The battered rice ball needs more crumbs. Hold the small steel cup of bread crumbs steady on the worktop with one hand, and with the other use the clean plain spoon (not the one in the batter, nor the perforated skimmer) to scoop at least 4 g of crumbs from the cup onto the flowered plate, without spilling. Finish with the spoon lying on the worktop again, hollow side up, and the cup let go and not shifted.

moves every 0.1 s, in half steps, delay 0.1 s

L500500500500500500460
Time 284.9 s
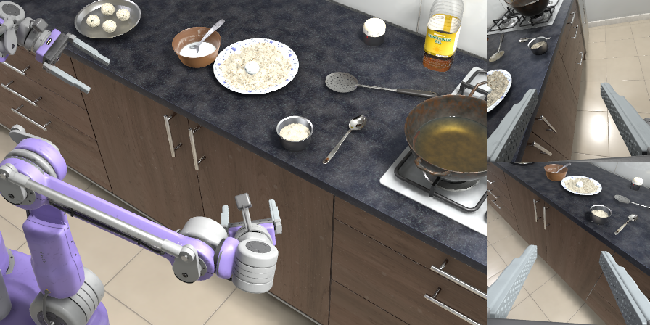C548 R486773471493547588600498508080e396722453 L397775577582547467456515411080e329721498

L517500498502496497460
L541500495508492490460
L570498493513486484471
L592498491513482480500
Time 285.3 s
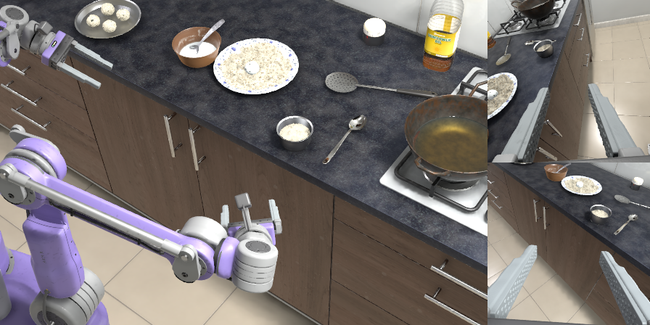C548 R486773471493547588600498508080e396722453 L403775576585544472460520410042e328721496

L603496488513478477500
L605496487509478475500
L605496487507480474500
L607496488505480475500
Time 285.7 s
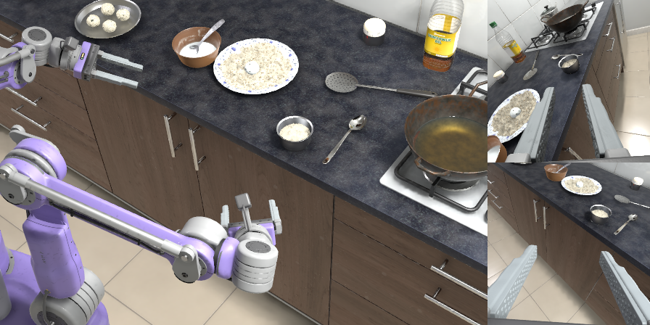C548 R486773471493547588600498508080e396722453 L425775574594531489478533408034e324721492

L607496488499478477500
L605496487496478479500
L603496488492478482500
L603496488490478485500
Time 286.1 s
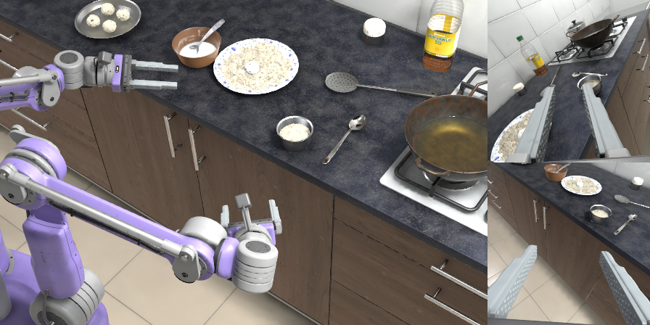C548 R486773471494547588600498508080e396722453 L448774571599515503498534406034e324721498

L605498487489478487500
L605500487485478490500
L603502488483476493500
L603502488481476497500
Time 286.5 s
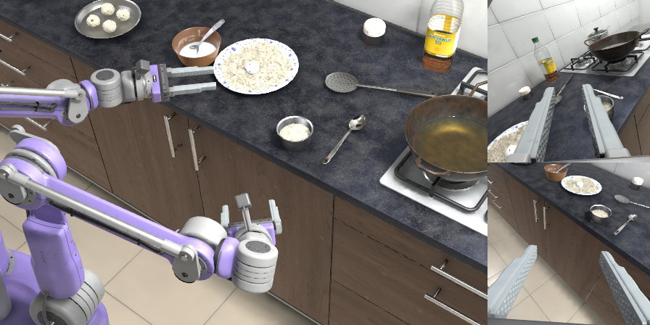C548 R486773471494547588600498508080e396722453 L470774568598508518516524404034e331722506

L603502488480474498500
L603504488480474503500
L598514488479474504500
L591528489481474505500
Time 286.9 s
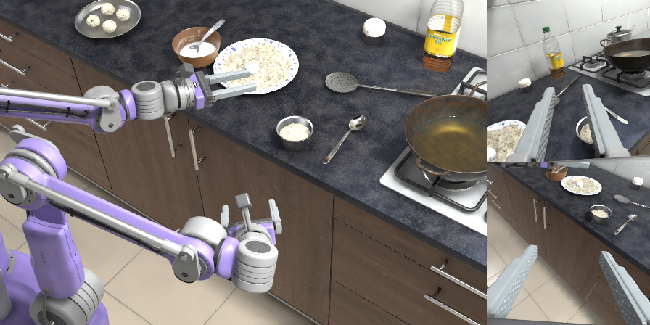C548 R486773471494547588600498508080e396722453 L492774566593512535534510407034e344725511

L583546491483474506500
L576558492484474507500
L571564491486476508500
L567566491485478510500
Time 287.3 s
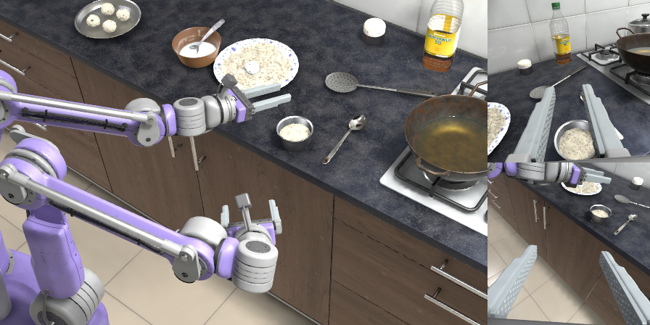C548 R486773471494547588600498508080e396722453 L510785564584521550551501414034e361732513

L561566493487478511500
L559566492486478513500
L559564492486480513500
L557562493488480514500
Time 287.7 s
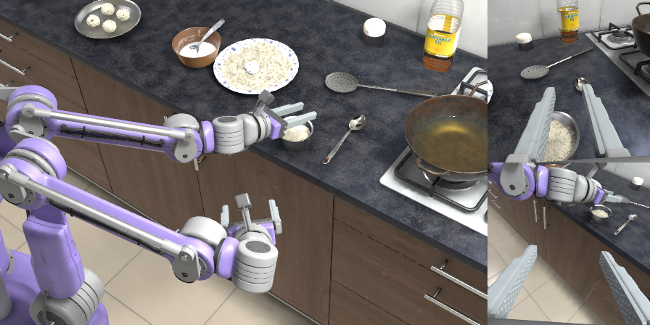C548 R486773471494547588600498508080e396722453 L523799562572534560565497424034e379743512

L554560493488480514500
L552560492488480514500
L546554491490482515500
L538544494490486513500
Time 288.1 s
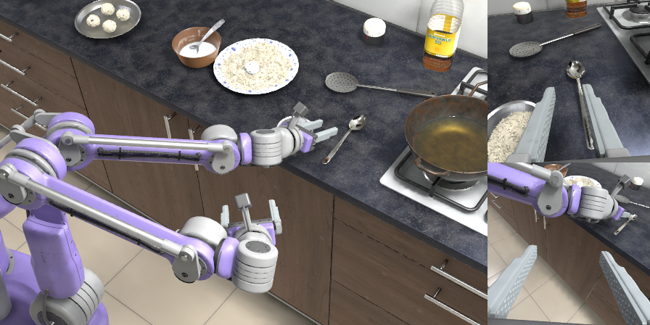C548 R486773471494547588600498508080e396722453 L535812560559546566575498434034e394761509

L525528496493492508500
L510512499498496503500
hold
hold
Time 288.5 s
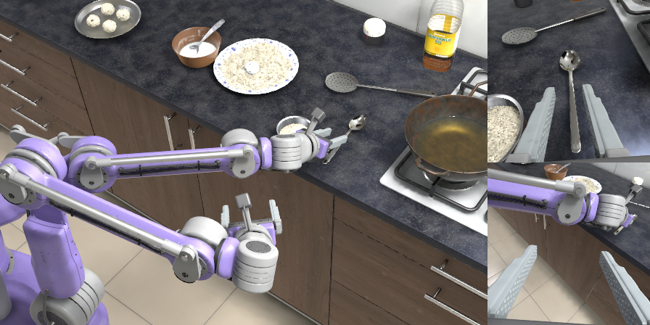C548 R486773471493547588600498508080e396722453 L539817560552552568579500439034e403777507

L500502500
L505514503
L509524505
L510530506
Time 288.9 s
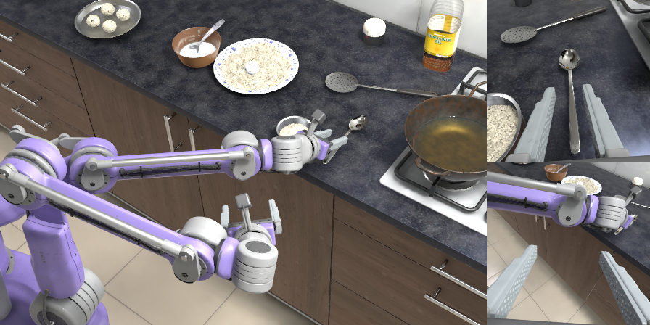C548 R486773471493547588600498508080e396722453 L540819560552552568579500439034e403778507

L510530503
L505524503
L503518502
L501512503
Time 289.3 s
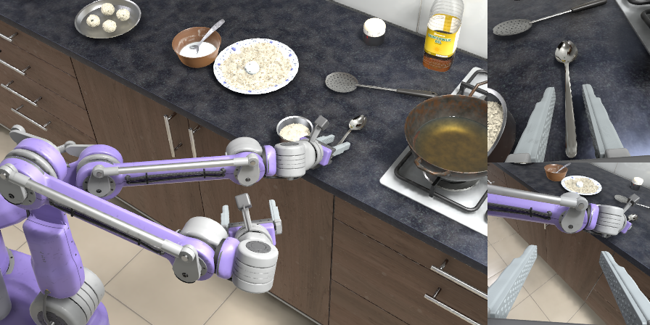C548 R486773471493547588600498508080e396722453 L541825561552552568579500439034e405784508

hold
L500500500
hold
L500500500500500500486
L500502500
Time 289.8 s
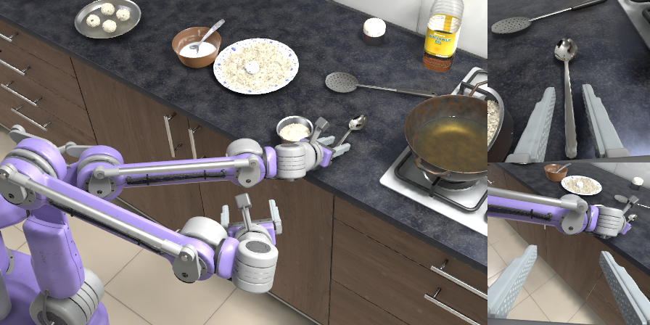C548 R486773471493547588600498508080e396722453 L541826561552552568579500439034e405785508

L501506503
hold
hold
hold
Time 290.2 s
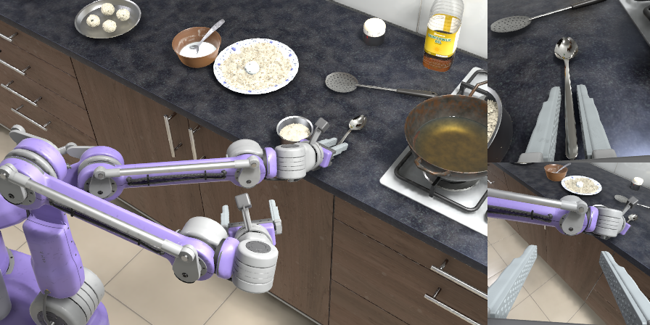C548 R486773471493547588600498508080e396722453 L541827561552552568579500439020e406786508

hold
hold
L500500500500500500480
hold
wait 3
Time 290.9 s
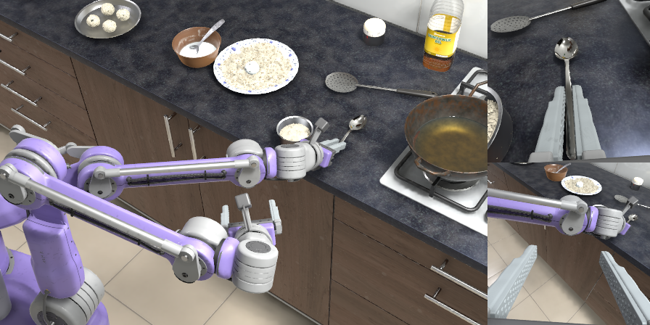C548 R486773471493547588600498508080e396722453 L541827561552552568579500439009e406786508

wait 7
L500490500503504495500
L496472500507506488500
L491452500511510481500
L489440499514514476500
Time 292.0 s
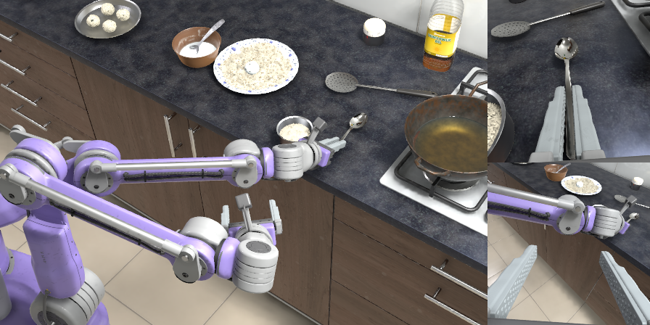C548 R486773471493547588600498508080e396722453 L541824561556548568578498437009e404779508

L484434500515516474500
L479434500514518476500
L472440501514520476500
L462446499514522478500
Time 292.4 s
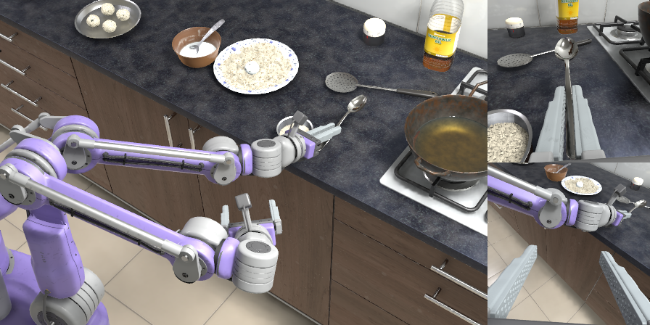C548 R486773471493547588600498508080e396722453 L538810561571529564569492428009e395762510

R505506512 L456456501512522482500
R512518532498496499500 L458470502510520487500
R522530556497494501500 L451476502509522491500
R529540571497494501500 L432474503510528494500
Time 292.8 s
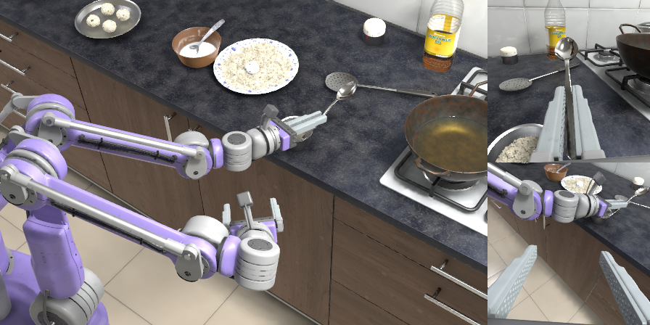C548 R487775474492547588600498510080e397722452 L529801561583514554555490417009e385750514

R532544579496492500500 L418476503509532500500
R531544584496492500500 L420484504506534506500
R534546583496492500500 L432490503505534512500
R534548583497492498500 L440498501502534517500
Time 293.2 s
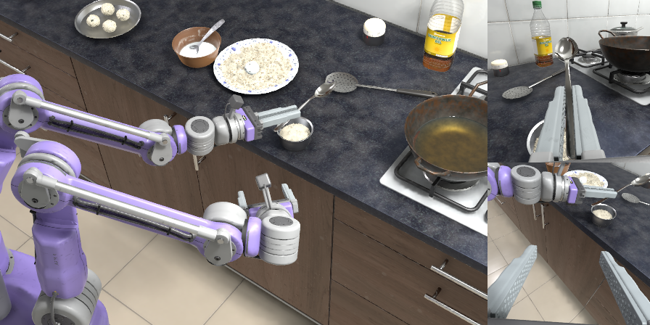C548 R494784491487549586599499516080e405722451 L513796562593511535535495407009e371738517

R534548583497492498500 L447500500500530525500
R534546583496492500500 L453498502498524529500
R534546583496492500500 L458498502496518532500
R534546583497492498500 L462500502494514536500
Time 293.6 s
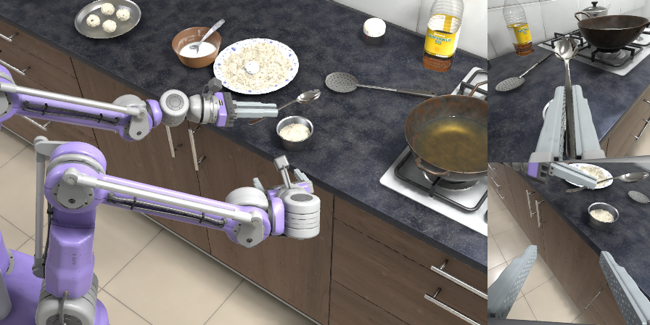C548 R501794509481552583597499522080e417725452 L501796562595527514514499401009e358732518

R532546582497492498500 L467500502494510536500
R532546582496492500500 L469500503494506536500
R535546581496494500500 L470500501496504537500
R535546581498494499500 L471500502498500537500
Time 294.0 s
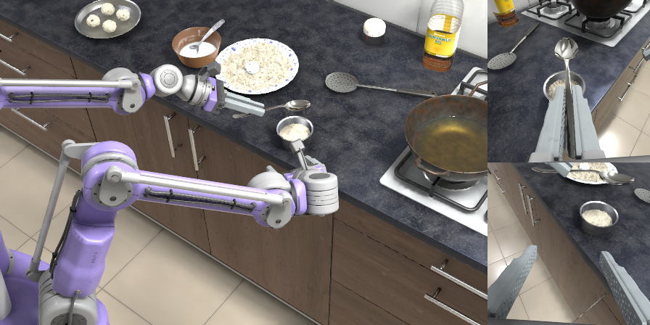C548 R508804527476554580596500529080e430731458 L493796562586551504507498400009e353729517

R532544582498492499500 L472500501498498537500
R532544579497492498500 L472500501498496537500
R529540571497494498500 L474500502500496532500
R524532557498494499500 L480500503502496526500
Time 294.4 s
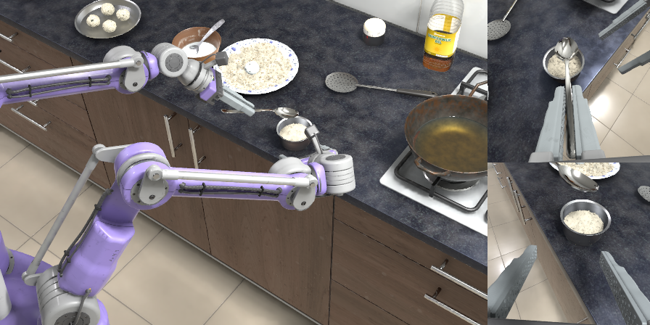C548 R516814544472556578594500534080e442741465 L487796563568573504508498400009e353729516

R515518536 L488500500502496517500
R506508515
hold
L498500499
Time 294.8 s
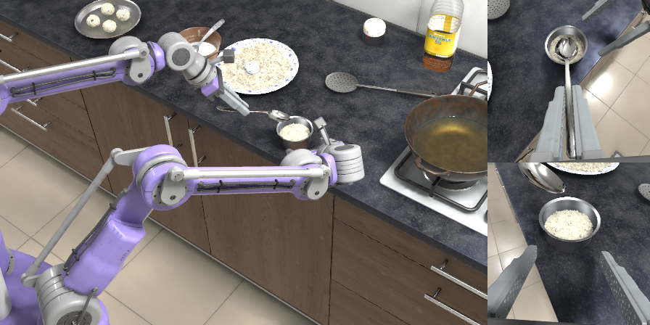C548 R519819553469557576593500537080e448747470 L484796563557582506511500401009e355730516

hold
R498508508 L503498502500500504500
R491524525 L508496502499500511500
R486534538 L512496502497500517500
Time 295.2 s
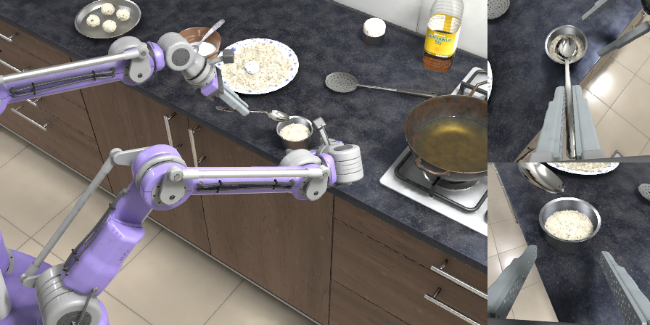C548 R519819553470557576593500537080e448747470 L484796563556582506511500401009e355730517

R483530543 L516494504497500521500
R484522541 L516494504497500521500
R485514535 L512496502499500518500
R489506524 L509498500500500512500
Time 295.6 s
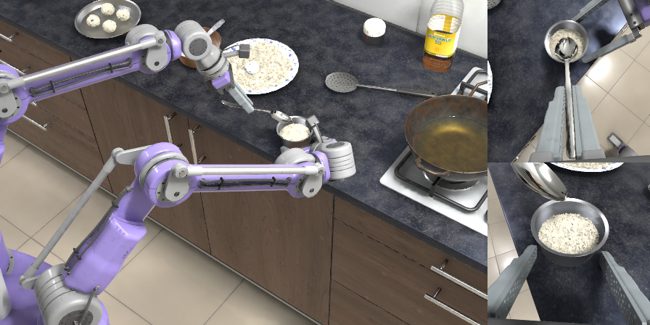C548 R515825562470557576593500537080e448750474 L487795564544590505511500401009e364735519

R494502510
R499500502
hold
hold
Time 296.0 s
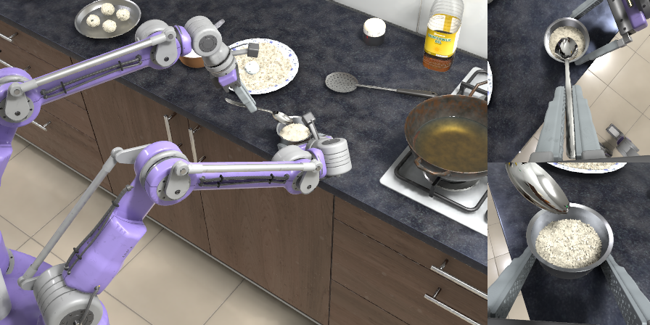C548 R514826565470557576593500537080e448751475 L488794564539592505511500401009e368738520

R500500500500500500491 L505500503500500504500
L510500503499500511500
L515500502498500515500
L517502503497500517500
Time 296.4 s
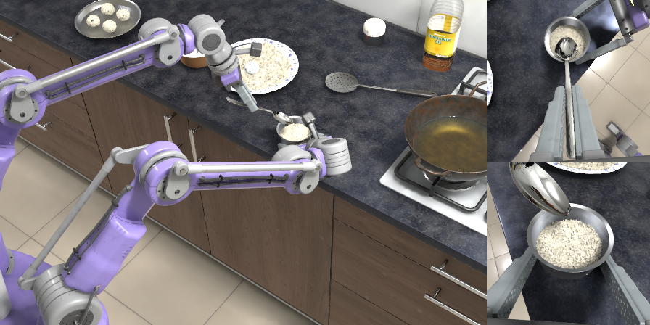C548 R514826565470557576593500537076e448751475 L489794564535593504511500401009e372741521

L515502502498500515500
R500500500498500499493 L509502500499500511500
R500500500498500499504 L504502500499500506500
hold
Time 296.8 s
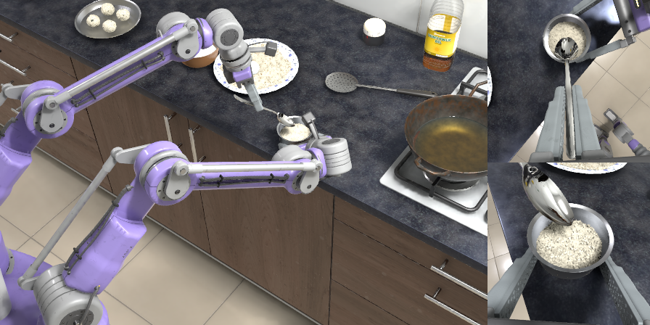C548 R514826565470557576593500537076e448750475 L492795564525597503511500401009e383752524

hold
hold
hold
hold
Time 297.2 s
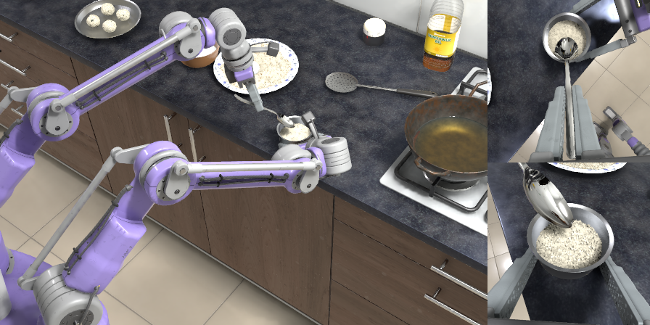C548 R514826565470557576593500537076e448750475 L492795565524597503511500401009e384754524

L503518504501500503500
L508536507502500505500
L510544508
L510544506
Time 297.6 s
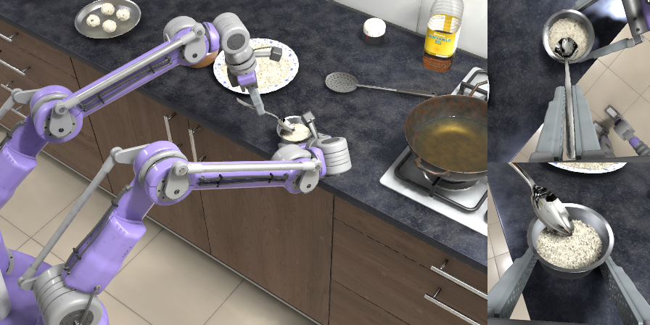C548 R514826565470557576593500537076e448750475 L493800565522598503511501401009e386755525

L509540505500500496500
L507532504500500491500
L503524502502500488500
L503516504502500485500
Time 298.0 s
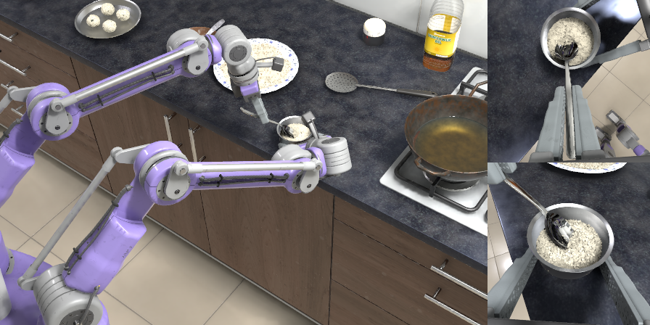C548 R514826565470557576593500537076e448750475 L495808567526597504511501401009e384754525

L503514504502500485500
L503514504503500483500
L502514501502500480500
L498512499502500480500
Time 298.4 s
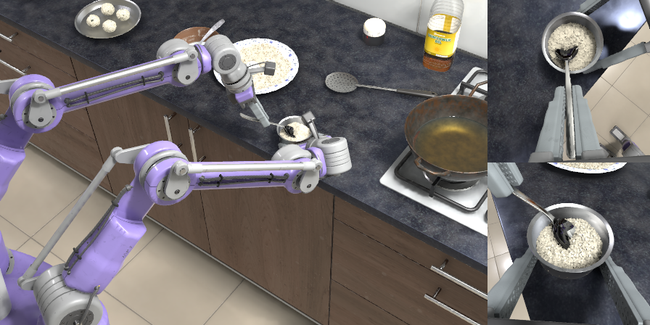C548 R514826565470557576593500537076e448750475 L496811567538592506511501401009e377746524

L496508500503500479500
L494506499503500474500
L491506500502500471500
L491506500502500471500
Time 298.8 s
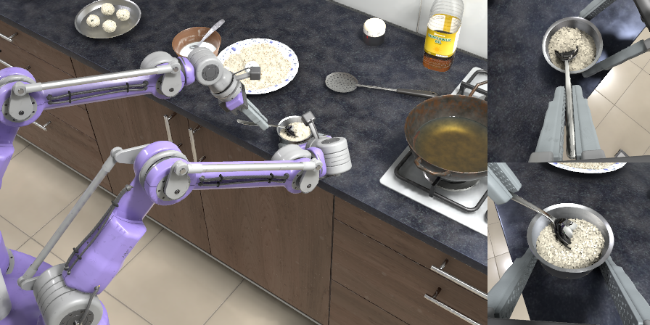C548 R514826565470558576593500537076e448750475 L495813567554584507511501401009e369739522

L493508501503500470500
L494510499504500468500
L494510499504500468500
L494508499503500470500
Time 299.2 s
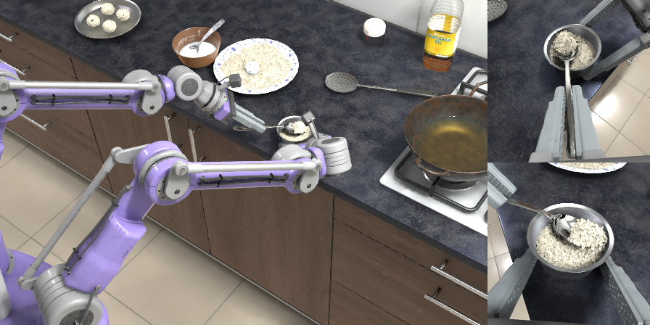C548 R514826565470558576593500537076e448750475 L493815567571569509512501401009e362734520

L497506498503500470500
L496502495503500470500
L492494493503500474500
L490486494502500480500
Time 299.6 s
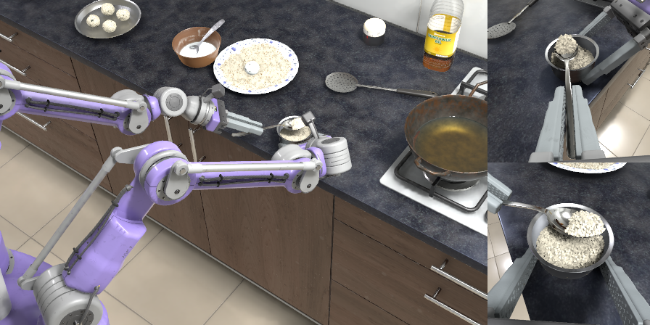C548 R514826565470558576593500537076e448750475 L492816566585551511512500401009e360733520

L493488496501500489500
hold
hold
hold
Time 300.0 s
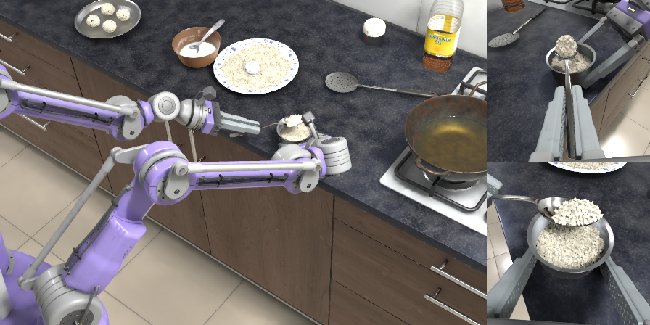C548 R514826565470558576593500537076e448750475 L491814565588546511512501401009e358732520

hold
hold
hold
hold
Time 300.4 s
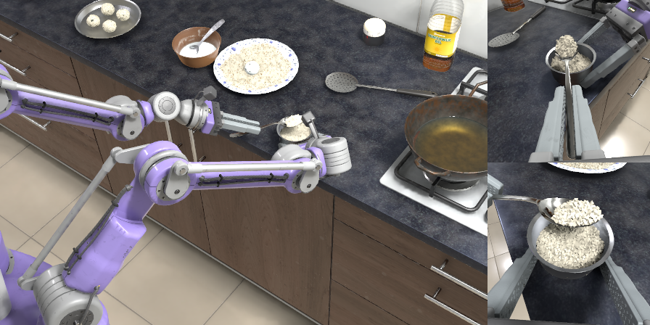C548 R514826565470558576593500537076e448750475 L491814565588546511512501401009e358732520

hold
L495498522
L486494545500498500500
L482494565500496500500
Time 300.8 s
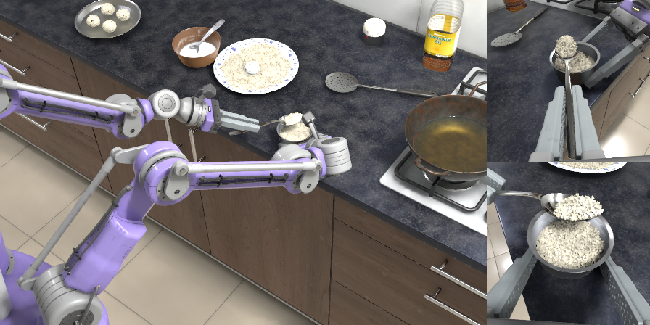C548 R514826565470557576593500537076e448750475 L490814569588546511512501401009e358732521

L478494577500494500500
L477496583500492500500
L477500583500492500500
L478502581500494500500
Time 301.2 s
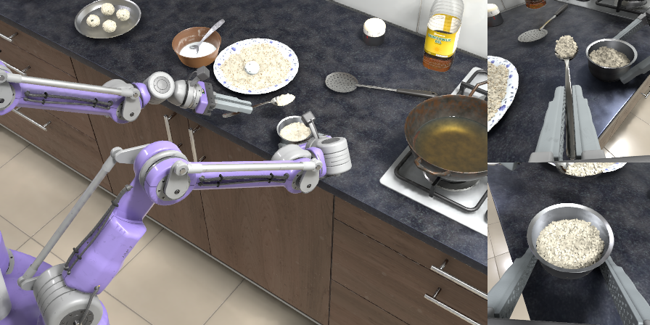C548 R514826565470558576593500537076e448750475 L485813585588546515517500401009e358734524

L479504582500494500500
L478508581500494500500
L478510581502494501500
L479512580501494503500
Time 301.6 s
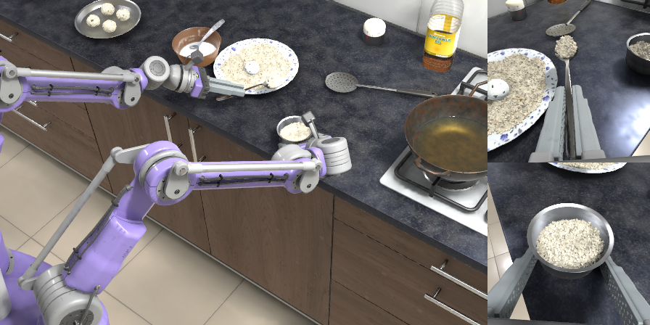C548 R514826565470558576593500537076e448750475 L481814603587546519521500402009e359737530

L480514578501494503500
L479516571503494504500
L481514563506494506500
L488504542512496511500
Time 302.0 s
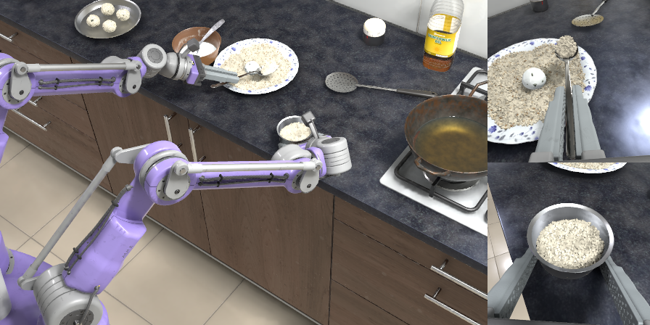C548 R514826565470558576593500537076e448750475 L476817619585548523525502403009e360741537

L496496520518498517500
L499492506522500519500
L499490502524500518500
L500488500524502518500
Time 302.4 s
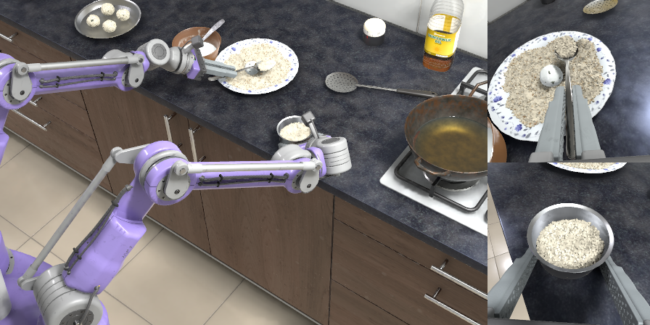C548 R514826565470558576593500537076e448750475 L475816623578554531524518405009e361741537

L500490500524502518500
L500490500523502520500
L502488501523504520500
L502488501523504520500
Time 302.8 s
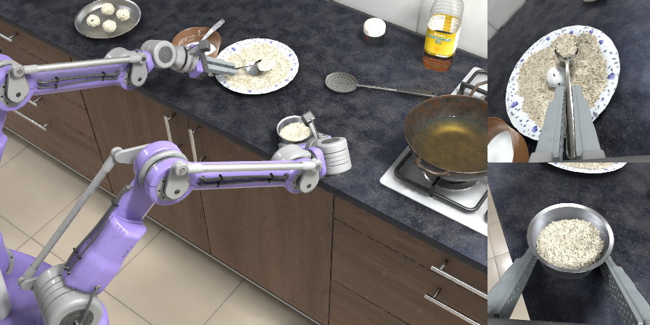C548 R514826565470557576593500537076e448750475 L475814623571559540519538410009e361739534

L502490501524504518500
L502490501524506518500
L502490501523508520500
L502490501523508520500
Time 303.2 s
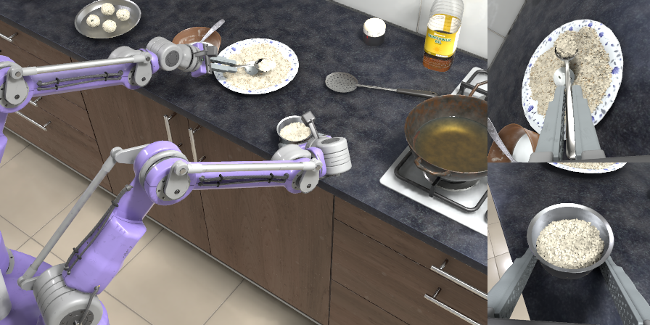C548 R514826565470558576593500537076e448750475 L476812623564561547508556417009e361739532

L503488502525508521500
L503488502525508521500
L503490502523510520500
L504490500523510520500
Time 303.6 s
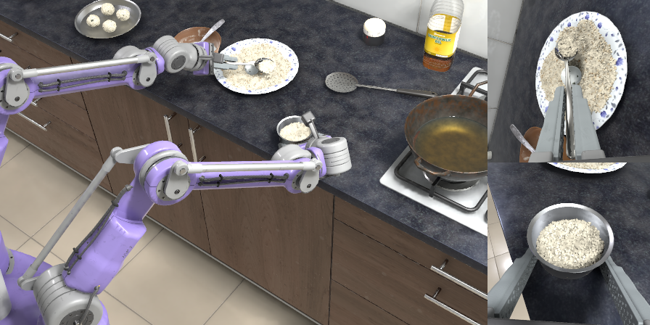C548 R514826565470558576593500537076e448750475 L476810624558561555494570429009e362738530

L504488500525512521500
L503488502525512521500
L503490502525514521500
L506490501523514520500
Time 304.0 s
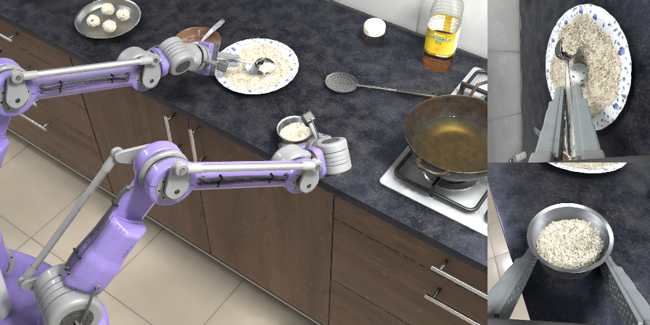C548 R514826565470558576593500537076e448750475 L477807624553559561476579444009e363738529

L506490501522514522500
L505488503524516523500
L505488503524518523500
L506490501522518519500
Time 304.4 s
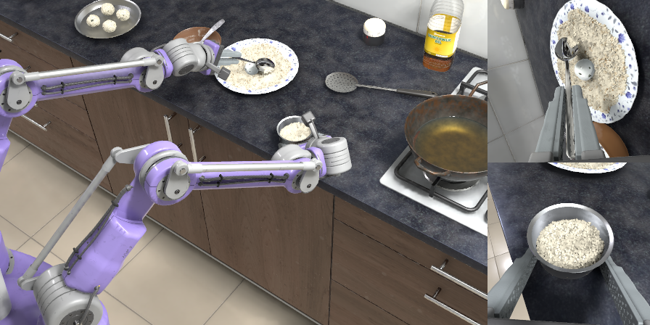C548 R514826565470558576593500537076e448750475 L478805624551556565457582462009e364739528

L506492501518516517500
L504494500516512513500
L504494500512510511500
hold
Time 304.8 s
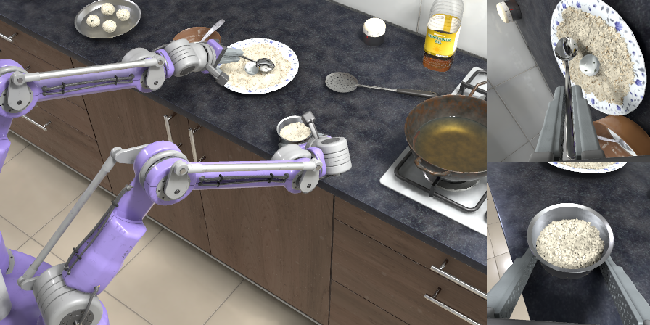C548 R514826565470558576593500537076e448750475 L479803625552554566444580478009e365739528

hold
hold
hold
L502496488492494498500
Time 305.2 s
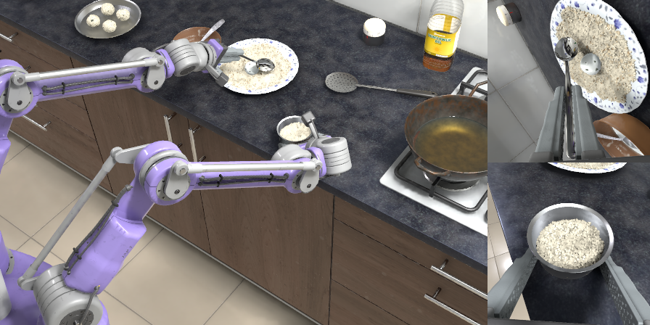C548 R514826565470558576593500537076e448750475 L480803625552554566443579480009e365739528

L504490472484490496500
L504486459478484495500
L506484453472480493500
L508484448470480492500
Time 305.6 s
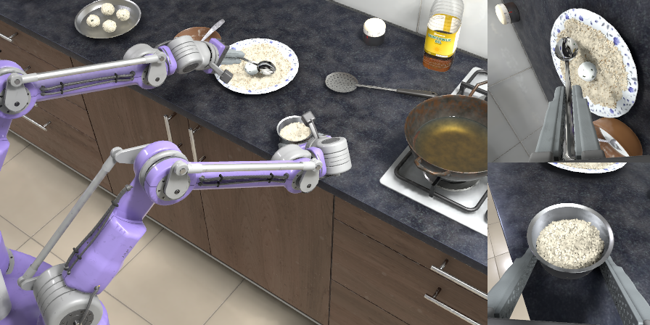C548 R514826565470558576593500537076e448750475 L480801618548561563447578465009e364738526

L508484448470480492500
L508484448470480492500
L508484449471480495500
L508484448471480495500
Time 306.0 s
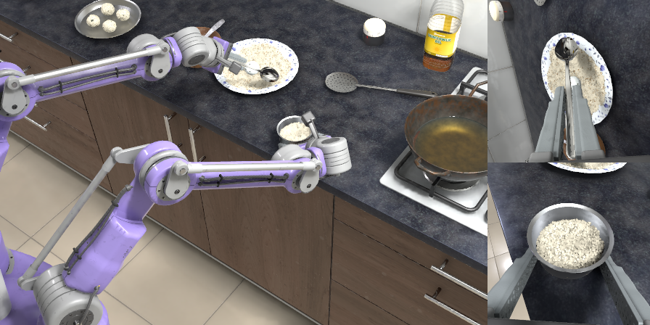C548 R514826565470558576593500537076e448750475 L482797607542572555459569441009e365737524

L510486449469480494500
L510486449469480494500
L508486448471480495500
L509488446471480495500
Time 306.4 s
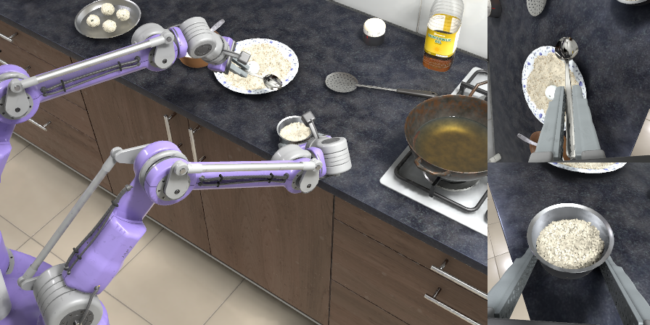C548 R514826565470558576593500537076e448750475 L484794596537582544471555422009e367738523

L511490447470478497500
L511490447470480497500
L511490447471480498500
L512492445470480500500
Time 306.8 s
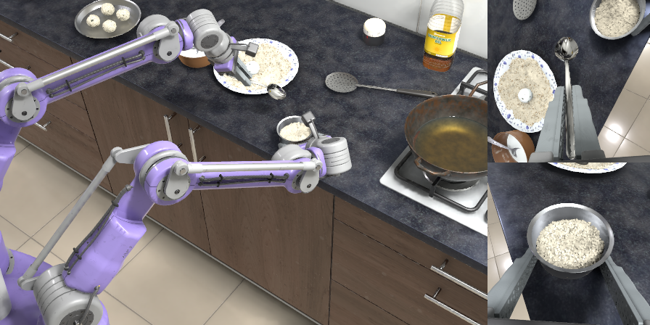C548 R514826565470558576593500537076e448750475 L486792584534589530486536408009e370740522

L512496445472480501500
L510498457477484501500
L507500467483488502500
L509506464482488504500
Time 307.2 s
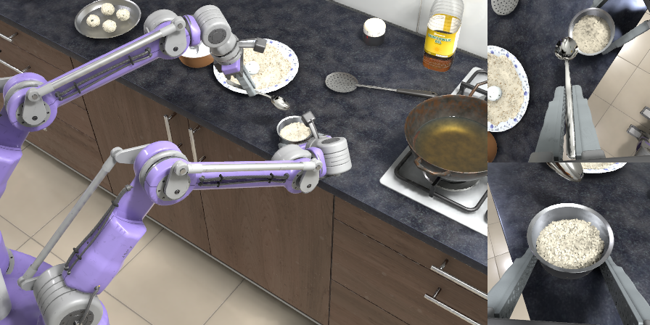C548 R514826565470558576593500537076e448750475 L489791574530594517498519402009e375744523

L515514453478484506500
L521528454478484506500
L523542462482486508500
L519550478489492508500
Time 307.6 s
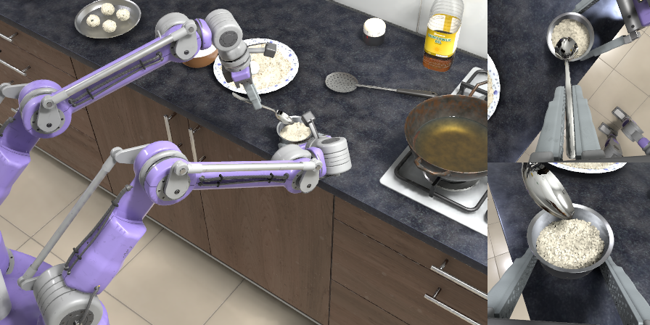C548 R514826565470558576593500537076e448750475 L492795565524597506509504400009e381750523

L516552493
L512548500499500497500
L509540500501500494500
L505528498501500489500
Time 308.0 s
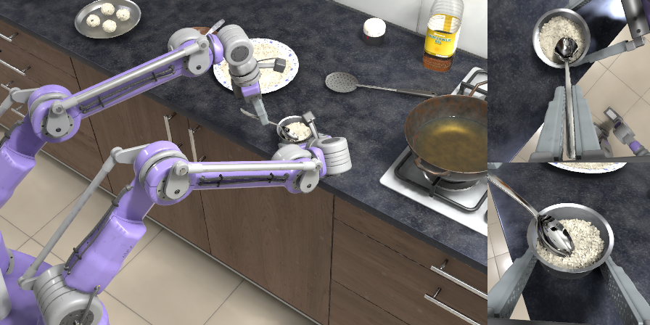C548 R514826565470558576593500537076e448750475 L495806563523597504511501401009e385754524

L504518497502500485500
L503514499501500482500
L503514499502500480500
L501514498502500480500
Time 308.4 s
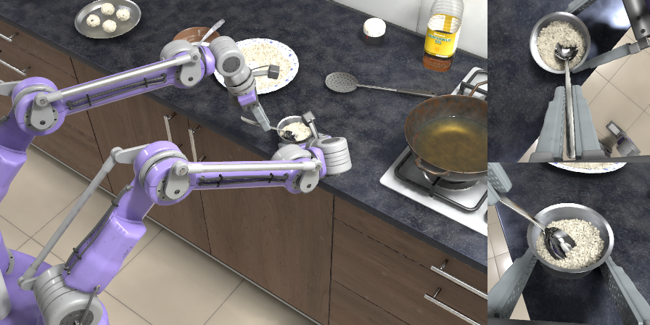C548 R514826565470558576593500537076e448750475 L496810562534594505511501401009e379747522

L498512499502500480500
L498510499503500479500
L496508500505500475500
L492506498504500472500
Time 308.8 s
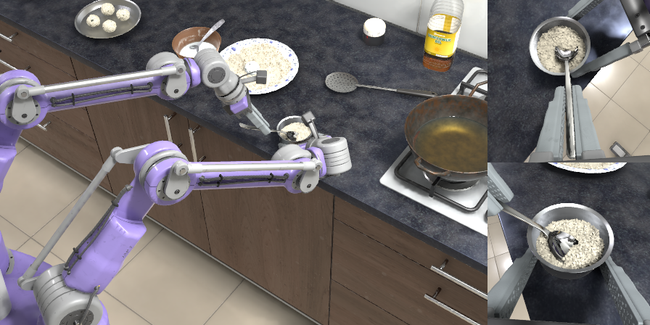C548 R514826565470558576593500537076e448750475 L496813562549587507512501401009e371740521

L489506499502500471500
L491508500503500470500
L493508501504500468500
L494508499504502468500
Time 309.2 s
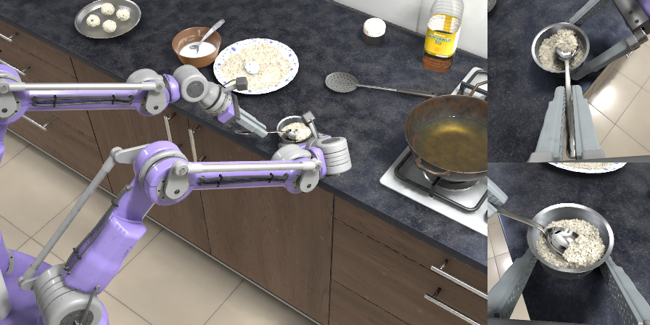C548 R514826565470558576593500537076e448750475 L494814562567574509512501401009e363735519

L494508499502502467500
L495508502502500467500
L495504504503500470500
L493494505503500474500
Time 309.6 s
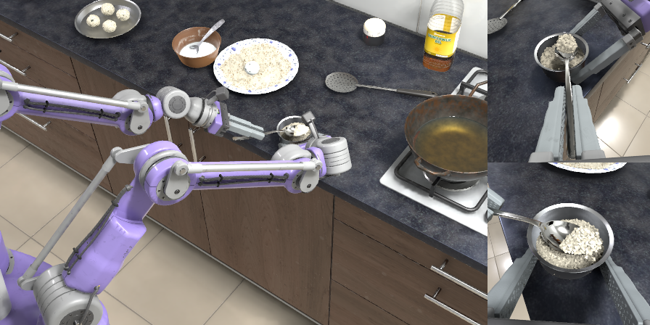C548 R514826565470558576593500537076e448750475 L493816562583555510512500401009e360733519

L490486506502500480500
L491488504501500489500
hold
hold
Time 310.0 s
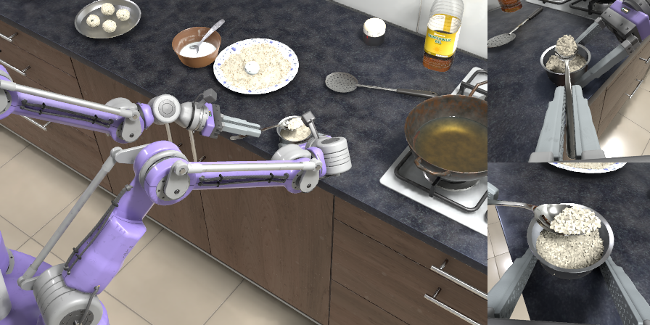C548 R514826565470558576593500537076e448750475 L491814563589545510512500401009e358732520

hold
hold
hold
hold
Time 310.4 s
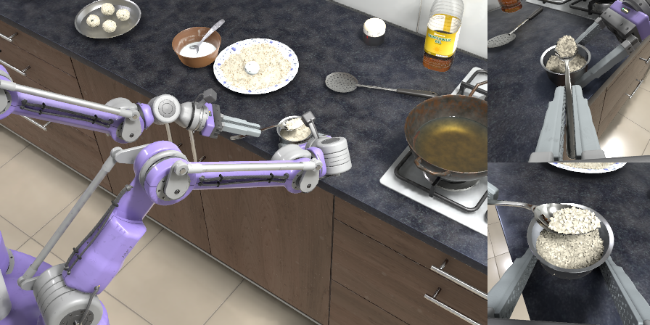C548 R514826565470558576593500537076e448750475 L491814563589545510512500401009e358732520

hold
hold
hold
L496498520501498498500
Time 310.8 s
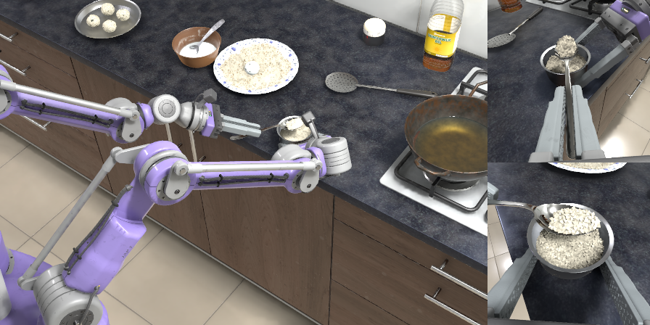C548 R514826565470558576593500537076e448750475 L491814563589545510512500401009e358732520

L492496544501496498500
L486494566500496500500
L482494577500496500500
L482496582500494500500
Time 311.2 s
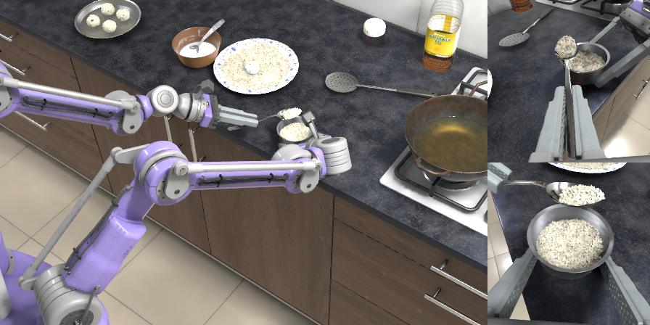C548 R514826565470558576593500537076e448750475 L489813573588545513514501401009e358733521

L483498584500492500500
L483500584500494500500
L482502582500494500500
L482504582500494500500
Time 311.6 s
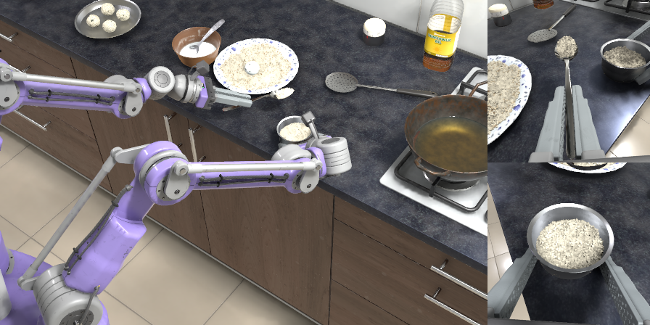C548 R514826565470558576593500537076e448750475 L485813591588545516518500402009e359735527

L483508580499494502500
L483510580499494502500
L483512580502494501500
L484514578502494501500
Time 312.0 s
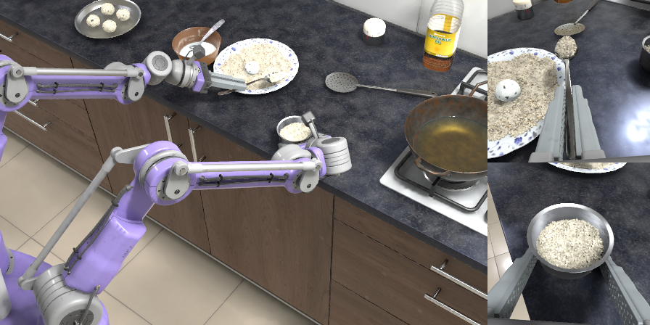C548 R514826565470558576593500537076e448750475 L482815609586546520522500402009e361739533

L484514574501494503500
L487510561505496507500
L489506549512496511500
L493500528517498514500
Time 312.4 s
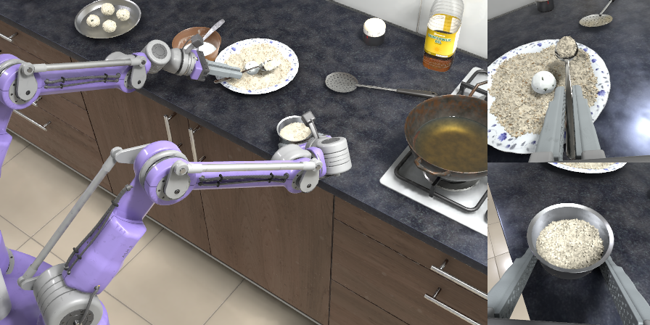C548 R514826565470558576593500537076e448750475 L479817623584549524525504403009e362744539

L498494512521500516500
L501490503523500517500
L500490500523500517500
L500490500522502519500
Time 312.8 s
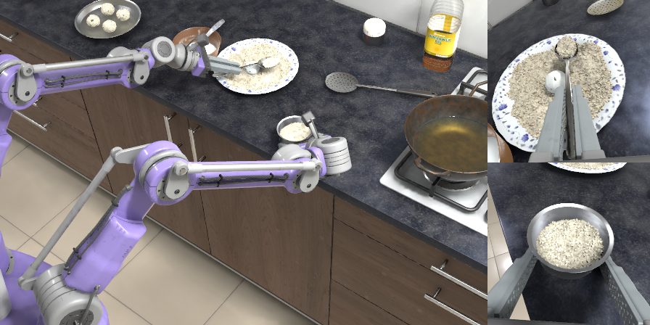C548 R514826565470558576593500537076e448750475 L478816626578554532524522405009e363743538

L500490500522502519500
L502490501524504518500
L502488501524504518500
L500490500523504520500
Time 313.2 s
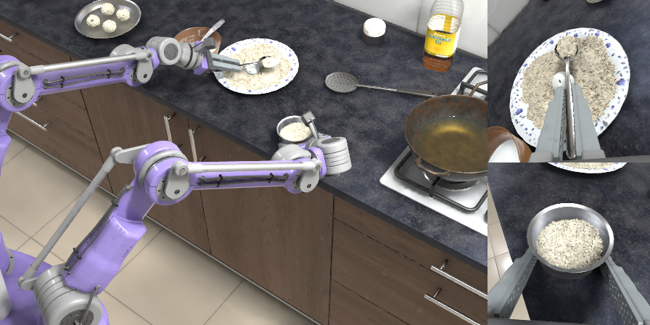C548 R514826565470558576593500537076e448750475 L478814626571558540518541410009e363742536

L500490500523504520500
L502488501523506520500
L503488502523508520500
L503490502524508518500
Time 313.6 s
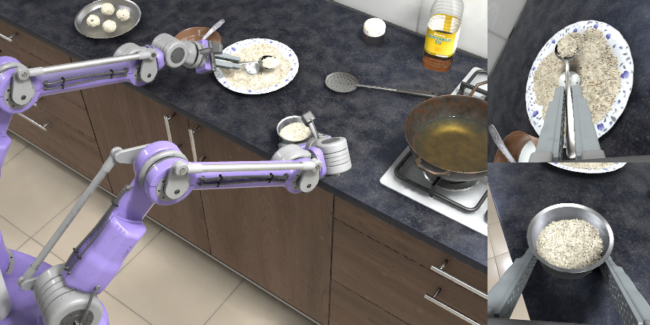C548 R514826565470558576593500537076e448750475 L478812626563561548507557418009e363741533

L503490502524508518500
L503490499523508520500
L502490501523510520500
L503490502523512520500
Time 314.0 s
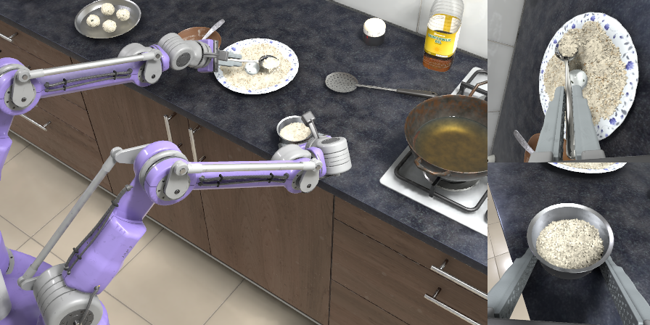C548 R514826565470558576593500537076e448750475 L479809627558560555492571430009e365741532

L505488503523512520500
L506488501523512520500
L503490502523512520500
L503490502522514522500
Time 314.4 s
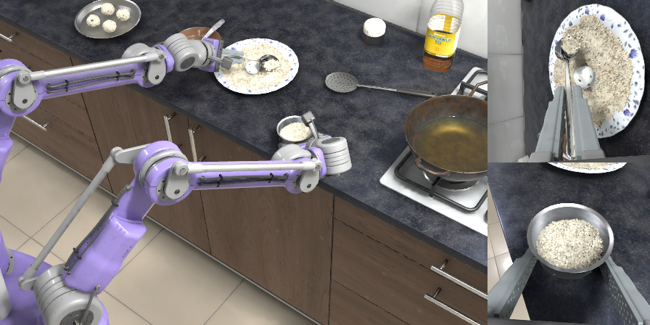C548 R514826565470558576593500537076e448750475 L480807627554559560475580445009e366741531

L506490501522516522500
L506490501523516520500
L506490501523516520500
L506490501522516519500
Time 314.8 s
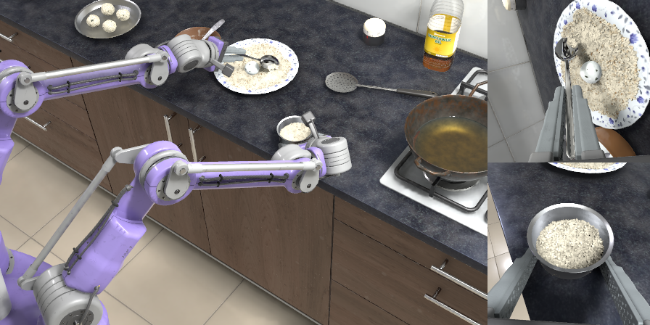C548 R514826565470558576593500537076e448750475 L481805627552556564457582463009e367741530

L505490503520516518500
L503492502515512515500
L503494499510510510500
hold
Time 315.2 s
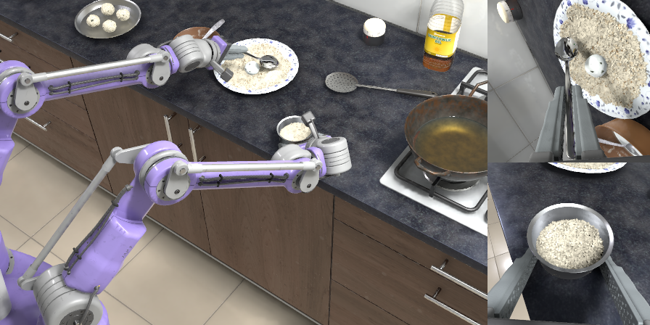C548 R514826565470558576593500537076e448750475 L482803628552555566444580478009e367741530

L500500500502502501500
hold
hold
hold
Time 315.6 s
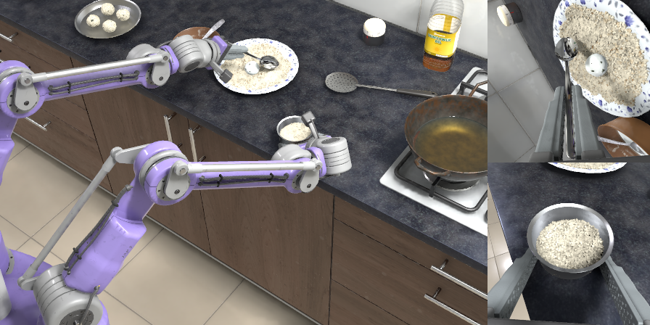C548 R514826565470558576593500537076e448750475 L482803628553554566442579481009e367741530

hold
L501498498498498499500
L502494488492494498500
L504490472486490497500
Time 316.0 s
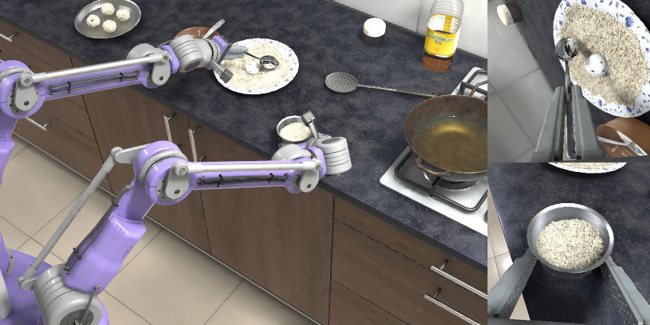C548 R514826565470558576593500537076e448750475 L482803627552555566443579479009e367741530

L503486458478484495500
L505484450472480493500
L504484447470480492500
L505484446470480492500
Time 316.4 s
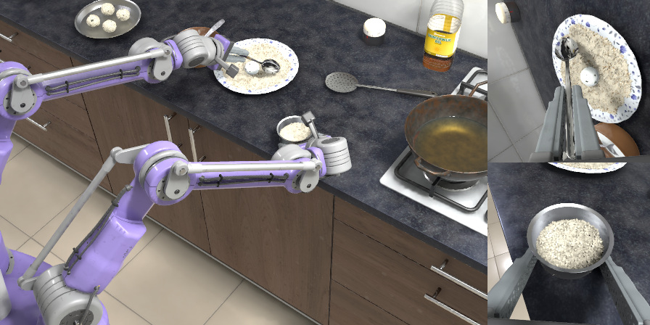C548 R514826565470558576593500537076e448750475 L483800618547564561450576459009e367740527

L505484446469480494500
L507484447469480494500
L507484447471478495500
L507486447471478495500
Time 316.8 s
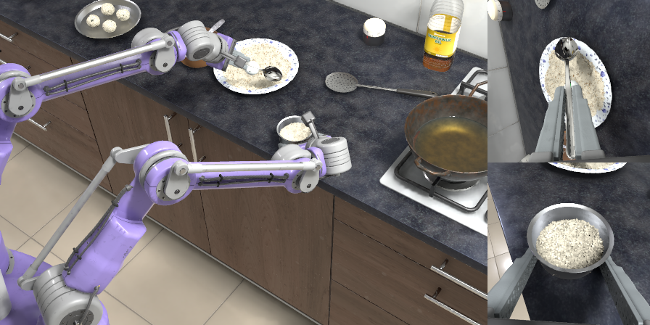C548 R514826565470558576593500537076e448750475 L484796607541575552462566435009e367739525

L507486447471480495500
L508486445469480494500
L508488445469480494500
L508488445470480497500
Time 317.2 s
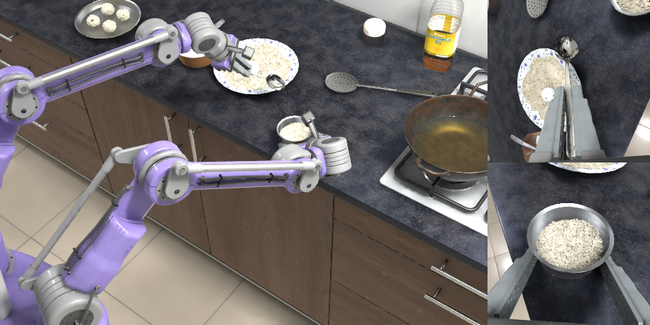C548 R514826565470558576593500537076e448750475 L486793595537584540475550417009e369740524

L508490445471480498500
L509492443470480500500
L509494443470478500500
L509496446470480500500
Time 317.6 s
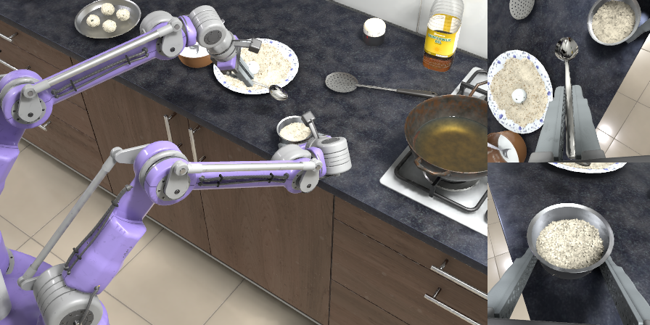C548 R514826565470558576593500537076e448750475 L488791583532591526490531405009e373742523

L508498456478486499500
L506500469484490500500
L510506462482486504500
L514516450477482508500
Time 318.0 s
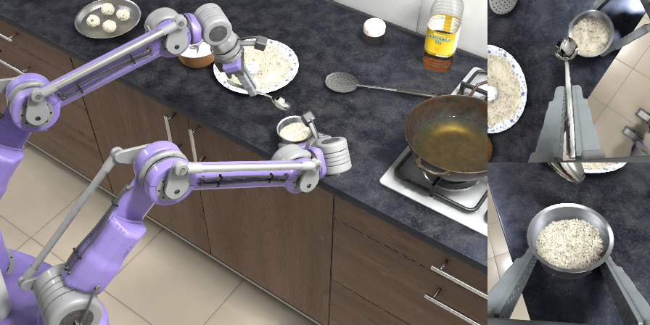C548 R514826565470558576593500537076e448750475 L489791574530594515500515401009e376745523

L517532452479484509500
L518544464482488508500
L517550482490494506500
L515552494
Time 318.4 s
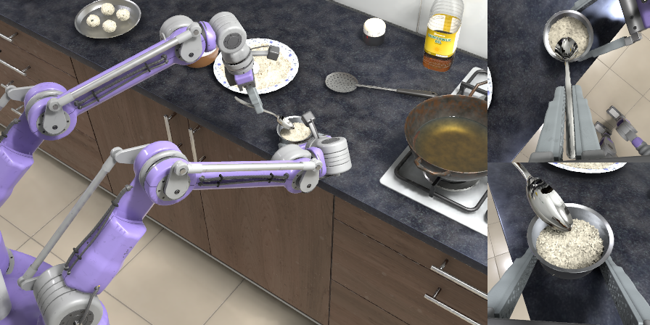C548 R514826565470558576593500537076e448750475 L493798565523597504511501401009e383752524

L512546500499500497500
L508538502500500491500
L505526503502500488500
L503516502502500485500
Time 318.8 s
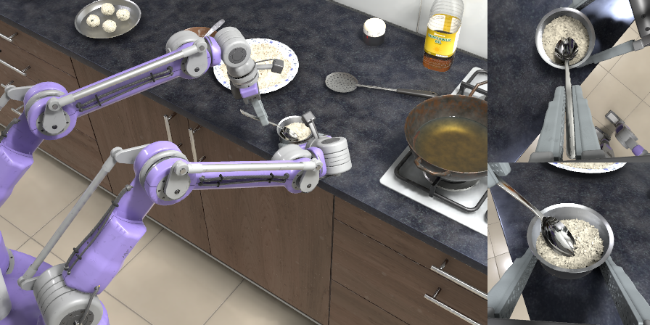C548 R514826565470558576593500537076e448750475 L495808565526596504511501401009e383752524

L504514500503500483500
L504514500503500481500
L504514500502500480500
L504514500502500480500
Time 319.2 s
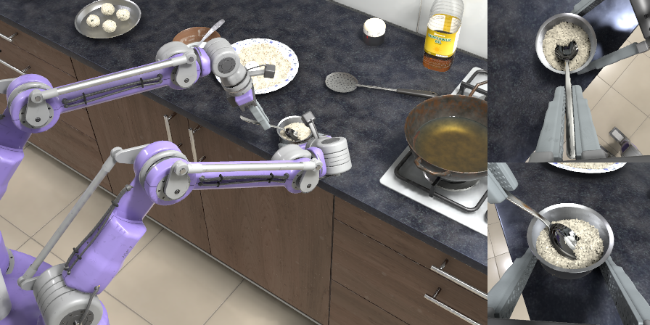C548 R514826565470558576593500537076e448750475 L496811565539592506511501401009e377745523

L500512500503500479500
L496508500502500476500
L493506501502500471500
L491506500503500470500
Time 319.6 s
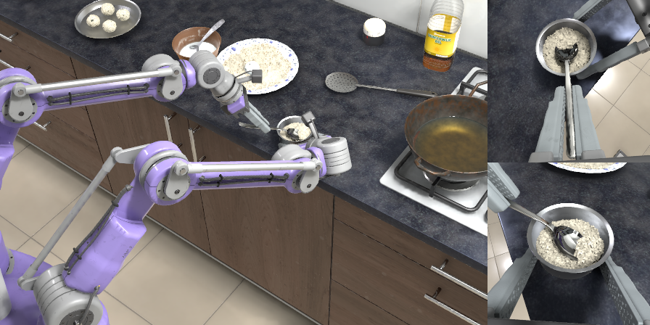C548 R514826565470558576593500537076e448750475 L496813565554584507511501401009e370739521

L492506498503500470500
L494508499503500470500
L493508501504500468500
L494508499502500467500
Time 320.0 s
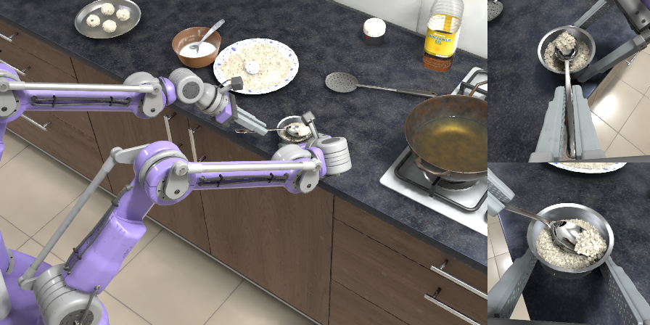C548 R514826565470558576593500537076e448750475 L494815564572569509511501401009e362734520

L494506499502500467500
L494504499503500470500
L489494499503500474500
L487484499503500481500
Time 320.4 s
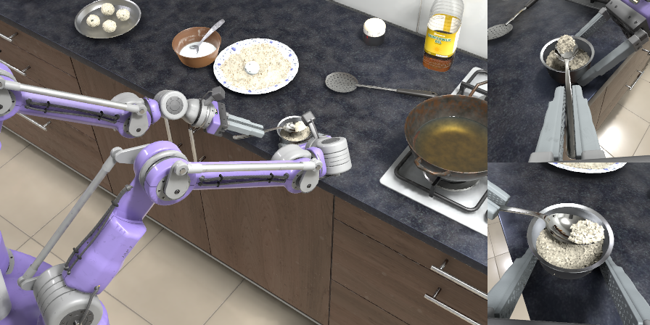C548 R514826565470558576593500537076e448750475 L493816564586550510512500401009e360733520

L491486500501500489500
hold
L500500500
hold
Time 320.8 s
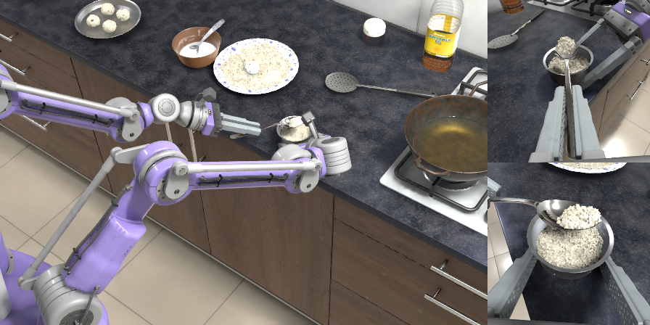C548 R514826565470558576593500537076e448750475 L491814564589544511512500401009e359732520

hold
hold
hold
hold
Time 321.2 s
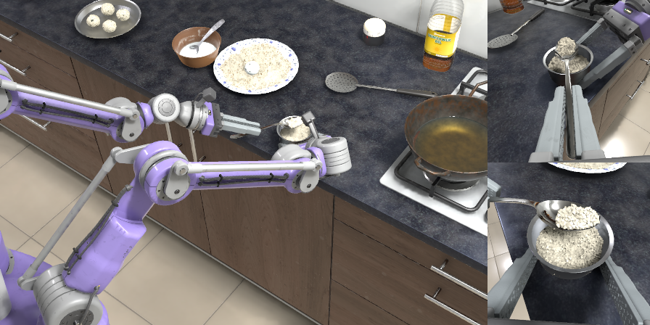C548 R514826565470558576593500537076e448750475 L491814564589544511512500401009e358732520

hold
hold
hold
hold
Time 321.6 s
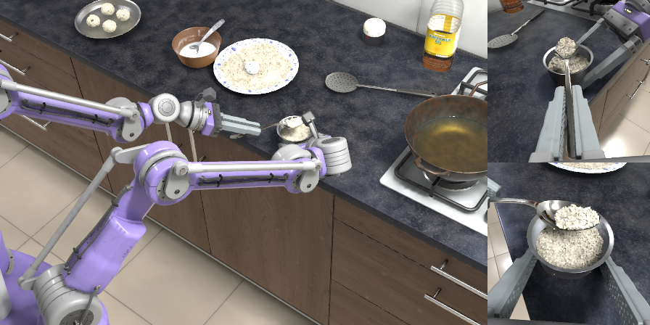C548 R514826565470558576593500537076e448750475 L491814564589544511512500401009e358732520

L493498521500498500500
L486494545500496500500
L479494566500496500500
L474494575500494500500
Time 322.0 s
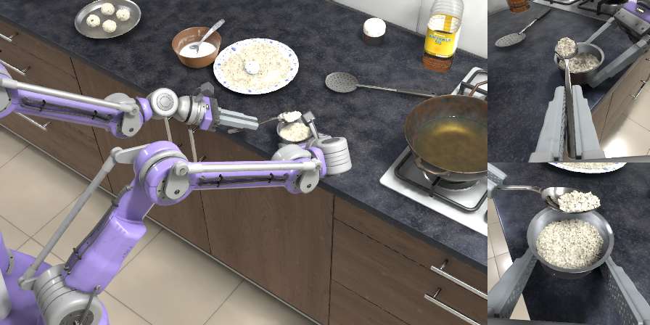C548 R514826565470558576593500537076e448750475 L489813570589545512513500401009e358732521

L473496581500494500500
L472500583500494500500
L472502583500494500500
L473504581500494500500
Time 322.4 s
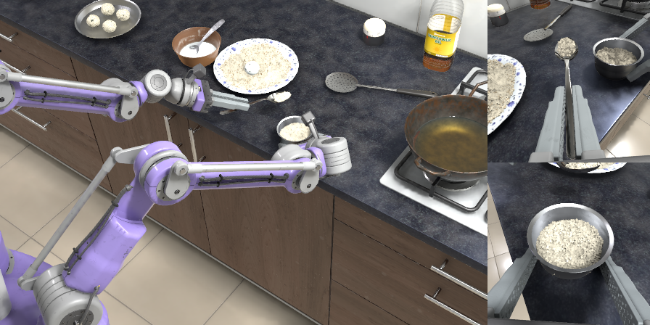C548 R514826565470558576593500537076e448750475 L483813588588545516517500402009e357734525

L474508579502494501500
L474510579502492501500
L475512578499492502500
L475516578499494502500
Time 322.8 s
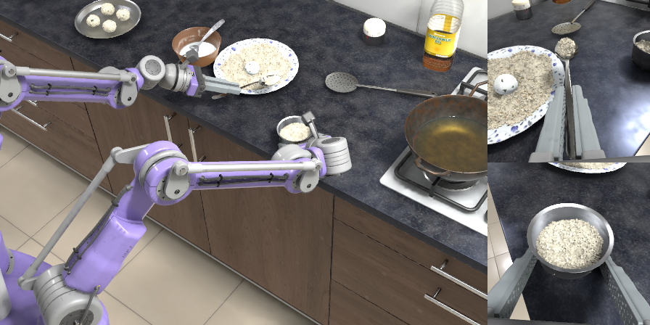C548 R514826565470558576593500537076e448750475 L478814605587545520522501403009e358737531

L476516572503494504500
L478512564505496507500
L486504542514496512500
L493498521521498516500
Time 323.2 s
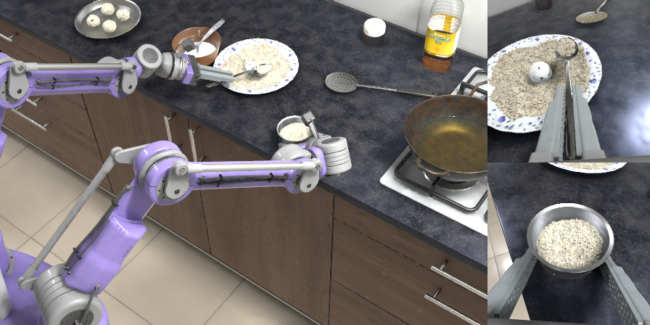C548 R514826565470558576593500537076e448750475 L473817620584549524525504403009e359740537

L499492506523500517500
L499490502522500519500
L500490500523502520500
L500488500524502518500
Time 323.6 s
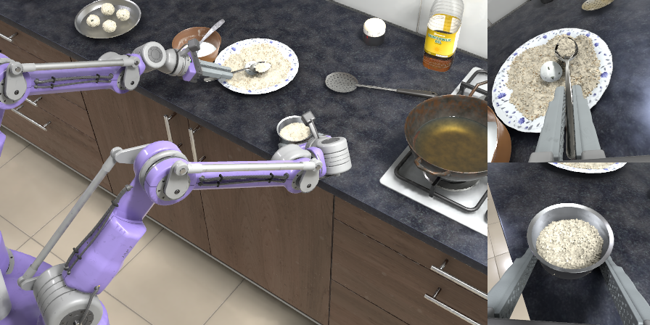C548 R514826565470558576593500537076e448750475 L472816621577555533524523406009e359739535

L500488500524502518500
L502488501523504520500
L502490501523504520500
L503490499524506518500
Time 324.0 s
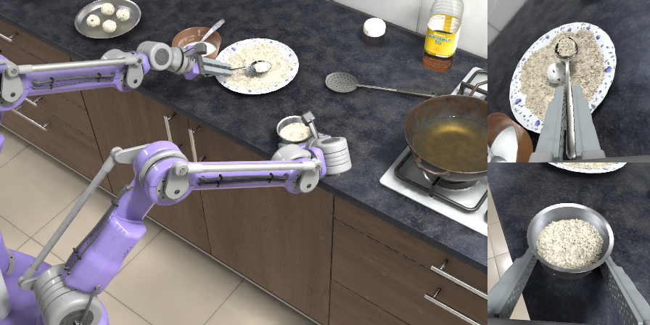C548 R514826565470558576593500537076e448750475 L473814622570559541516543411009e359737532

L502490501524506518500
L502490501523506520500
L502490501523506520500
L503488502525508521500
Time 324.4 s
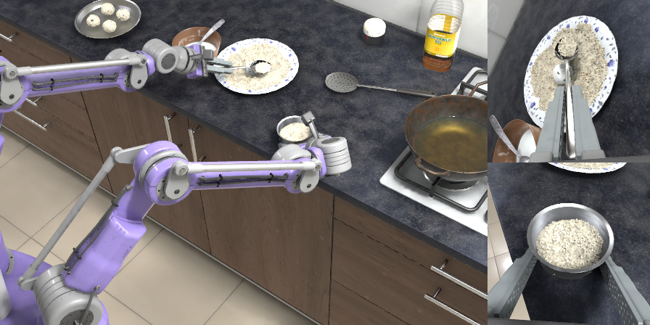C548 R514826565470558576593500537076e448750475 L473811622563560549505559420009e359737530

L503488502525510521500
L503488502525510521500
L503490502523510520500
L504490500523512520500
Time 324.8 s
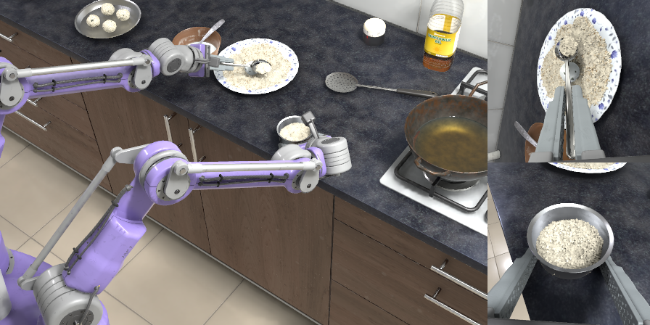C548 R514826565470558576593500537076e448750475 L474809622557560556489573432009e360737529

L504488500525512521500
L503488502525512521500
L503490502524514523500
L506490501522516522500
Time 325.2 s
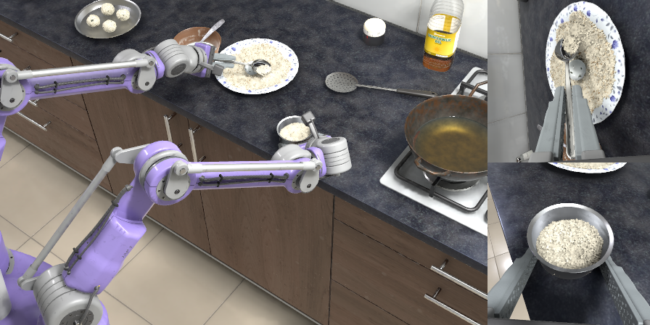C548 R514826565470558576593500537076e448750475 L475807623554558561472581448009e361737528

L506488501522516522500
L506488501523518520500
L505490503523518520500
L505492503520516518500
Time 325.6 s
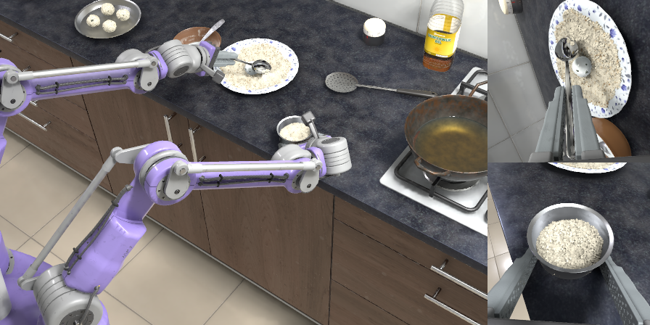C548 R514826565470558576593500537076e448750475 L476804623553556564453582467009e362737527

L506494501515512515500
L504494500510510510500
L502496501506506506500
hold
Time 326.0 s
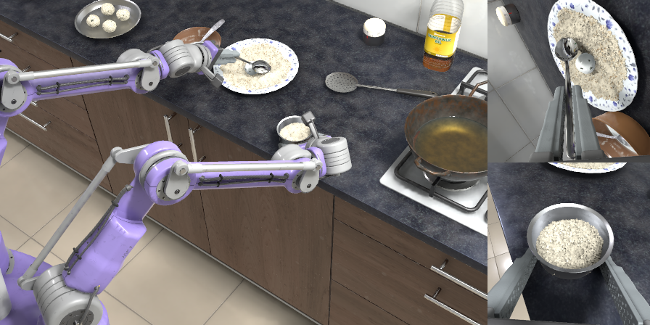C548 R514826565470558576593500537076e448750475 L477803623553555565443579480009e362737527

hold
hold
hold
R500500500500500500510 L506494494494504494500
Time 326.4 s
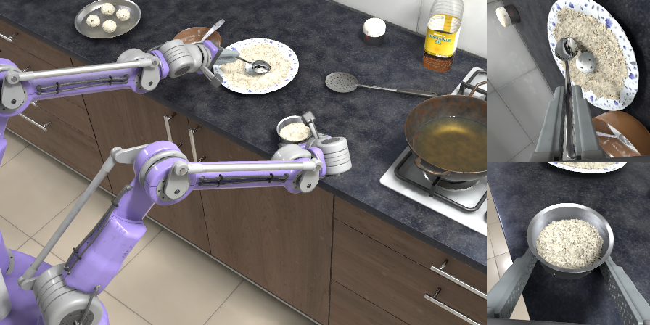C548 R514826565470558576593500537076e448750475 L477803623553554565442579480009e362737527

L510488490488510489500
L514484487485514482500
R502500497 L518480485483514477500
R510496478 L520478481486512472500
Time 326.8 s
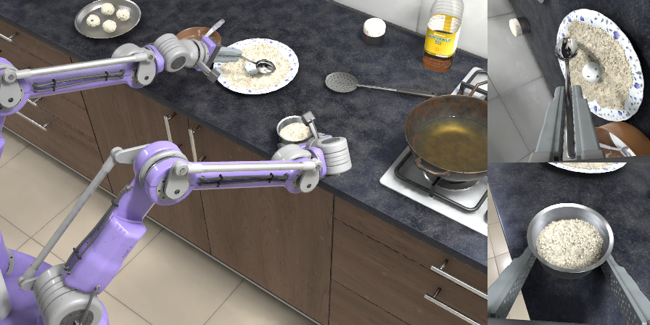C548 R514826565470558576593500537080e448750475 L479800621562554556449583477009e361736527

R517490457 L521478479487512470500
R522486444 L521480479491510467500
R521484441500502500500 L522480478492508466500
R522482439500506500500 L522482478493504467500
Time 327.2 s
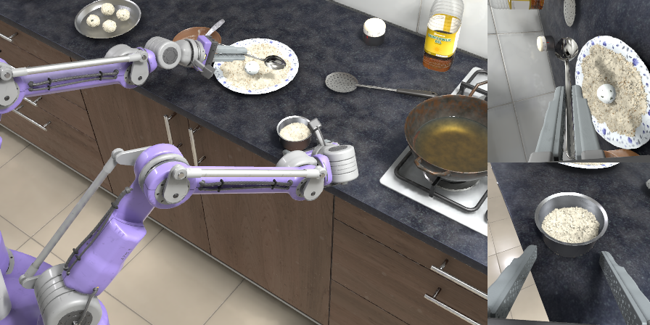C548 R518824556470558576593500537080e449749472 L484796617578543546467590473009e358735527

R521480438500506500500 L523482476492502468500
R519480437500508500500 L526482473492498468500
R520478435500510500500 L529480473491496467500
R520476431500510500500 L531482469488492468500
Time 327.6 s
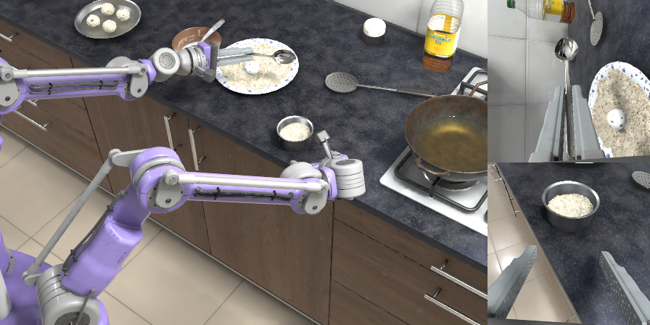C548 R522820542475558578595500531080e447745466 L489792611586525545489594468009e359735527

R521476429500510500500 L532484467484490471500
R521474429500512500500 L537492461478488474500
R522472428500512500500 L540498461474486477500
R524472424499512502500 L540500461474486477500
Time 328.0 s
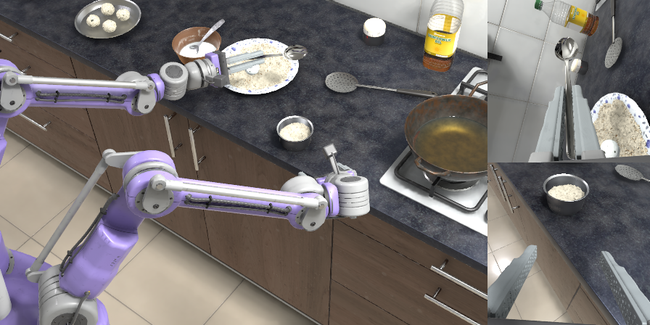C548 R526814527481557580597499523080e444741460 L496789604586514549511589456009e362737526

R524472420499514502500 L541502459474488477500
R525472418500514500500 L546506455474488477500
R526470416500514500500 L549508452473488478500
R526468412500514500500 L553510449472488480500
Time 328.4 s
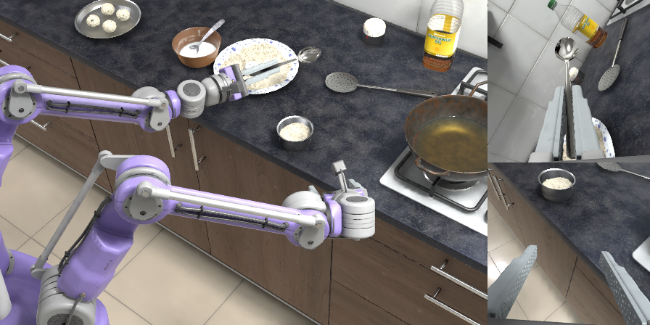C548 R532808510489558581599500513080e442738454 L506790595583510555530575441009e368739524

R526468412500514500500 L557512447471490482500
R521474425500512500500 L558512445470488484500
R517480445500510500500 L559512443470488484500
R509490471 L559512443469488485500
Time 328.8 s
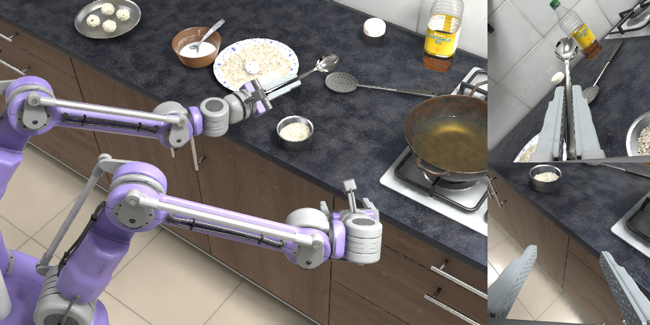C548 R537802493497558582600500504080e440736449 L518793584579512560545556430009e377744520

R503496490 L558512445468488487500
L555514446466486491500
L554518448468486491500
L549524452469484494500
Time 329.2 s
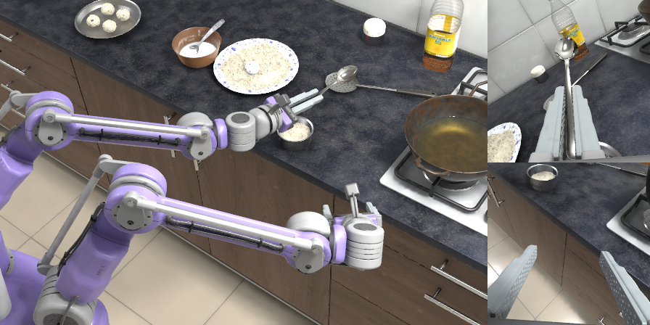C548 R537801490498558582600500502080e440735448 L530796572574520564556534424009e385751515

L544530458471484495500
L535538467471482498500
L528544474473482499500
L520552484475484500500
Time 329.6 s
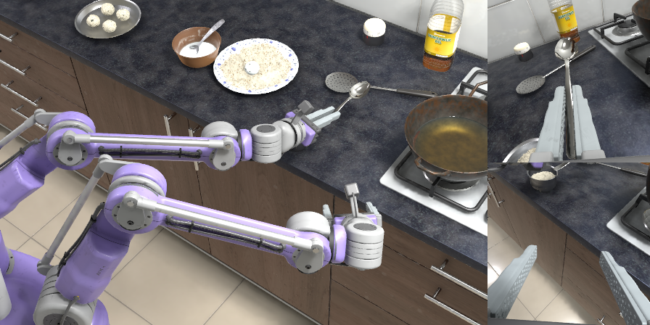C548 R537801490498558582600500502080e440735448 L539803563566533567567516427009e395761511

L512558491478484499500
L506560497481484501500
L504558497483484502500
L503554499485486503500
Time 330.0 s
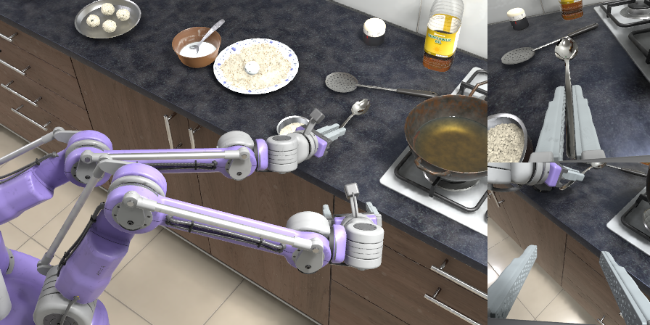C548 R537801490498558582600500502080e440735448 L541815562558544569575505434009e401774508

L501550498487490502500
L501540498490494501500
R500500500 L500530500
L500516500
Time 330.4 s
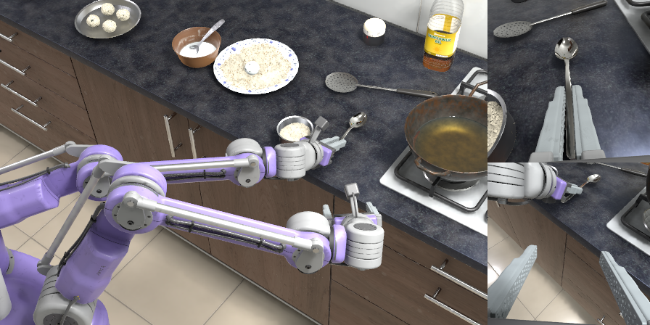C548 R537801490498558582600500502080e440735448 L542825561552551568579501439009e405785508

hold
L500500500
L500500500500498500500
hold
L502500501500500500500
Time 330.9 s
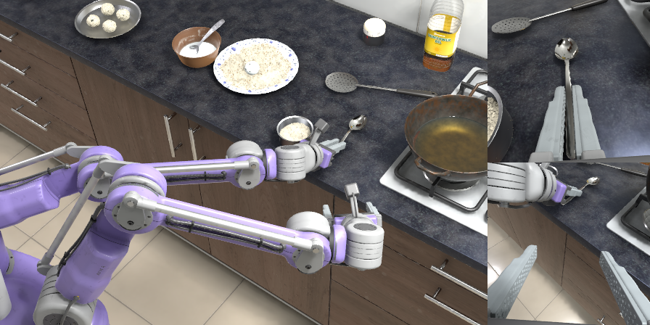C548 R537801490498558582600500502080e440735448 L541827561552550569579500439009e406786508

hold
L499500502500500500526
hold
L500500500
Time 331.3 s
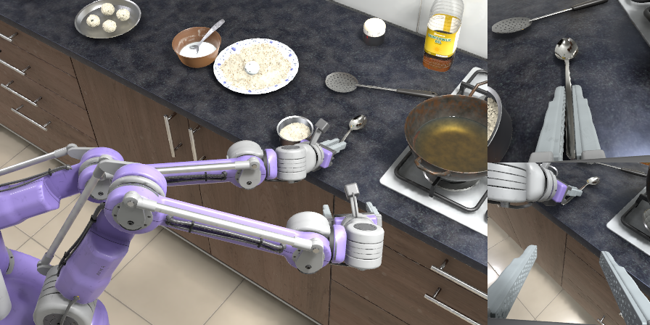C548 R537801490498558582600500502080e440736448 L542827561552551569580500439009e406786508

hold
hold
hold
hold
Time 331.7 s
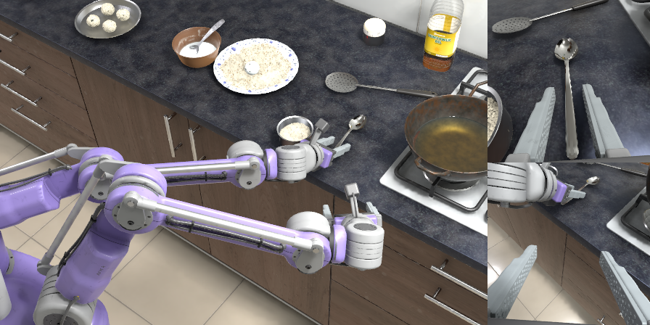C548 R537801490498558582600500502080e440736448 L542827561552550569580500440035e406786508

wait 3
L500496500
L497480496
L495460493
L491446488
L486442481
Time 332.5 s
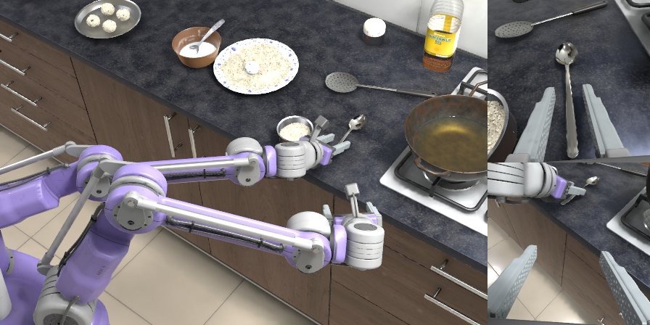C548 R538801490498558582600500502080e440736448 L541822561552551569580500439035e405784507

L479442472
L475444468
L470442463
L469444460
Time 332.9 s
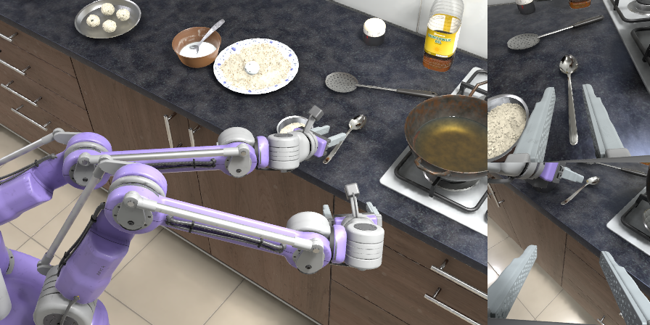C548 R537801490498558582600500502080e440736448 L537810555552551569580500439035e401771506

L474454465
L482466474
L490482485
hold
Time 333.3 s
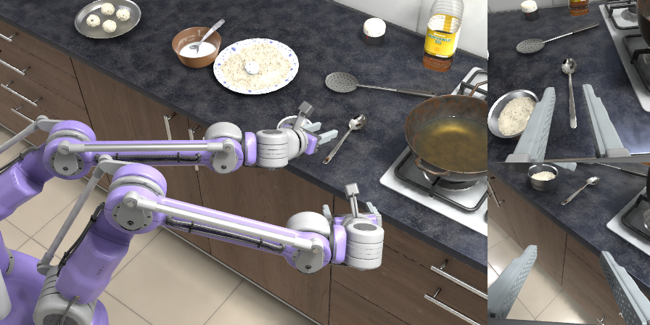C548 R537801490498558582600500502080e440736448 L531800548552550569580500439035e395760503

hold
hold
hold
hold
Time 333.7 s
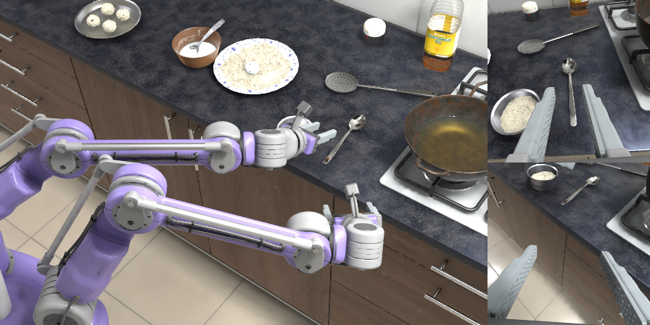C548 R537801490498558582600500502080e440736448 L531799547552550569580500439035e394760503

hold
hold
hold
hold
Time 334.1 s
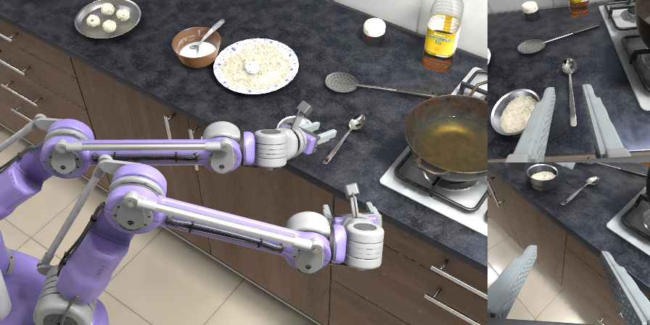C548 R537801490498558582600500502080e440735448 L531799547552551569580500439035e394760503

done
